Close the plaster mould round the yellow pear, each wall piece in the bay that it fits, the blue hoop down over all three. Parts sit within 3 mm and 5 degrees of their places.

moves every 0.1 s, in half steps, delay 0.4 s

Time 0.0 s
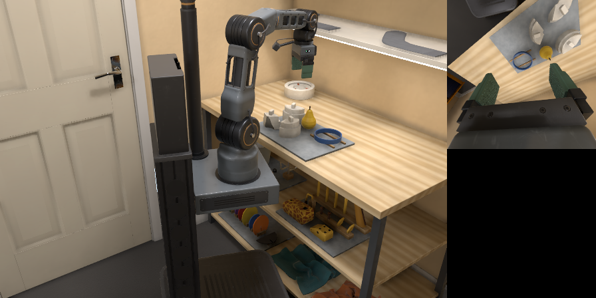C528 R575631638500600500481500598094e519576575

hold
B496500496
B486500485
B471501469
R497498497 B458502454
B449503445
B442503440
B439503438
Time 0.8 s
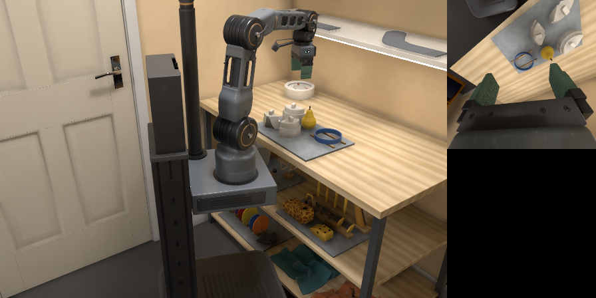C528 R573631634499600500485500599094e513576573

R500500500 B441503439
B445503442
B453502451
B465501465
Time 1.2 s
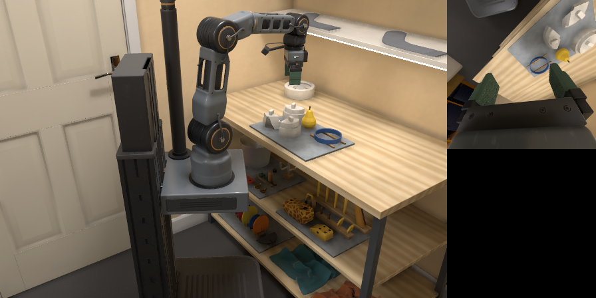C528 R559631617500600500503500600094e491576567

B479501479
R501500501
R501500501 B499500504
B498500513
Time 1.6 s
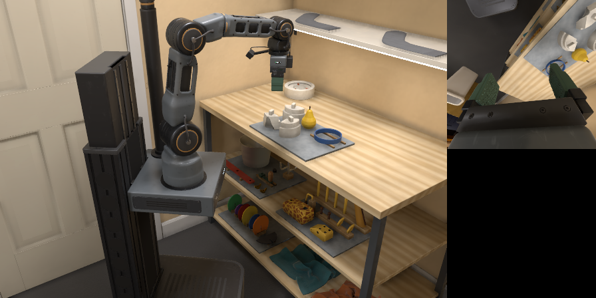C528 R546631604500600500518500598094e471576566

B496500520
B494500526
R501500501 B493500533
R499500501 B491500539
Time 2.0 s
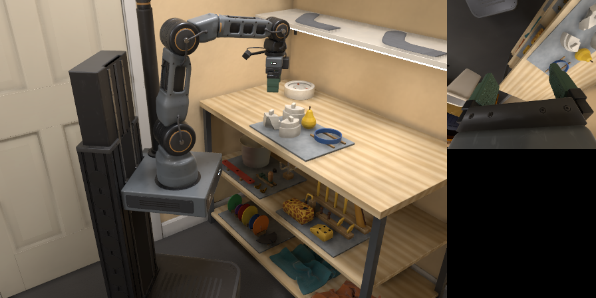C528 R544631605499600500518500598094e469576566

B490500546
B488500551
R499500501 B487500557
R499500501 B486500563
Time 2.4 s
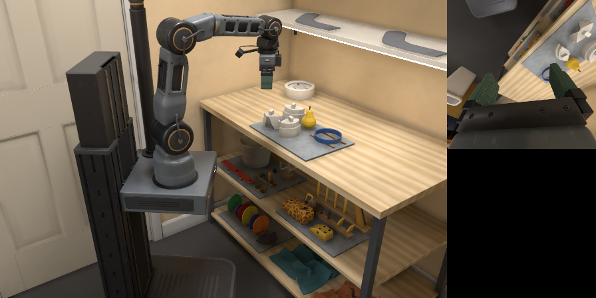C528 R537631615500600500508500600094e465576569

B485499568
B483499573
B482499576
B482499580
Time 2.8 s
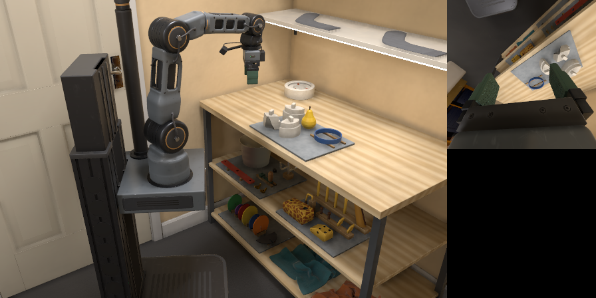C528 R522631630500600500492500600094e459576573

B482499582
R500500500 B481499585
B480499587
B480498588
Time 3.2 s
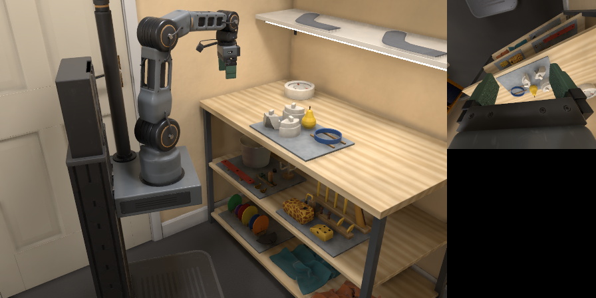C528 R498631645500600500471500596094e449576576

B480498590
B480498588
B480498586
B480498584
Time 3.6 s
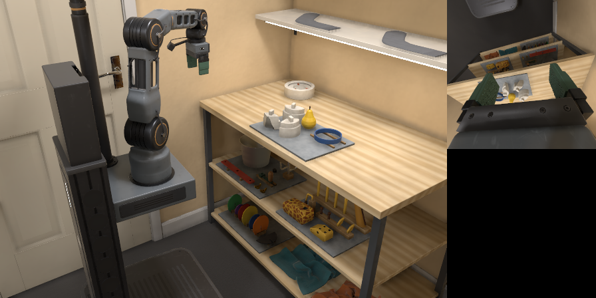C528 R468631657500600499448500585094e438576578

B481498582
B482498579
B483499576
B483499572
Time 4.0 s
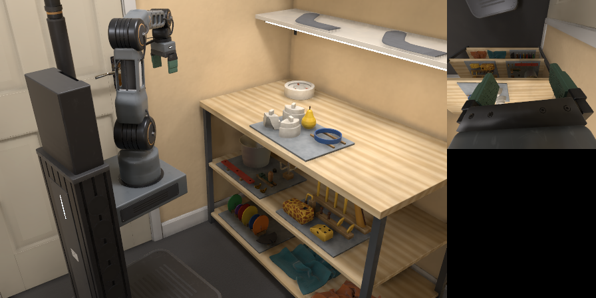C528 R435631660500600499428500569094e426576576

B484499568
B485499564
B487499559
B488499552
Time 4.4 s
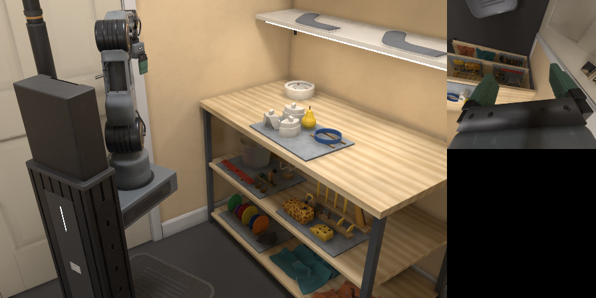C528 R406631656500600500414500551094e416576572

B489499546
R503500500 B490499540
B492499534
B494499527
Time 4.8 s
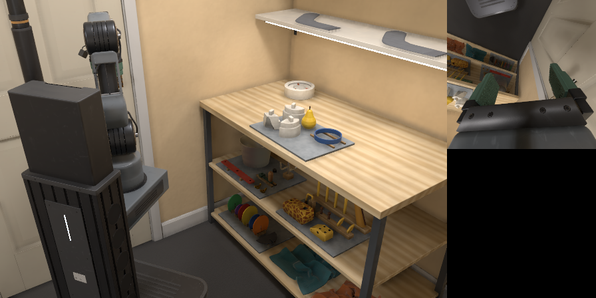C528 R384631648500600500406500535094e410576567

B495499520
B497499513
R501500501 B499499506
B503499499
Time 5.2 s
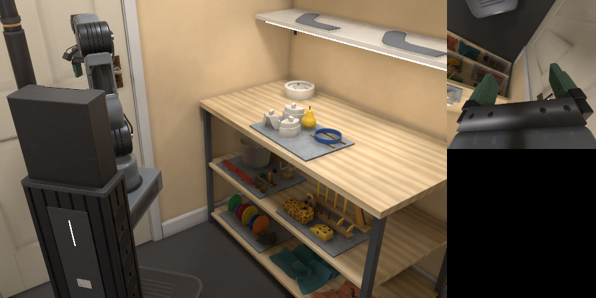C528 R373631642500600500403500525094e406576564

B509499492
B518499483
B527499476
B536499470
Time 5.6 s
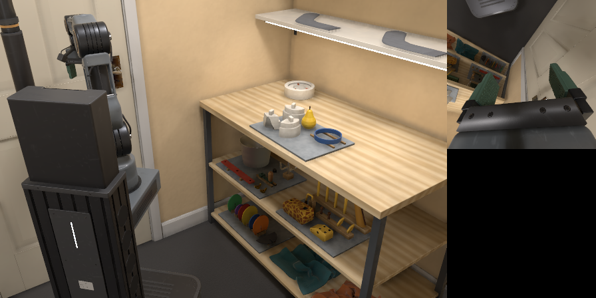C528 R370631641500600500403500522094e405576564

R501500501 B543498464
B550498456
B556497451
R503500500 B562497446
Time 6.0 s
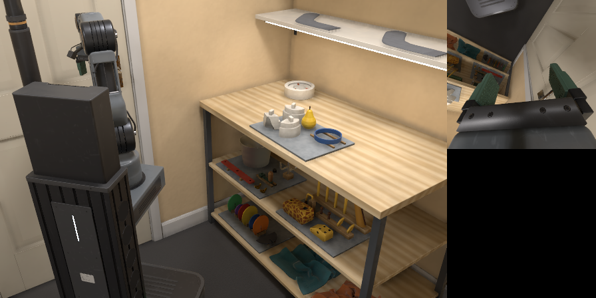C528 R381631653500600500404500530094e410576574

B565496441
B568496439
B569496437
B571496436
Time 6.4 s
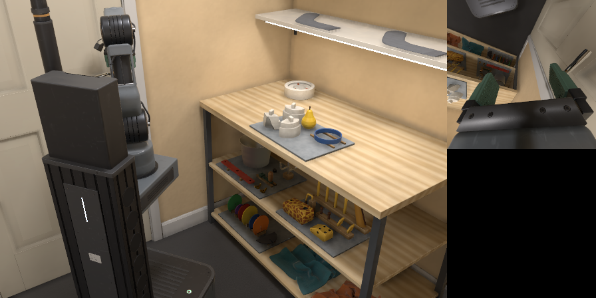C528 R405631679500600500410500543094e422576595

B571495435
B569496436
B566496440
B562496444
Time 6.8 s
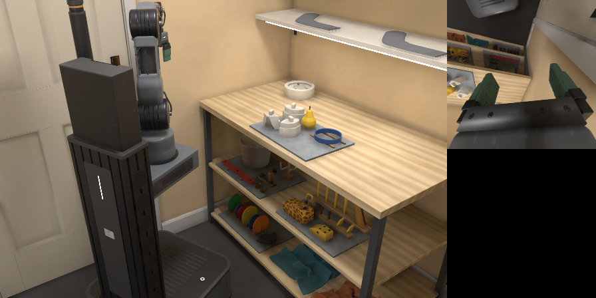C528 R441631705500600500420500560094e442576620

B559497447
B553497454
B547498459
B539498466
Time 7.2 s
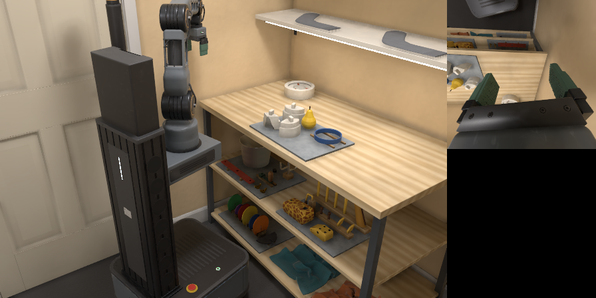C528 R480631722500600500433500574094e465576639

B531499474
R496498499 B523499482
B514499490
R497500500 B506499497
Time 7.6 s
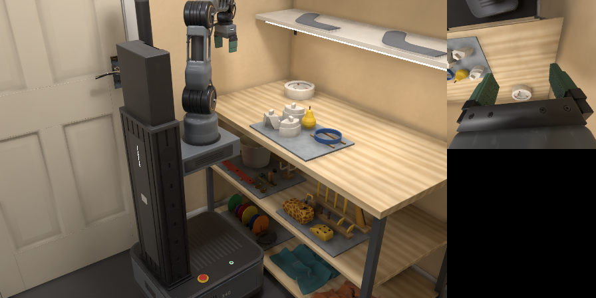C528 R511631731500600499443500582094e484576650

hold
hold
hold
hold
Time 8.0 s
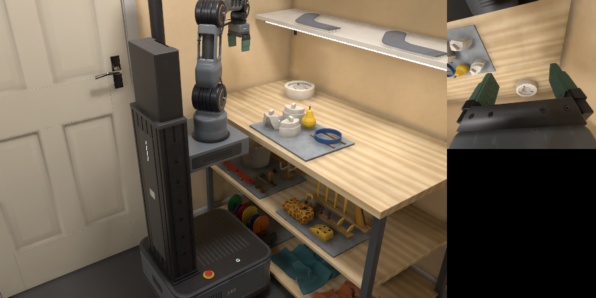C528 R519631733500600500446500584094e490576654

R509504492503510497460 B500500500
R519510482507522496460
R535520464511538495460
R550528449519554493500
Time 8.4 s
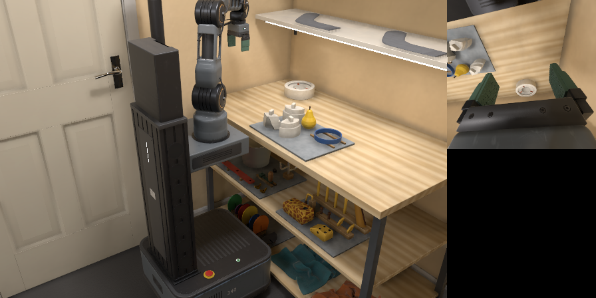C528 R519631733500600500446500584094e490576654

R561534439524566493460
R562534435527572493460
R563536436528572498460
R565536435530572499462
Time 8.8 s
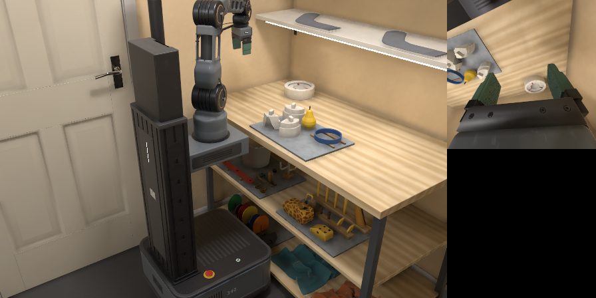C528 R526635726505600508470494595078e488575646

R566536433532572502500
R564534433534570506500
R565534432537568509500
R565534435538566511500
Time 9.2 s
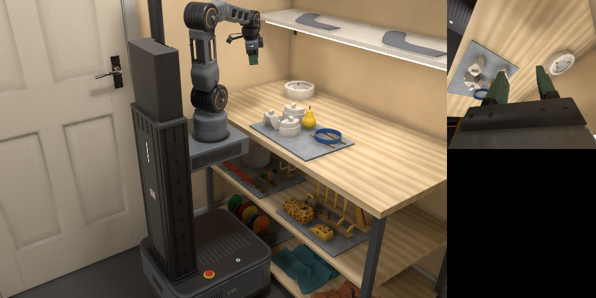C528 R540643712515596523522474594042e480576636

R566536433539566512500
R565536435541564516500
R566536433543562519500
R566536433545560521500
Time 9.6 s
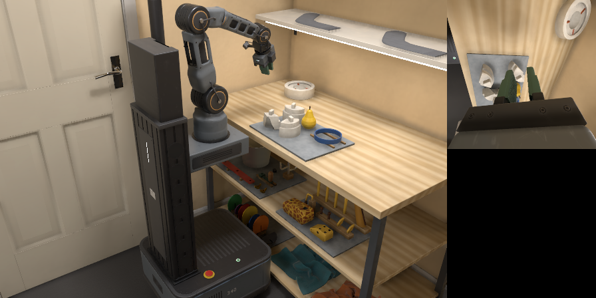C528 R553650698525589538565456561022e474577635

R566534433546558522500
R566534433548556526500
R566534433549552528500
R565534435549548528500
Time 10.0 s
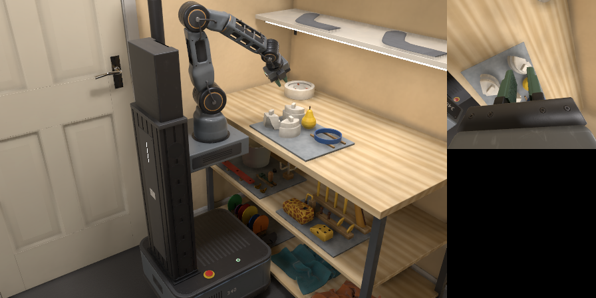C528 R567658684534579551589455510022e478576642

R556528443543542525500
R546522456534532520500
R529514472524520513500
R517510483514512509500
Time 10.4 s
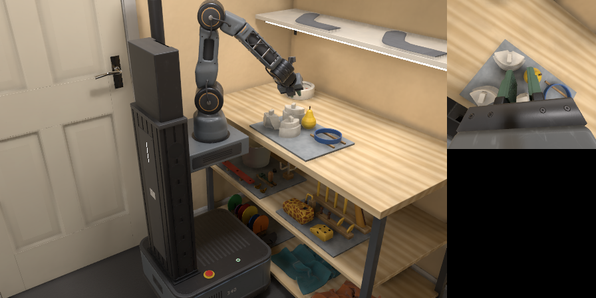C528 R580666669542566563590480462022e497576643

R509506492
R504502499501502501500
hold
hold
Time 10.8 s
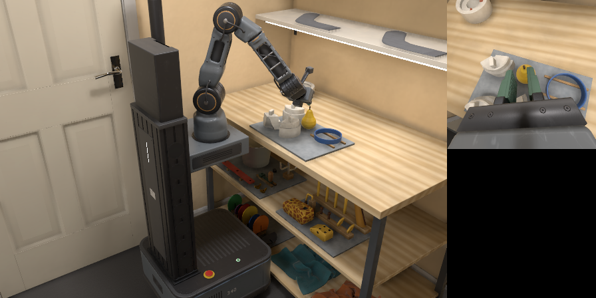C528 R587669662546558567583499444022e507578640

hold
R505508511
R515518524501500501500
R522526537
R526530542
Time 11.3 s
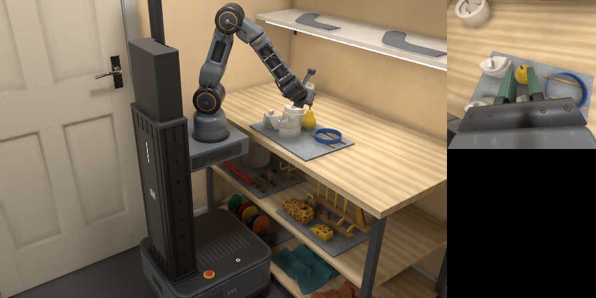C528 R588669662546558567583500444022e508578639

R521526533
R514516520
R505506509
hold
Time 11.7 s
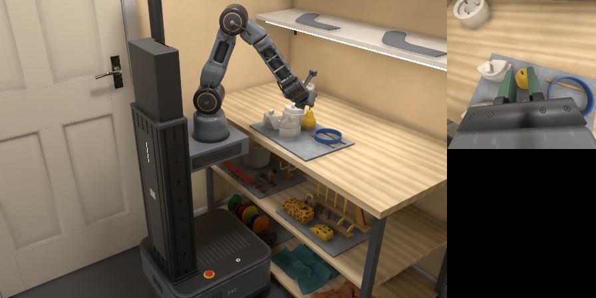C528 R591674668546558568583501444022e515581641

hold
R500500500500500500478
R500500500
hold
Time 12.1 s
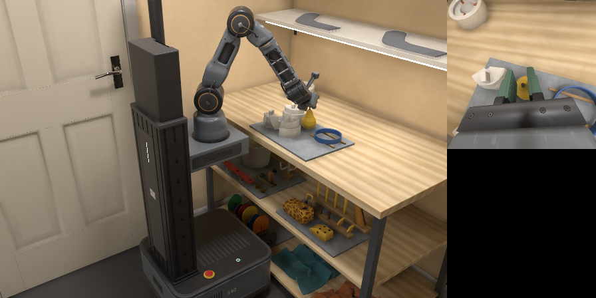C528 R594677672546558568583501444022e518582642

hold
hold
hold
hold
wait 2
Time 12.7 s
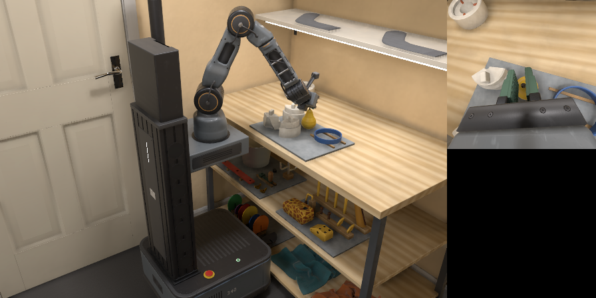C528 R594677672546558567583501443007e518582642

hold
R500484500
R503468503499500499500
R511462517496496493500
R520466539493492487500
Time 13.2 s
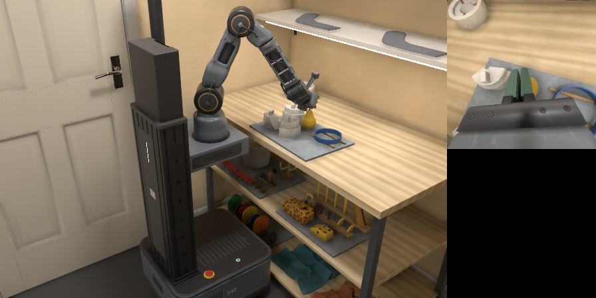C528 R594677672546558568583501444004e518582642

R528468567490488484500
R529468588488486484500
R522474601490488490500
R512478608496488496500
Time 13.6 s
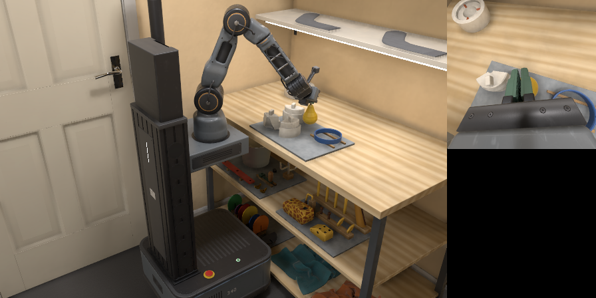C528 R596670675547558567584495446004e514580643

R504482610499490501500
R499486609500490506500
R498490610503490509500
R498492613503490509500
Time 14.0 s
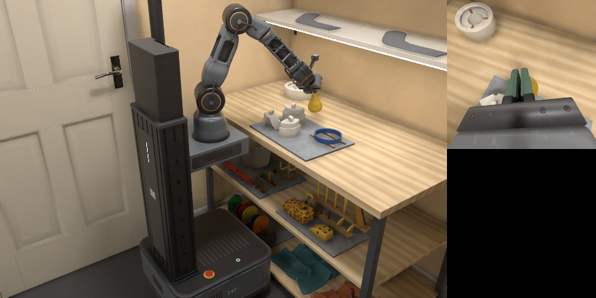C528 R601664696544559567588485455004e515581649

R498496613503490506500
R498498610503490506500
R498498610503490506500
R498498610503490506500
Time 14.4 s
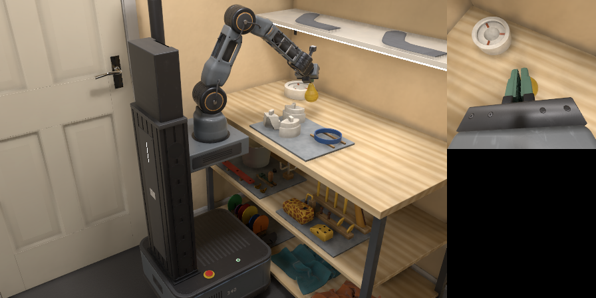C528 R601662720536561571592490461004e519583657

R499498612504490507500
R499498612504490507500
R498498610504490504500
R498498607506490503500
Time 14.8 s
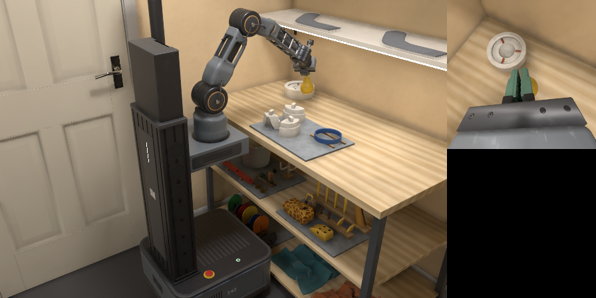C528 R601662744529561574595494468004e524589667

R498498593506492503500
R500498572506494503500
R501502544504496501500
R501508521
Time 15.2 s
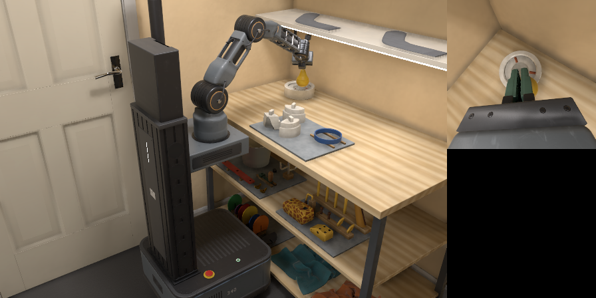C528 R601661768521559578597498475004e530598679

R501508507
R501506501
hold
hold
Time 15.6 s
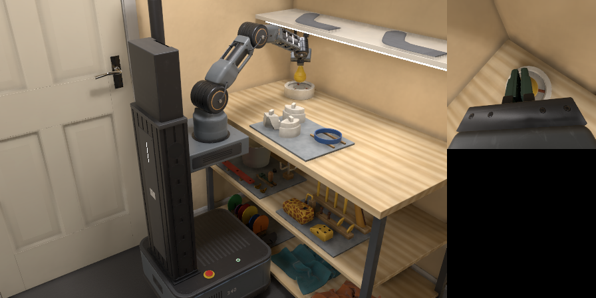C528 R601662779517558580598500479004e532605685

hold
R501520499
R501540499
R501552499501500501500
R501552499
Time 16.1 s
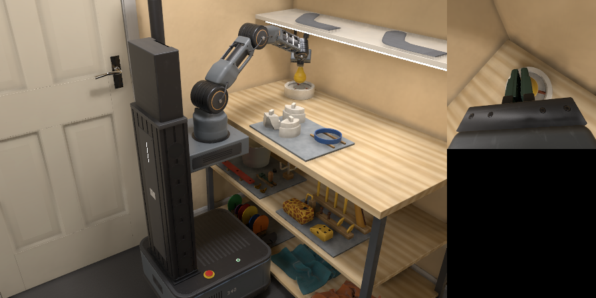C528 R601663779518558580598500478004e532605685

R500542500
R500528500500500500515
hold
hold
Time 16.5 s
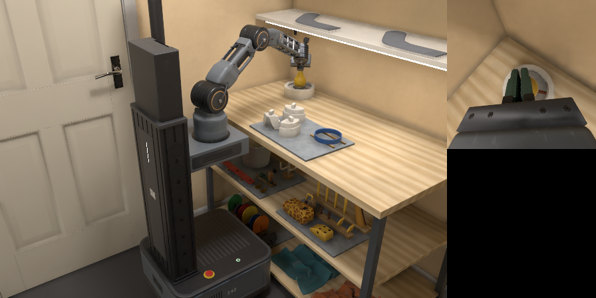C528 R601671779517557580598501479004e535609687

R500500500
hold
hold
hold
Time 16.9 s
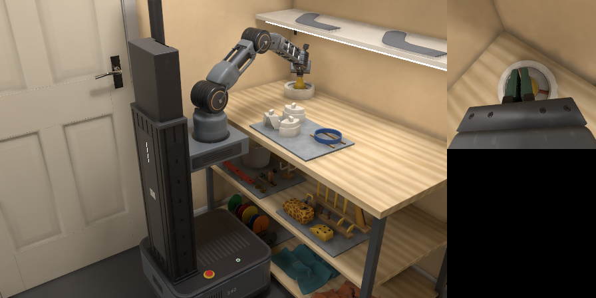C528 R601676779517557580598501479004e535610687

hold
R500484500
R499470496
R496470482493494498500
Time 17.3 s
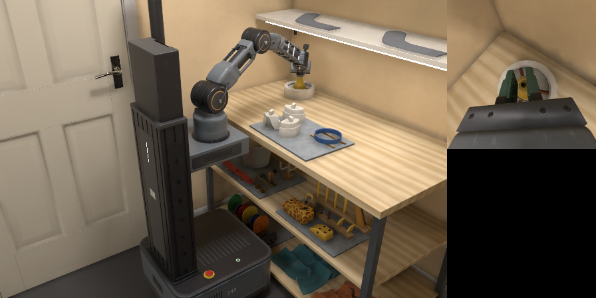C528 R601676779517557580598501479019e535610688

R492480463487488498500
R490486443483480497500
R487490426479474495500
R485494415476470495500
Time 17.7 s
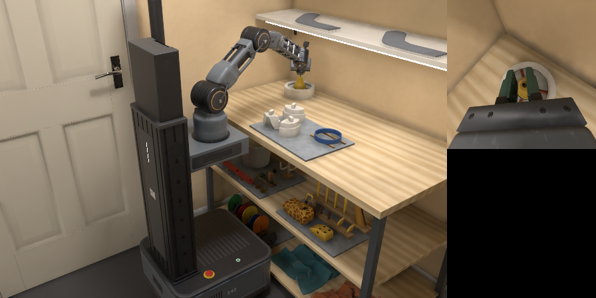C528 R600672777516559579598500480019e534608686

R483496413477468497525
R482500412480466497500
R482506409484464498500
R482508409487462501500
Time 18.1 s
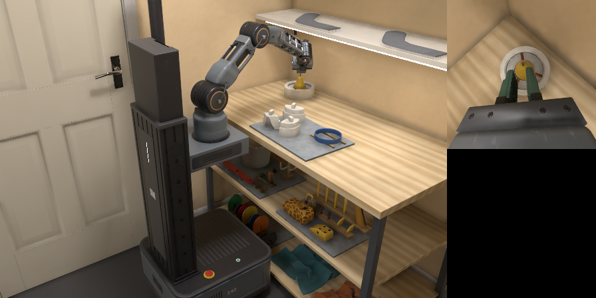C528 R598669763505569572600495498019e533601679

R483508408489462503500
R483506408490462501500
R483506408491460503500
R483506408496460504500
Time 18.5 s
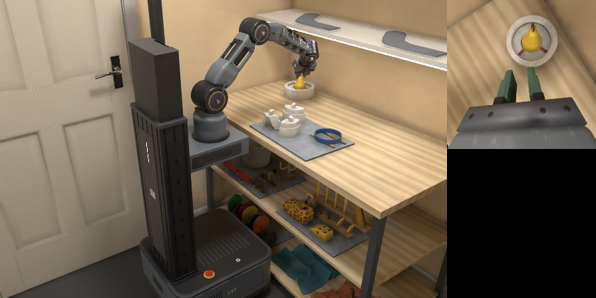C528 R594670744488577563597495524032e533597672

R483508408497460506500
R481508408500462506500
R481510408503462509500
R482510406505462509500
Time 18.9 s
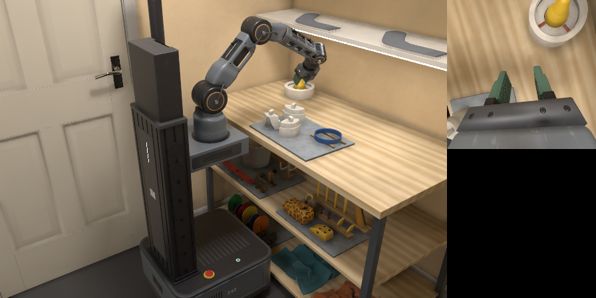C528 R590671724471580553586499550044e535596666

R482512406507462510500
R482510412507464510500
R483510422508468509500
R488506445507478507500
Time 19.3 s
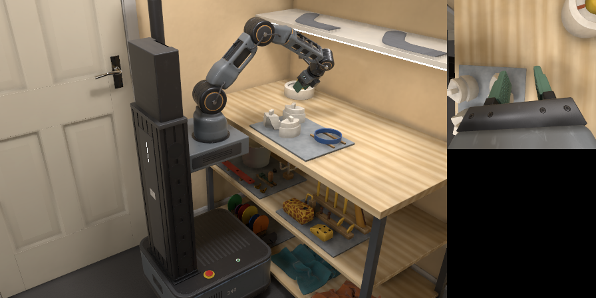C528 R586673704453577543569501572044e537596660

R494504467504486504500
R499502484
R499502493501496501500
hold
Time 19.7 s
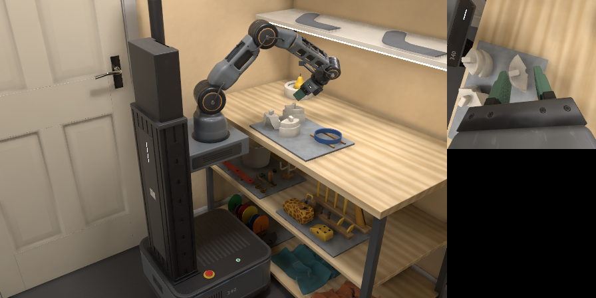C528 R583674688440572536552500585044e540597655

R500500500
hold
hold
R491510505
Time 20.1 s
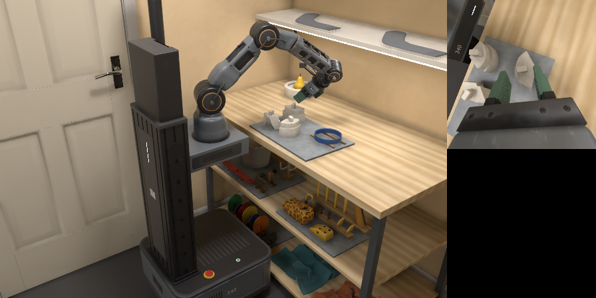C528 R582675686438570535549500587044e541598654

R483520511
R473530515497502500500
R471534516
R474528514500500500500
R484518510
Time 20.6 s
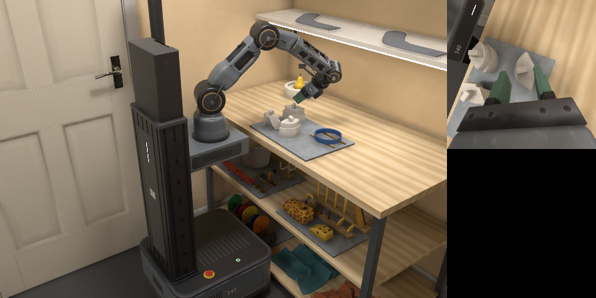C528 R580677687438570535549500587044e540598655

R493508504
hold
hold
R500500500500500500460
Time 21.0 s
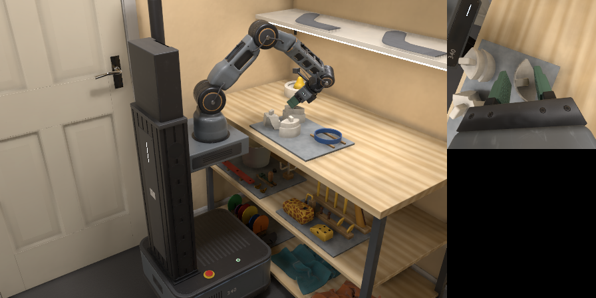C528 R575683690438571534549501587044e539597657

R500500500500500500460
R500500500500500500460
hold
R500500500500500500460
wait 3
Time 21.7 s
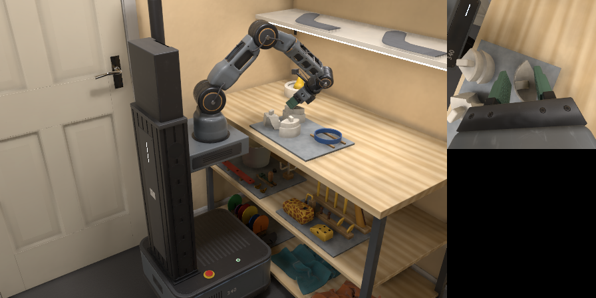C528 R575683690438571535549501587036e539597657

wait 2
R500484500
R500470503500502500500
R502468520497508497500
R506474541493516496500
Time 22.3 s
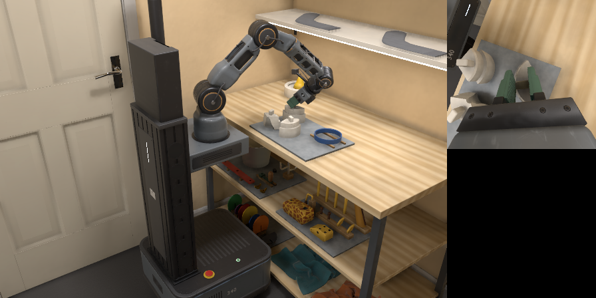C528 R575683690438571535549501587025e539597657

R511476570487528493500
R512478591485538490500
R514478604485542490500
R515478608489546491500
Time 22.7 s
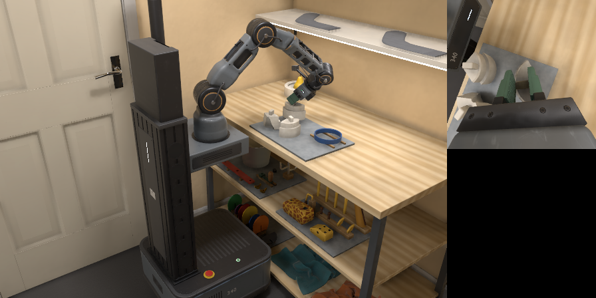C528 R575678693440572536553501585025e536595657

R516478609492548491500
R515478611495550491500
R513480612497552491500
R511482612503554492500
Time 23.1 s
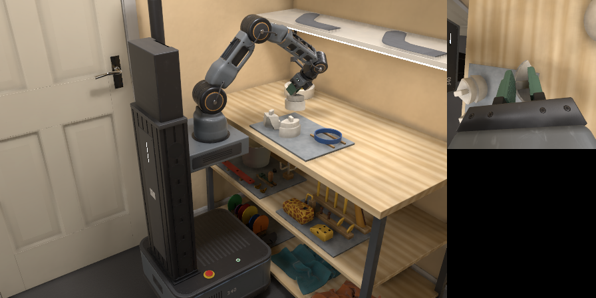C528 R578674712456580541574506567025e531592664

R509484611509554492500
R509486611513554493500
R511488612516554496500
R512490611517552497500
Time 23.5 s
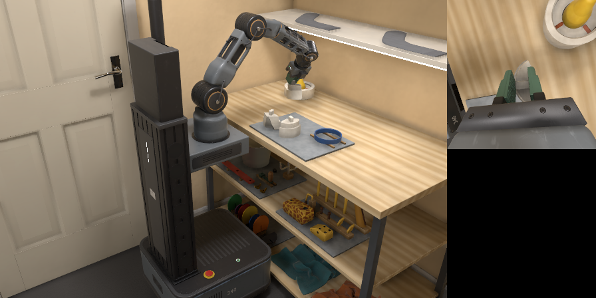C528 R581670736478583551594503535025e527592670

R515492611517550500500
R519494604516546502500
R521496588513538499500
R517496564510528499500
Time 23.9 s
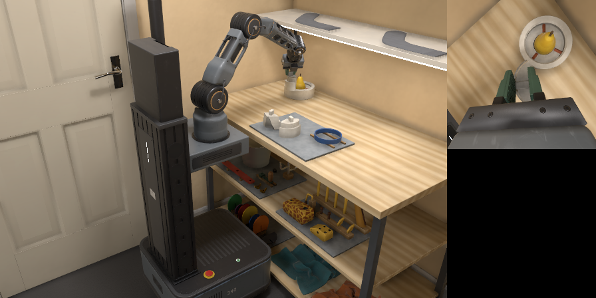C528 R584667760504579562600498497025e524594678

R511500537506516500500
R507508516
R503508506501502499500
R501504501
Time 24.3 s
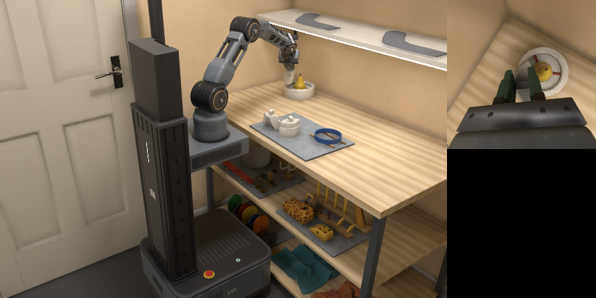C528 R587666780523572565594500467025e524601688

R500502500
hold
hold
hold
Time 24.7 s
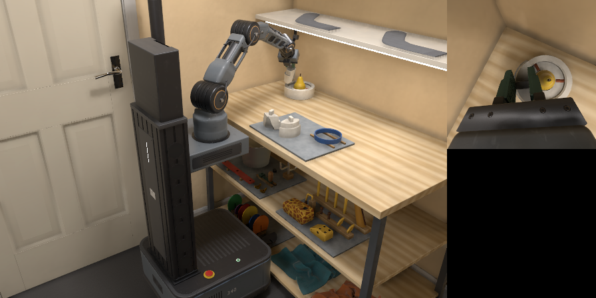C528 R589668784527571565592500462025e524603690

R509502495
R519510490497500500500
R526518489
R524522491
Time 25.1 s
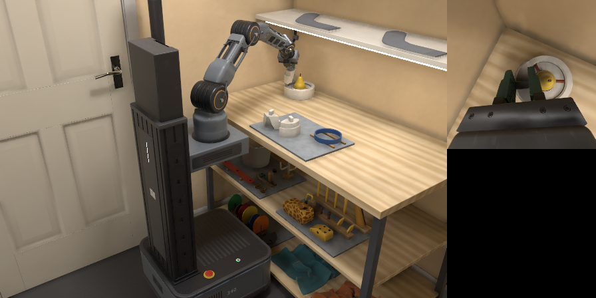C528 R589668784527571565592500462025e525603690

R516522493
R506518497
R501516499
R501514499500500500510
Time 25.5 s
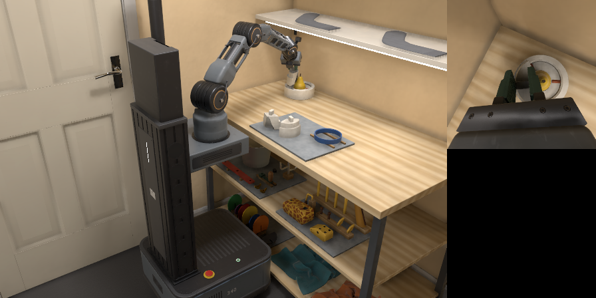C528 R593672782527572564592500462025e527606690

R500508500500500500506
hold
hold
hold
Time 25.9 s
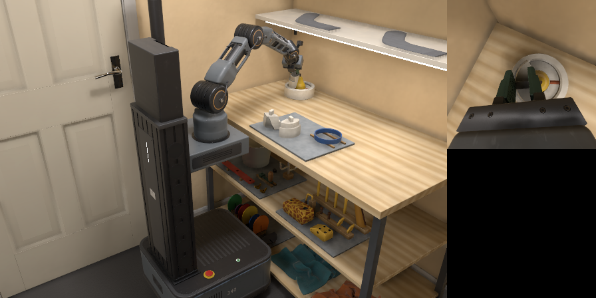C528 R594676782527572564592500462025e528607691

hold
hold
hold
R499484499
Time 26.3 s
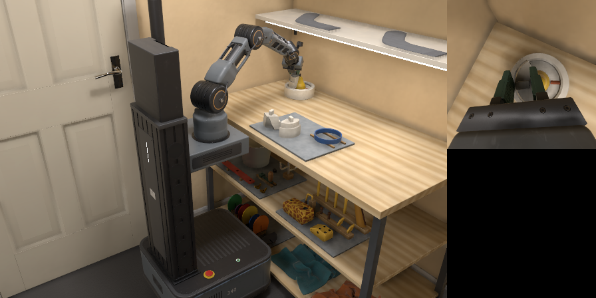C528 R594676782527572564592500462031e528607691

R499468496
R493462484497496500500
R486470469496490501500
R477480442493482501500
R471492415490476501513
R467502402487470501500
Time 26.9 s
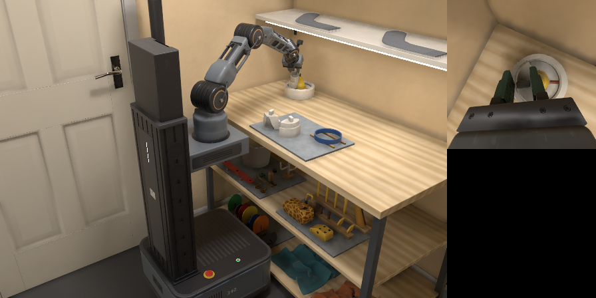C528 R594672781527572564593500462031e527604689

R465508397487466501500
R465510395490466501500
R465510395491466503500
R465510395491464503500
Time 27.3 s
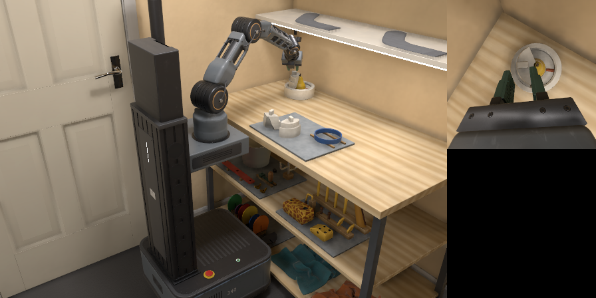C528 R588668767517576563597498476031e524595680

R465508395494464503500
R465508395497464503500
R465508395497464503500
R465510397499466504500
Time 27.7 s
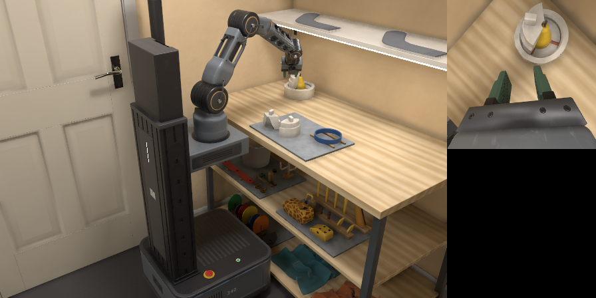C528 R581670745501580560600498501044e521588669

R465510395499466504500
R464508393500464506500
R465508395503464506500
R465508395506464506500
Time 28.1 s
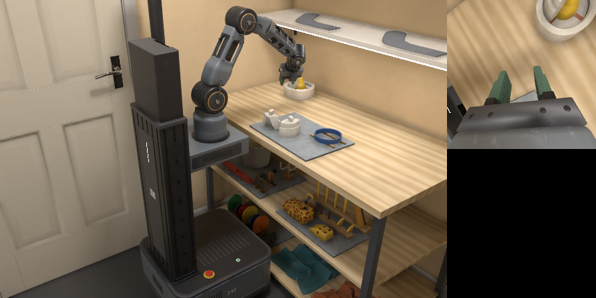C528 R573671723484581557597500526044e518584660

R465508395506466506500
R465508392507466507500
R465508395507466507500
R471508406508470506500
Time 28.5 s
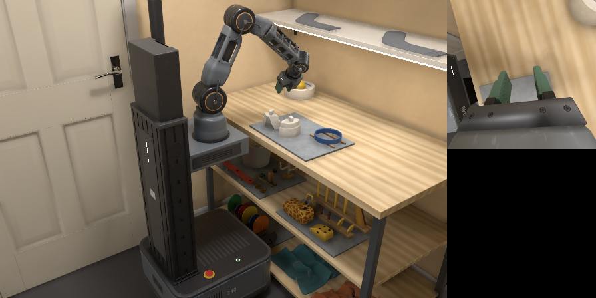C528 R566673701468579553587502549044e517582653

R475506422508476506500
R483504445506482506500
R492504469503490503500
R496502484500494500500
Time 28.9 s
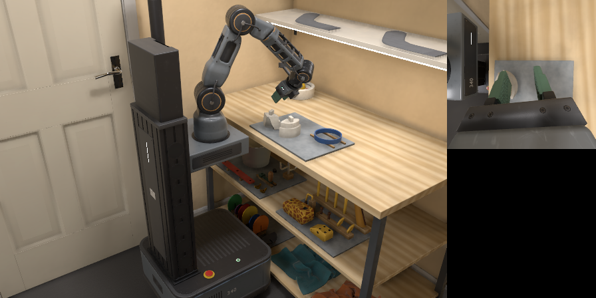C528 R558674679453574548572502569044e518582647

R499500493
R500500497
hold
hold
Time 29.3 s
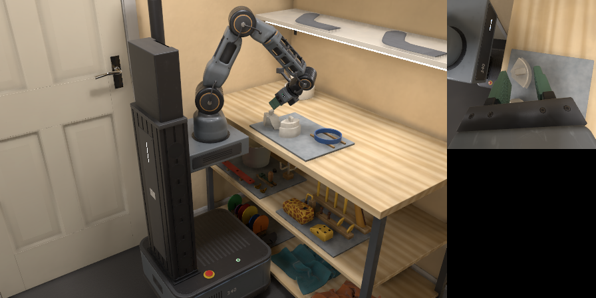C528 R555675669446571546565500576044e519582644

hold
R493510504
R486520511
R477530519
R474534522501500501500
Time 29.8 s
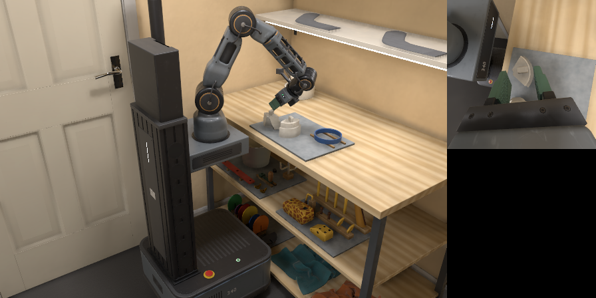C528 R555675668446571545564500577044e519582644

R478528518
R486518511
R494508506
hold
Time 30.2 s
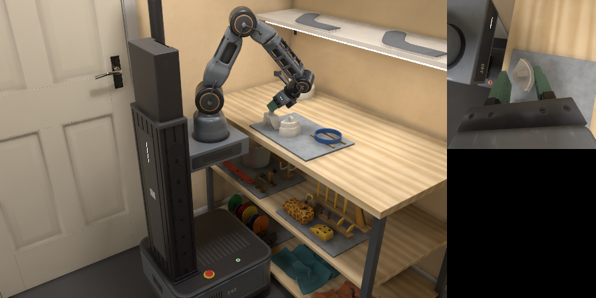C528 R551679671446571545564500577044e520583646

hold
R500500500500500500460
R500500500500500500460
R500500500500500500460
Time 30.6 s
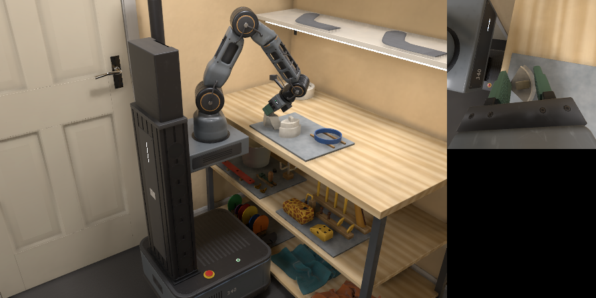C528 R549683673445570545564500577044e521583646

hold
R500500500500500500466
hold
hold
hold
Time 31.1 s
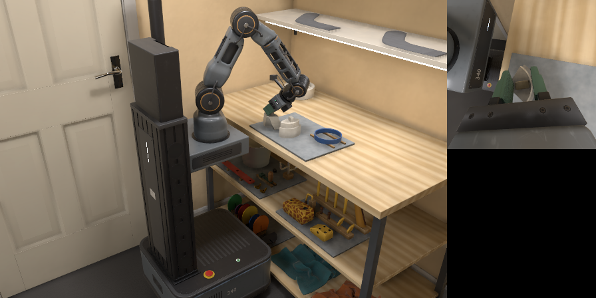C528 R549683673445570545564500577025e521583646

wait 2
R500486500
R501472501500498497500
R507472510506490489500
R514482523512480478500
R523490536518468464500
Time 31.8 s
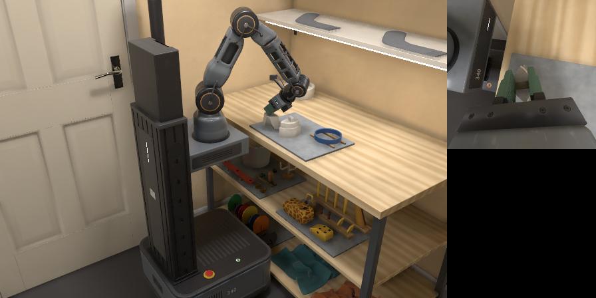C528 R549683673445570545564500577025e520583646

R530492546522458454500
R533494552522450448500
R534494553521448447500
R534492556521446447500
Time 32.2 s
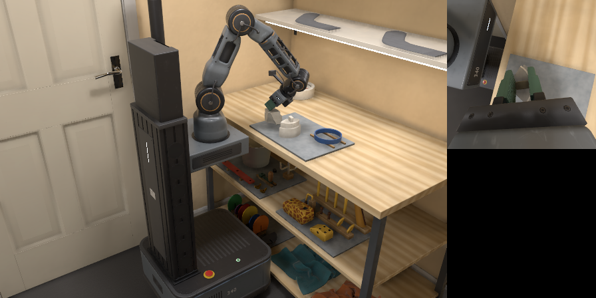C528 R551678677449574544555489583025e516581648

R536494554517444448500
R536494554514442448500
R534494553511440448500
R536494552507440449500
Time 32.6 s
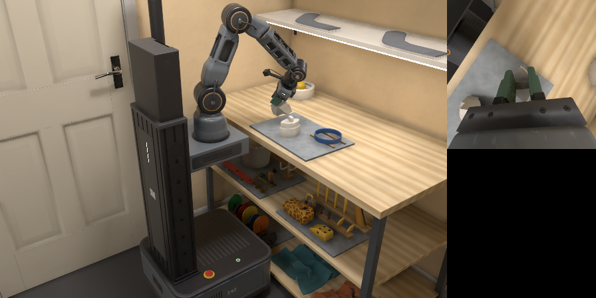C528 R558677688464584540512461591025e513580651

R536494552504440449500
R534492553501438452500
R534490553498438452500
R534492553494438453500
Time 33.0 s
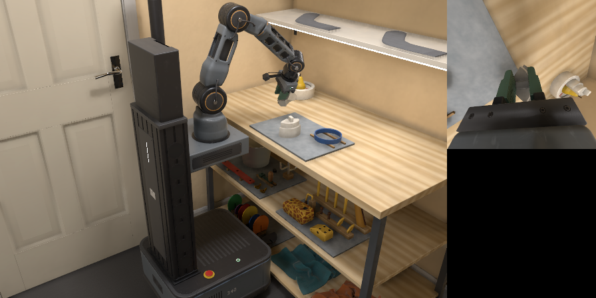C528 R566676699481591536457459581025e512580655

R536492552492438455500
R536492552490438455500
R536492552487436454500
R534492553482438456500
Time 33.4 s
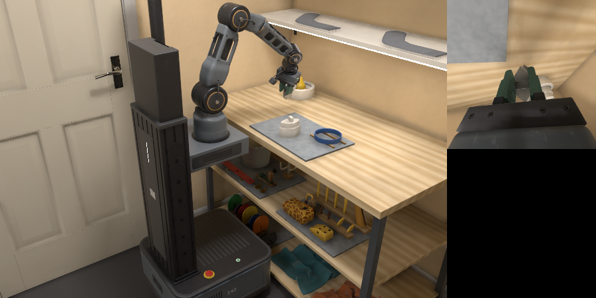C528 R573674711499595531415483550025e512581660

R536490554480438459500
R534490553477438459500
R534490553474438458500
R534490553471440461500
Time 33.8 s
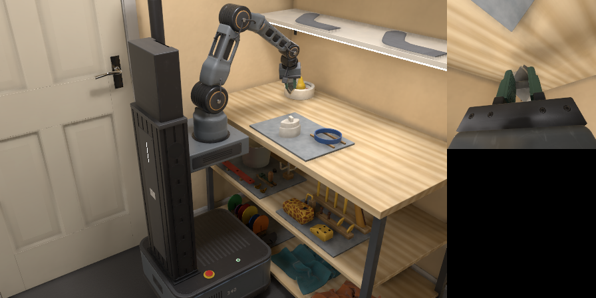C528 R581673722518595525402517505025e514583665

R534490553467442463500
R536490552464442463500
R534490550463444464500
R534490550460446464500
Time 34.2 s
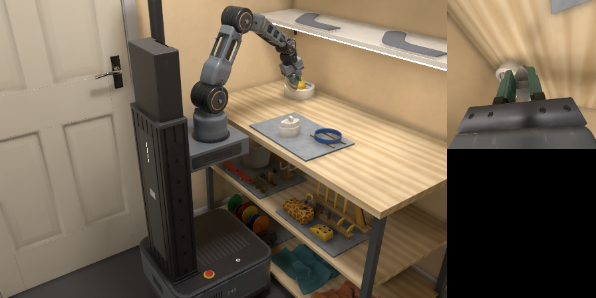C528 R589671733536591520420541456025e516587673

R533490552457446464500
R533490557454448467500
R533490560454450469500
R524490554461460477500
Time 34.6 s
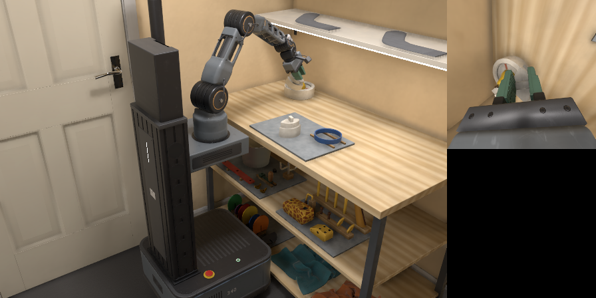C528 R596670745552584514459539417025e519593681

R518490541471470484500
R509496527483482491500
R504504513493492496500
R501504504
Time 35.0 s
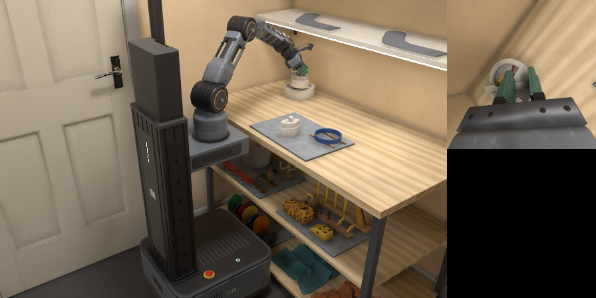C528 R603668757566574510501512401025e522601690

R500504500
hold
hold
hold
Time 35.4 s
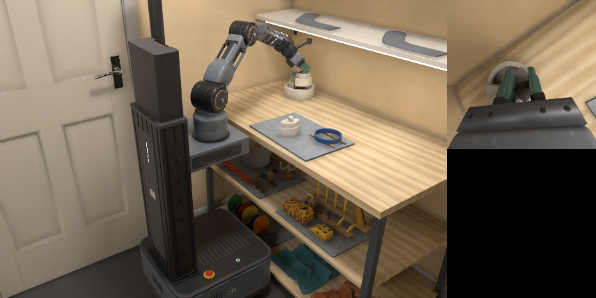C528 R605668762570571509513500401025e523604693

R497504508
R497510520497500500500
R497518525
R495522524
R498522516
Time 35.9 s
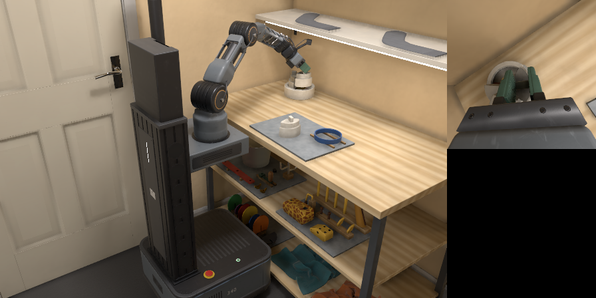C528 R605668762570571509513500401025e523605693

R498520507
R500516500
R499514499500502500510
R501508499500502500506
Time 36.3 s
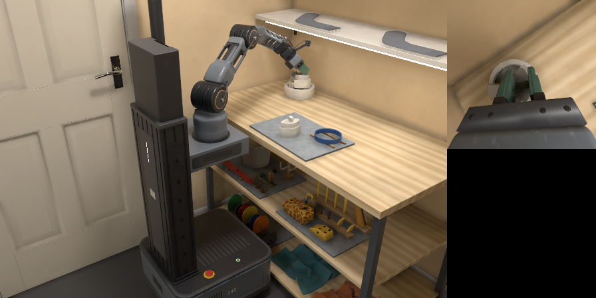C528 R604672767570571508513499401025e524610697

hold
hold
hold
hold
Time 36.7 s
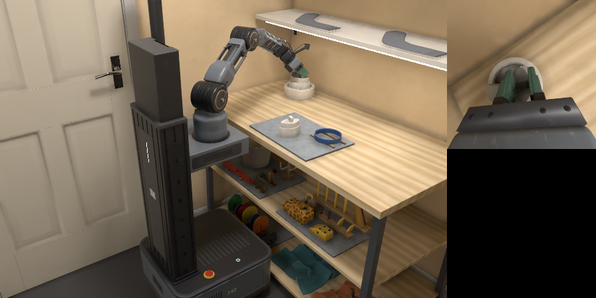C528 R605676768570571508512499401025e524611698

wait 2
R500482500
R497466497
R490458484503504500500
R482462464504512501500
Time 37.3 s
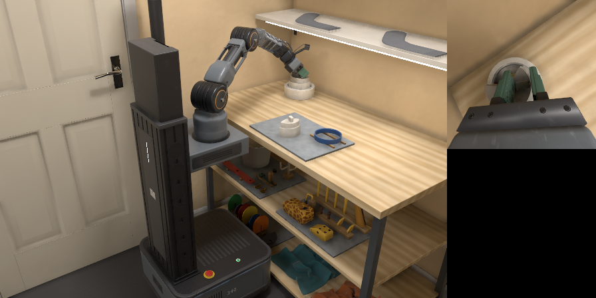C528 R605676768570571508512499401031e524611698

R474472439504522504500
R468484417504532507504
R465500409503536509500
R466508405500538511500
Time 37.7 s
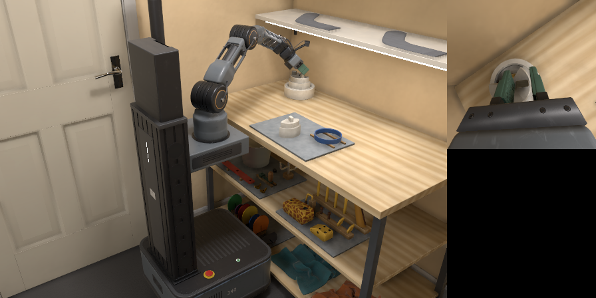C528 R603669766570571508510501401031e522605695

R468512403498538513500
R468510403498538510500
R466510405496538507500
R466508405494540506500
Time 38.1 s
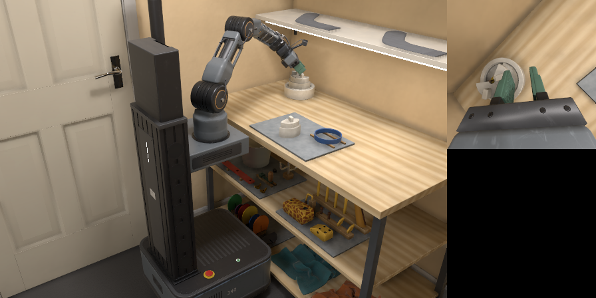C528 R596667748567574494487503401035e517596687

R468508403493540504500
R467508402493540501500
R466510405492538500500
R466508405492538500500
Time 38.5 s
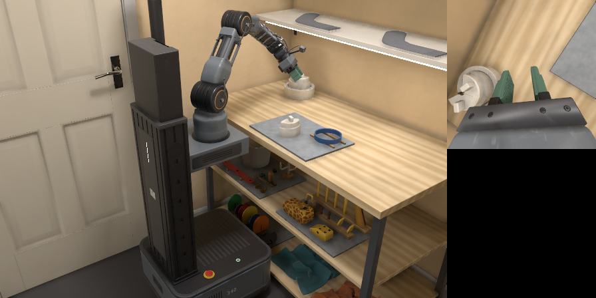C528 R589669728558578475461500408035e514590680

R466508405492538497500
R466508405489538494500
R466506405487538493500
R468506406487536490500
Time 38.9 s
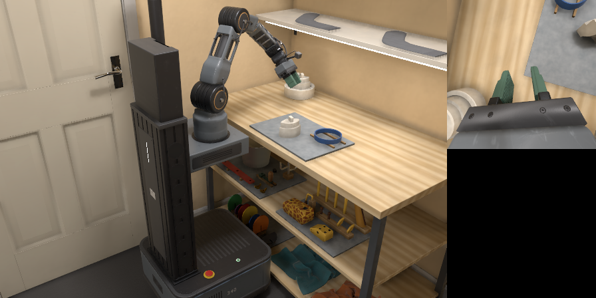C528 R582670707548576457437496423035e512586673

R468506403486536488500
R468506406485534487500
R472506413486530488500
R476506423486526488500
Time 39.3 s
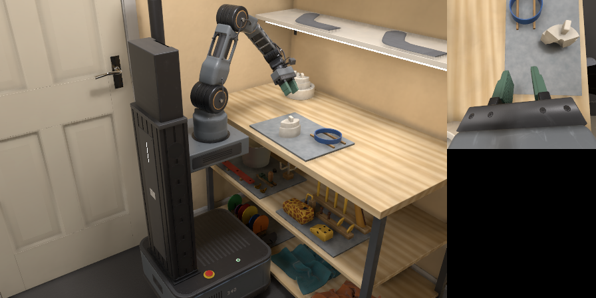C528 R575671687537570440418494443035e510583668

R486508445490518493500
R494508467494510497500
R499506484
R502504493
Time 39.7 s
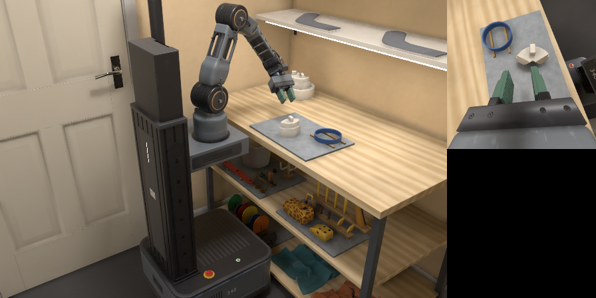C528 R568673668527561425407498464035e510582665

hold
R500500500
hold
hold
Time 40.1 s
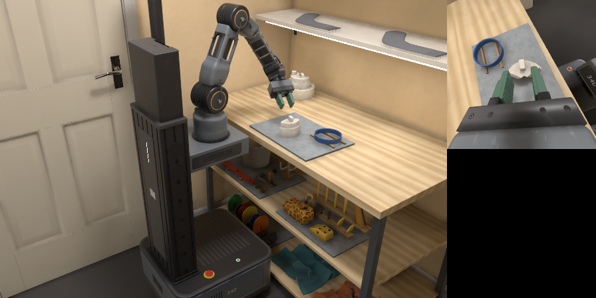C528 R567674661524557422405499470035e511582664

R504508487
R508518473
R512528461
R515534455
R512528461
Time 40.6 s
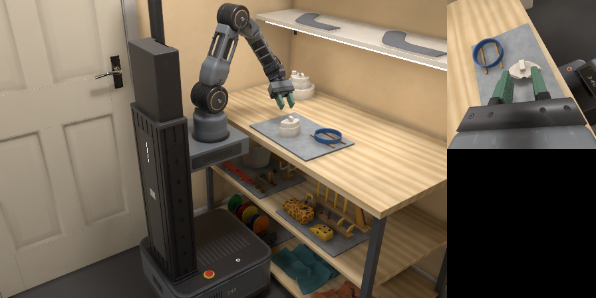C528 R567675660524557422405499470035e512582664

R508518476
R503508489
hold
hold
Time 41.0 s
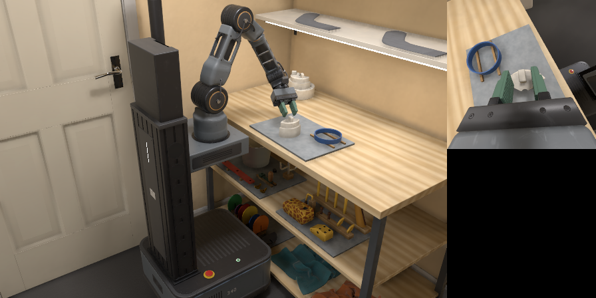C528 R570681652524557422405499470035e516584663

R499500501500500497465
hold
R500500500500500500500
hold
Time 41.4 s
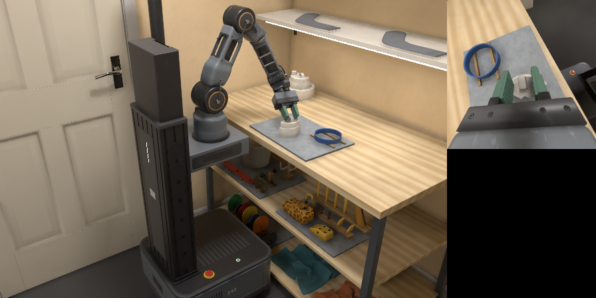C528 R570682650524557422405499470035e517584663

hold
hold
hold
hold
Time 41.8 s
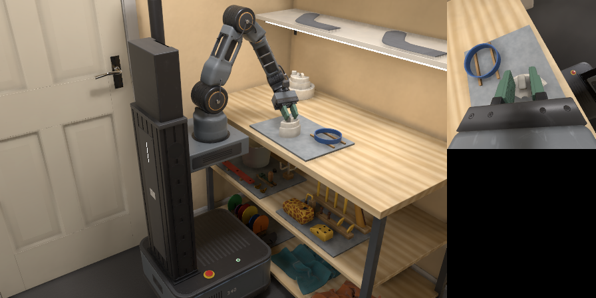C528 R570682650524557422405499470020e517584663

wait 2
R500484500
R501470504500498500500
R510470519503494503500
R519478540506486506500
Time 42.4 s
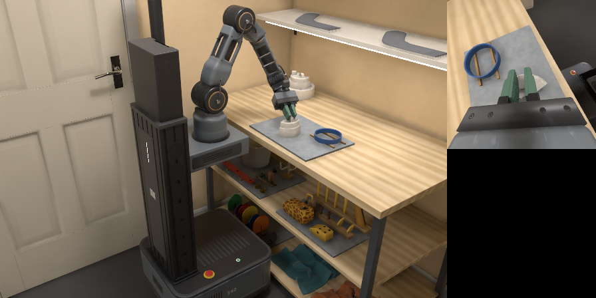C528 R570682650524557422405499470014e517584663

R530484563511478509500
R538486580513470510500
R542488590513466510500
R544488591511466509500
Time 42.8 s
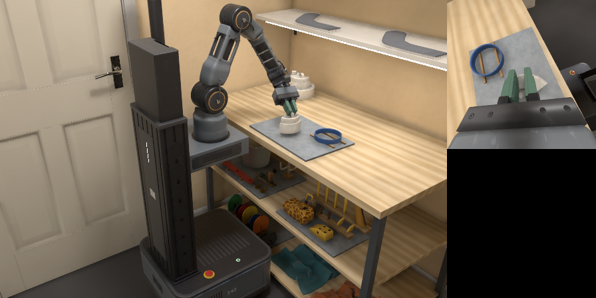C528 R572677654527559424406498465014e513582662

R544486591510464507500
R545488593510462507500
R545488593510462504500
R545488593507462502500
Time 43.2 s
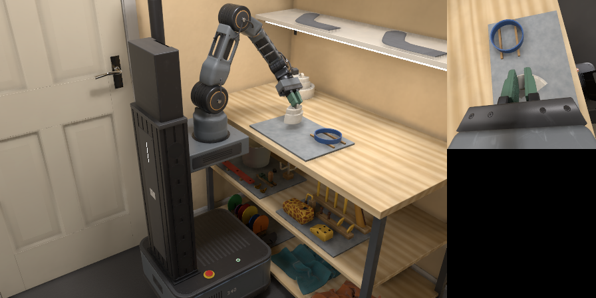C528 R581674673538568437417495445014e513583665

R545488593506462500500
R543486594506462500500
R543486594504460499500
R542486593501460496500
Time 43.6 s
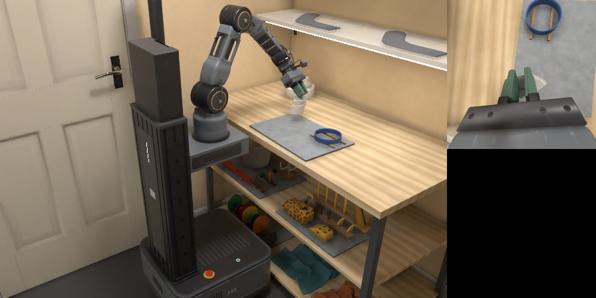C528 R590672692550573454435497424014e515585669

R543486594502462493500
R543486594502462493500
R544486591499462490500
R545484590499464487500
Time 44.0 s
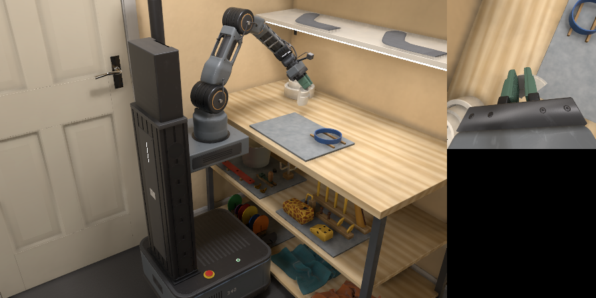C528 R600669712561574472459499409014e517589675

R546484591499464484500
R546482591497464483500
R544484591495464483500
R539484596495466483500
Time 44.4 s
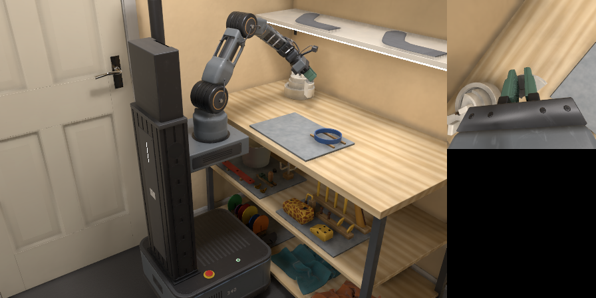C528 R609666732571569489485500401014e521594681

R531486601497466483500
R519488606497464486500
R502496606500462492500
R484504602504464499500
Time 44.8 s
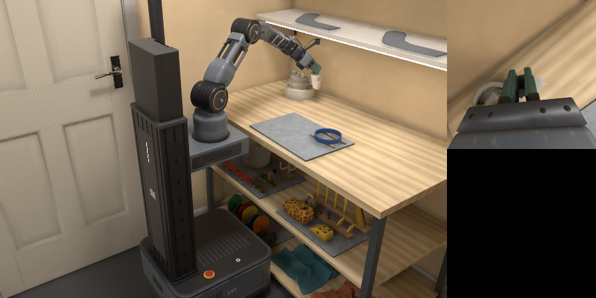C528 R618663752580560507510497401014e526603689

R470510584504470504500
R468516562504478507500
R478520535503486506500
R490520515
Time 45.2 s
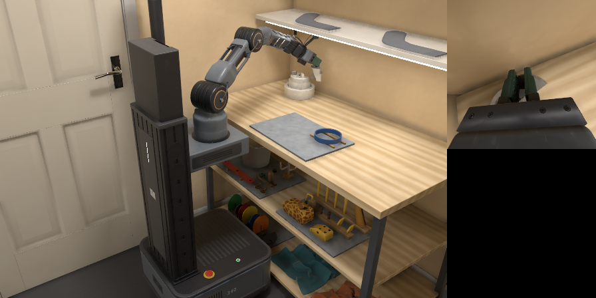C528 R619662774578555528536496407014e528613696

R497514503501498501500
R500508500
R501502499
hold
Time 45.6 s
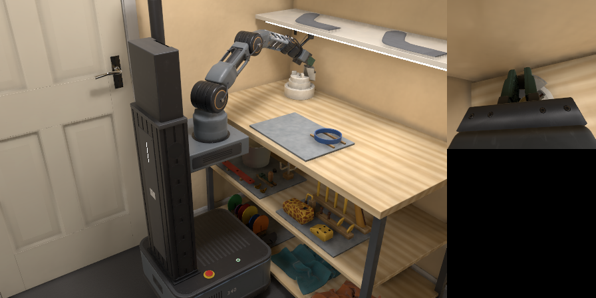C528 R615666783573558537546499411014e528617699

hold
R490502493501500499500
R480508488
R473514487
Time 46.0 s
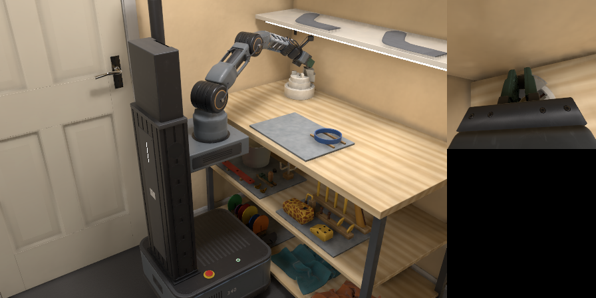C528 R615667783572558538546500411014e529617699

R476520487
R485524493
R494520497
R499518499
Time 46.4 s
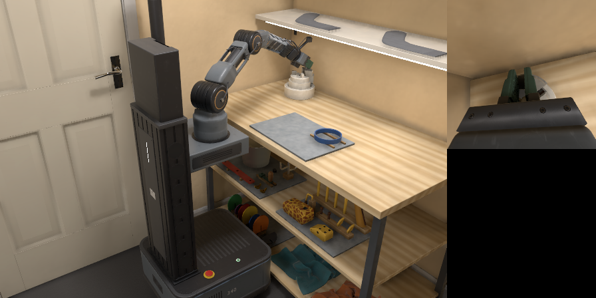C528 R611669781573557538546500411014e527613698

R499514499501500499510
hold
hold
hold
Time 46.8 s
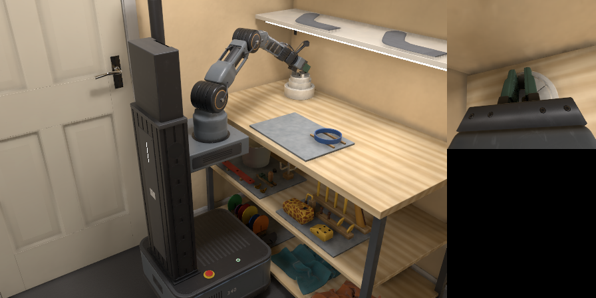C528 R609674780573557538546500411014e526613698

hold
hold
R501500499
hold
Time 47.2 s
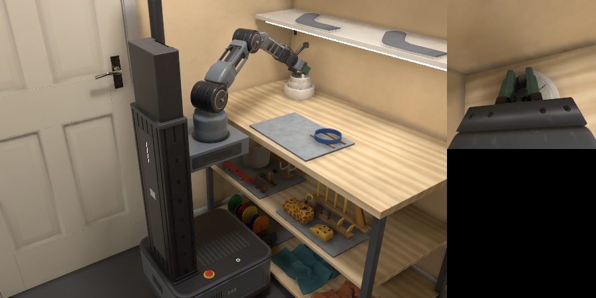C528 R609675780573557538546501411024e526613698

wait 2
R500482500
R500466497
R499458482501506504500
R499466462500512508500
R501476432501520513500
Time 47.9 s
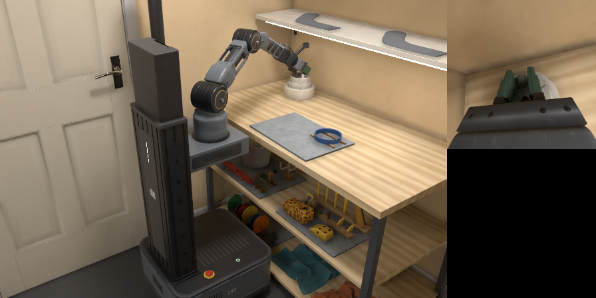C528 R609675780573557538546501411024e526613698

R503492408501528516503
R502506393498532516500
R501520388495534515500
R501524385495534515500
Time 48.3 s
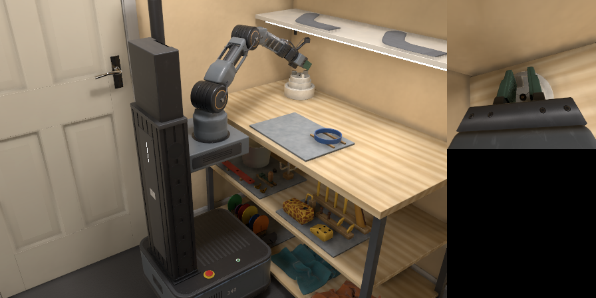C528 R609667775573559534541503409024e524606693

R502524384496536513500
R501522385496538510500
R501522385496538507500
R501520383494538506500
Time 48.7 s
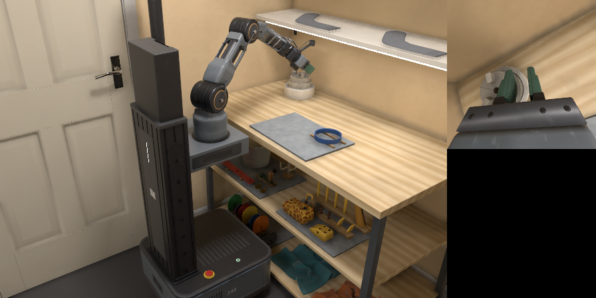C528 R609669752572568517518505402027e523597684

R501520383494538503500
R501520385494538500500
R501520385494538500500
R501520385493538498500
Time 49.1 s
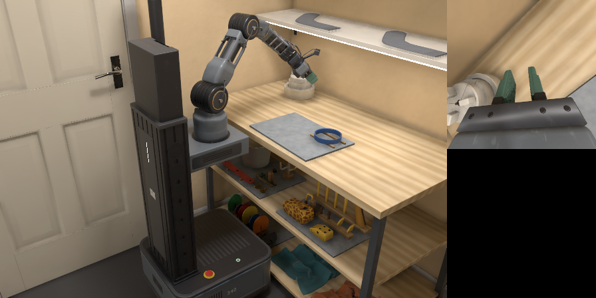C528 R609673727569573496491503400027e522593678

R501520385493538496500
R501520385492536491500
R501518385490536490500
R499518387492536489500
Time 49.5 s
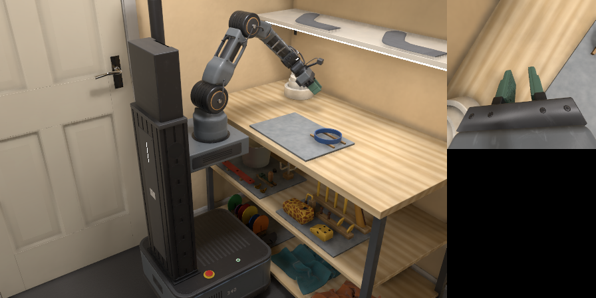C528 R609677703564572475464499407027e523591672

R501518388490534487500
R502516398490530487500
R503516414492524489500
R505512442496514493500
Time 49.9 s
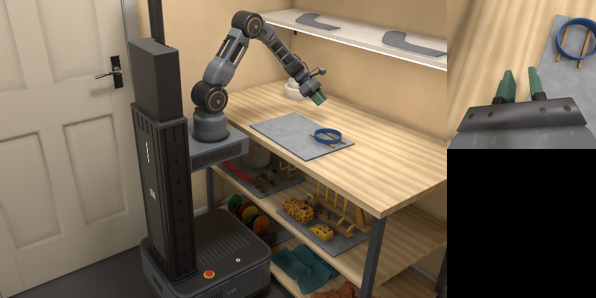C528 R609681678559567454440497420027e527591668

R505510468499508496500
R503506486
R503504494
hold
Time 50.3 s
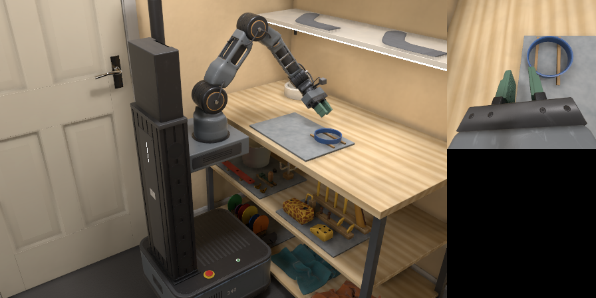C528 R609684658553559439425499433027e531592664

hold
hold
hold
R510510490
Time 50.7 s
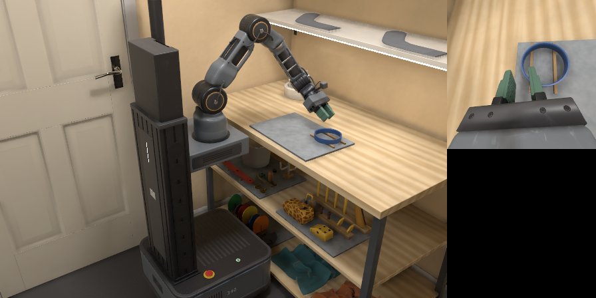C528 R610686655553558438424500435027e532593663

R520522478
R530534465
R535536461499500499500
R527530468
R517520481
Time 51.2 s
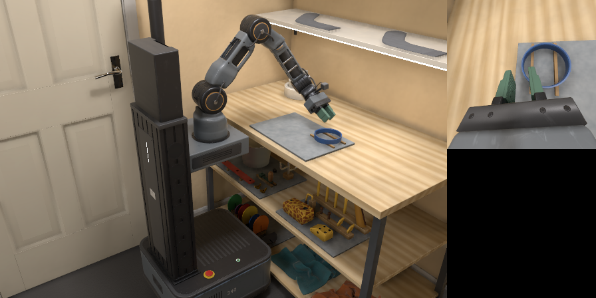C528 R612688653553558438424499435027e534595663

R507508490
R503502497
hold
R500500500500500500473
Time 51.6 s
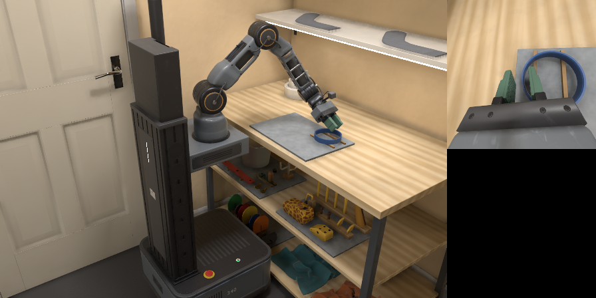C528 R618694646553557438424499435027e541599661

R500500500
hold
hold
hold
hold
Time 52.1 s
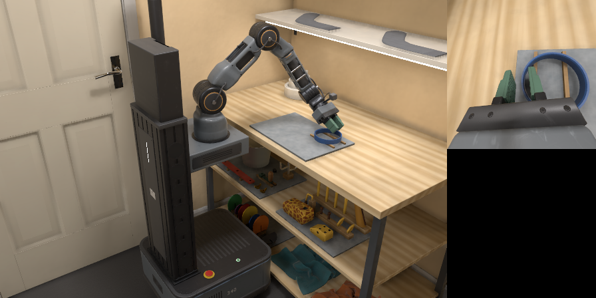C528 R618695646553557438424500435027e541600661

hold
hold
hold
hold
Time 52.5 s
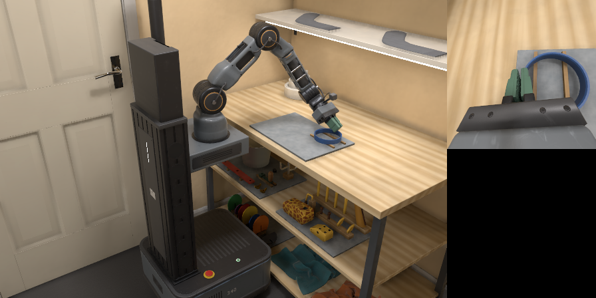C528 R618695646553557438424500435004e541600661

R500484500
R499470504
R497468523501496501500
R495474547501490504500
R490476576504484507500
R487476596504480507500
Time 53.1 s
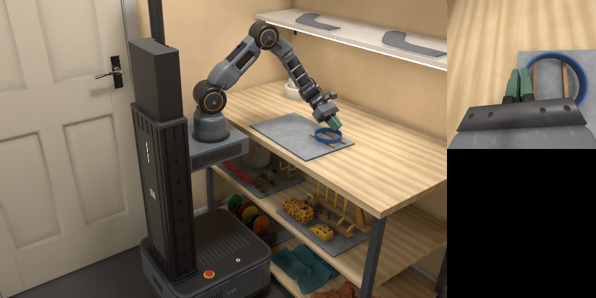C528 R618691646553557438424500435003e539598660

R487476607504478507500
R488476609504478507500
R487474610504478507500
R487476607503476506500
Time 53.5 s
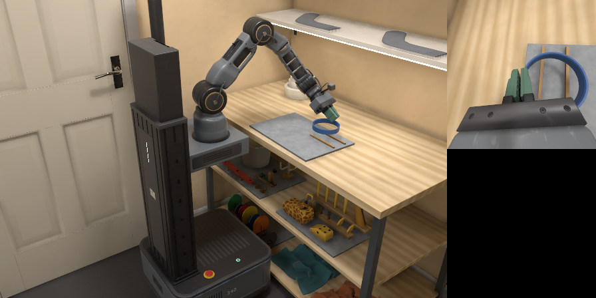C528 R616686661557561445431498427003e534594664

R487478607504476504500
R487476607504476504500
R485476609503476503500
R485476609503476503500
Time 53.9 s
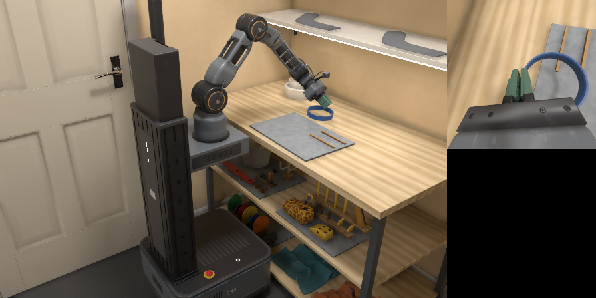C528 R614681684562565457445497417003e528593671

R487478610503476500500
R488476609503476500500
R487476607501476499500
R487474607501476499500
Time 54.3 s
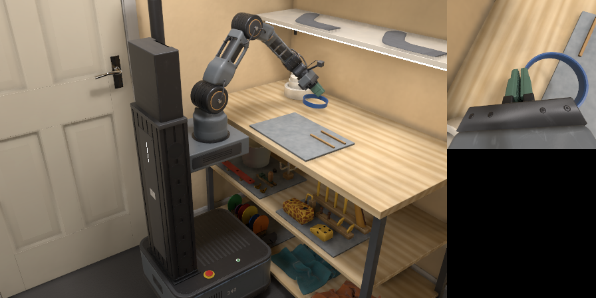C528 R611676707567568470460498408003e524593677

R485474609501476496500
R487474607501476496500
R485474609501476496500
R487476610500476494500
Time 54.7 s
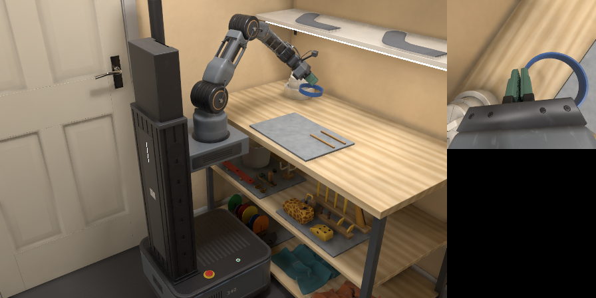C528 R608671731572567483477500403003e522596684

R487478610500476494500
R487482610502476493500
R487486610500476492500
R487492607500478492500
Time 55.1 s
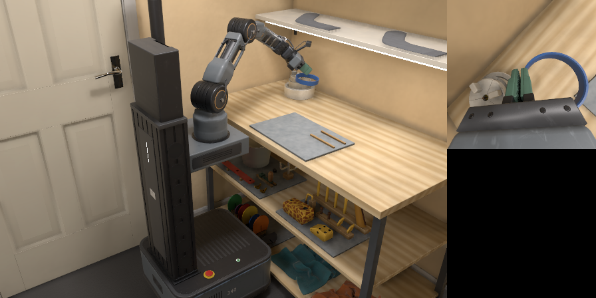C528 R605665754576565496494501400003e521602692

R490496593502482490500
R493502571500486492500
R495508541500492494500
R498514518
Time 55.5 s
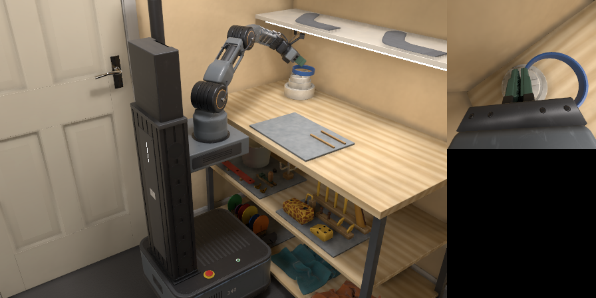C528 R602663778579561509511500401003e521614702

R500510506501498499500
R501508501
hold
hold
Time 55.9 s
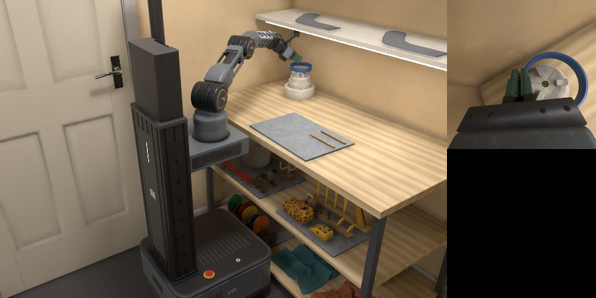C528 R601664789580558514518500402003e521623707

hold
R500514500499500501500
R500528500496500501500
R500534500
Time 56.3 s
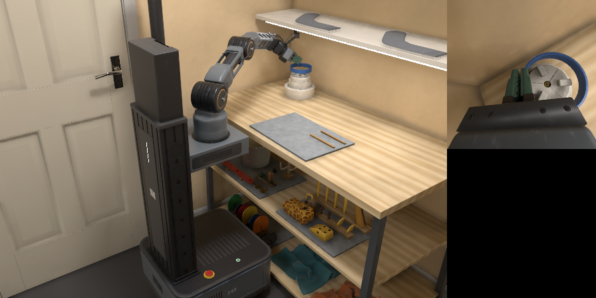C528 R601665789580557515518500402003e521623707

R500530500
R499526499
R500518500500500500513
R500508500
hold
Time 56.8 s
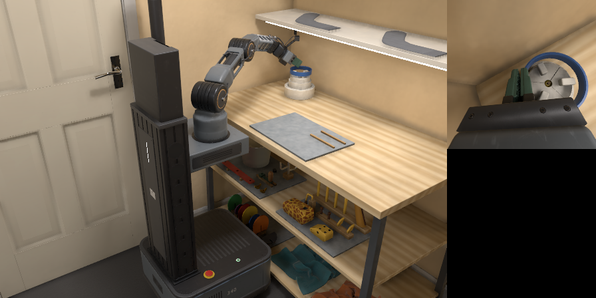C528 R601671789580558514518499402003e521626709

R500502500
hold
hold
hold
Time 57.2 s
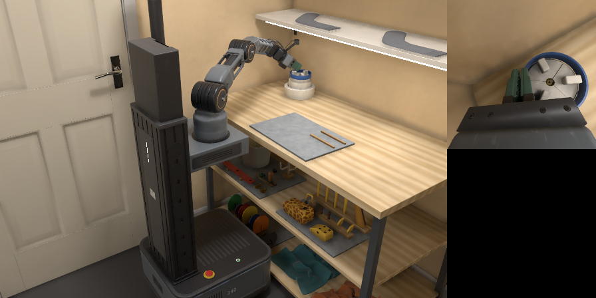C528 R601674789580558514518499402006e521627709

hold
R500480500
R500460497500500500540
R500448489499496504540
R505452479493492507540
R509464469493486504540
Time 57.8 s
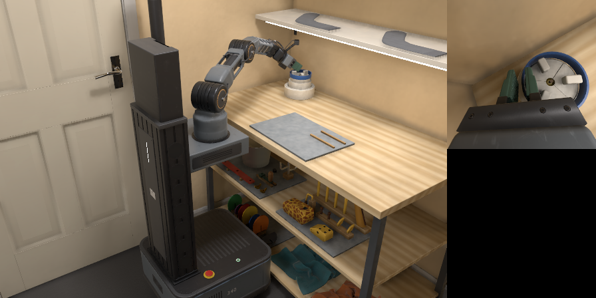C528 R601674789580558514518499402016e521627709

R511484462493482501540
R509508458497482511540
R505526462501486521540
R505528473504492518540
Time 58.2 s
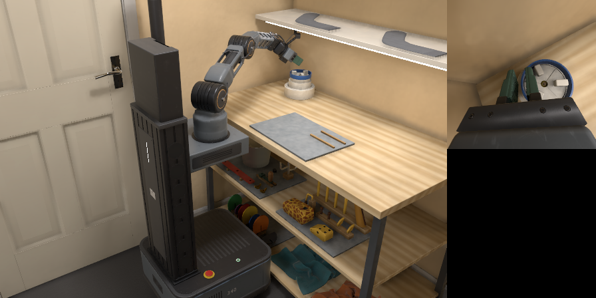C528 R601664786578561516522497403026e521618704

R502522484503496511537
R500516494
R501510499
R501504499500500500500
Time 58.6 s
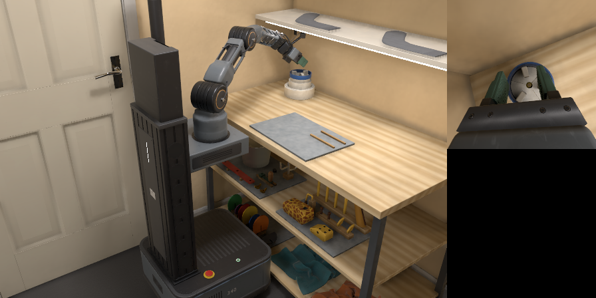C528 R603666778569568524534498406062e523609697

hold
hold
hold
R500512500
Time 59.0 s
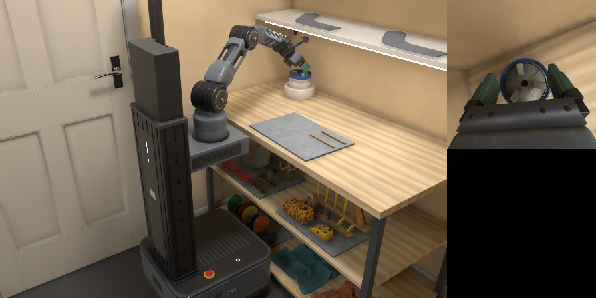C528 R603669777567570525535500406094e523609697

R501524499
R501532499499500501500
R500534500
R500538500497500503500
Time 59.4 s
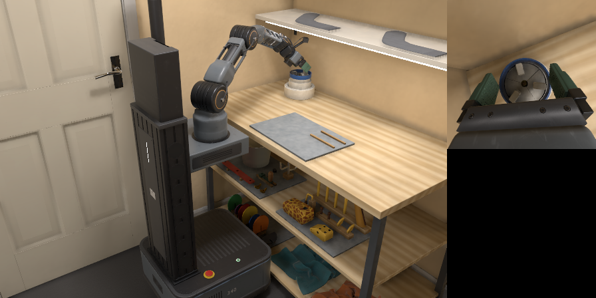C528 R603670776567570525535500406094e523610697

R501548501
R501546499496500504500
R501546499
R501548499494502506500
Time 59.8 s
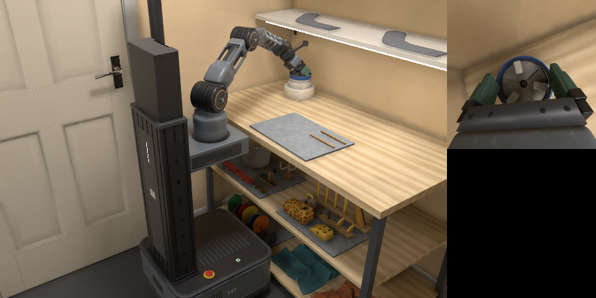C528 R603675777567570525535500406094e524612698

hold
hold
R501536499497502503500
R501524499499502501500
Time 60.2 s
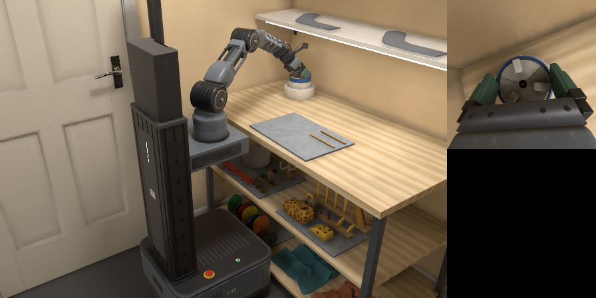C528 R603676777567570525535500406094e525613699

R500508497500502500500
R496494496
R486488491501500501500
R476486490
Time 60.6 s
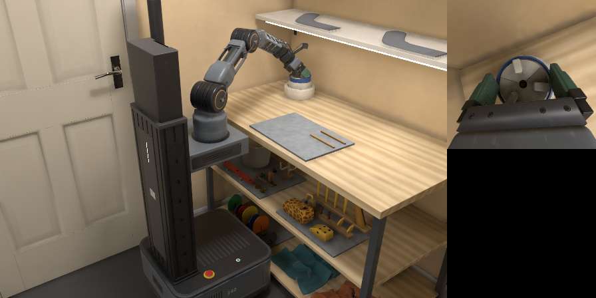C528 R603676777567570525535500406094e525613699

R479502493500500500500
R486522497
R493534498497500503500
R496536499496500504500
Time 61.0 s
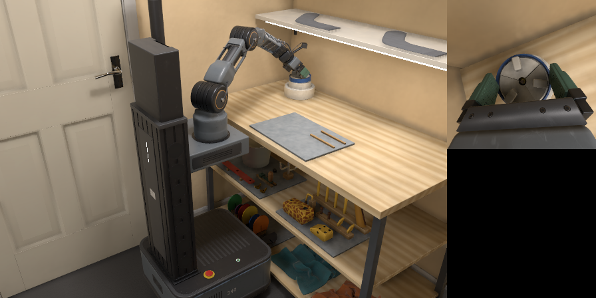C528 R601675775567570526535501406094e523609697

R499550499494500506500
R499558499493500507500
R500558497
hold
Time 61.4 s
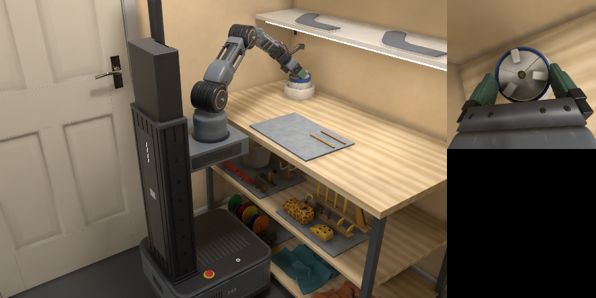C528 R599677775567570525535500406094e522609698

hold
R506544497497502503500
R506530497499502501500
R504506499500500503500
R503480497501500501500
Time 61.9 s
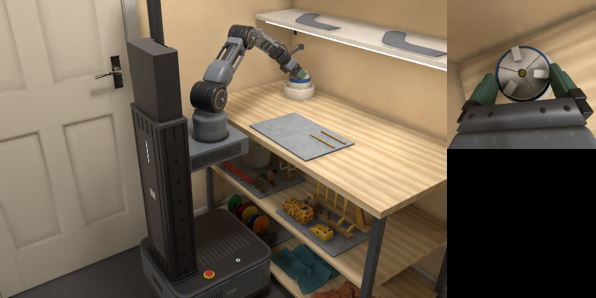C528 R598677775567570525536500407094e522609698

R501450496
R494428494
R478432485499500501500
R458446474497500500500
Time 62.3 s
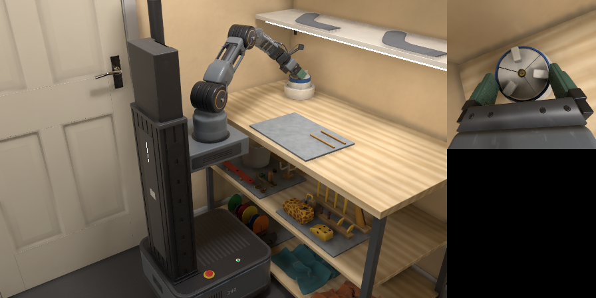C528 R598677775567570525535500406094e522608697

R440458463500502500500
R433472459501502501500
R440484463501500501500
R454490469
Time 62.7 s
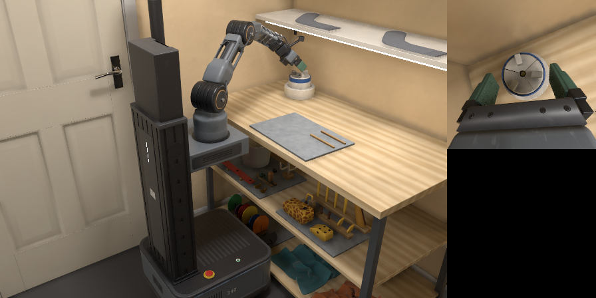C528 R595664772567570525535500406094e517599691

R471498481
R486502491
hold
hold
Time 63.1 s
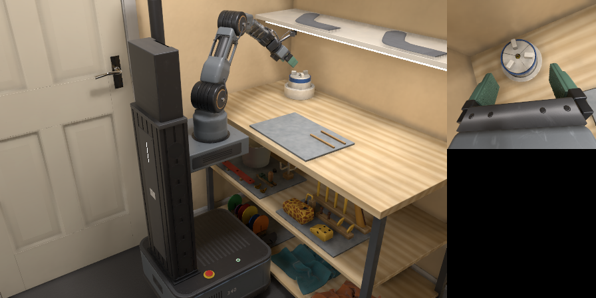C528 R582658765567570525535501406094e509590683

hold
hold
hold
hold
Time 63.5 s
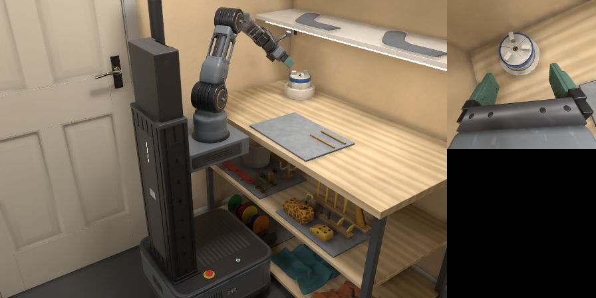C528 R579658763567570525535501406094e508589682

hold
hold
hold
hold
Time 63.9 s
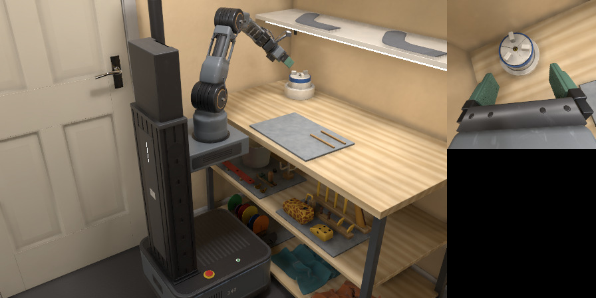C528 R580658763567570525535501406094e508589682

hold
hold
hold
hold
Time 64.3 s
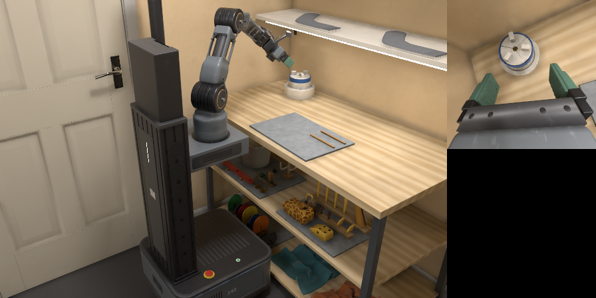C528 R580658763567570525535501406094e508589682

done
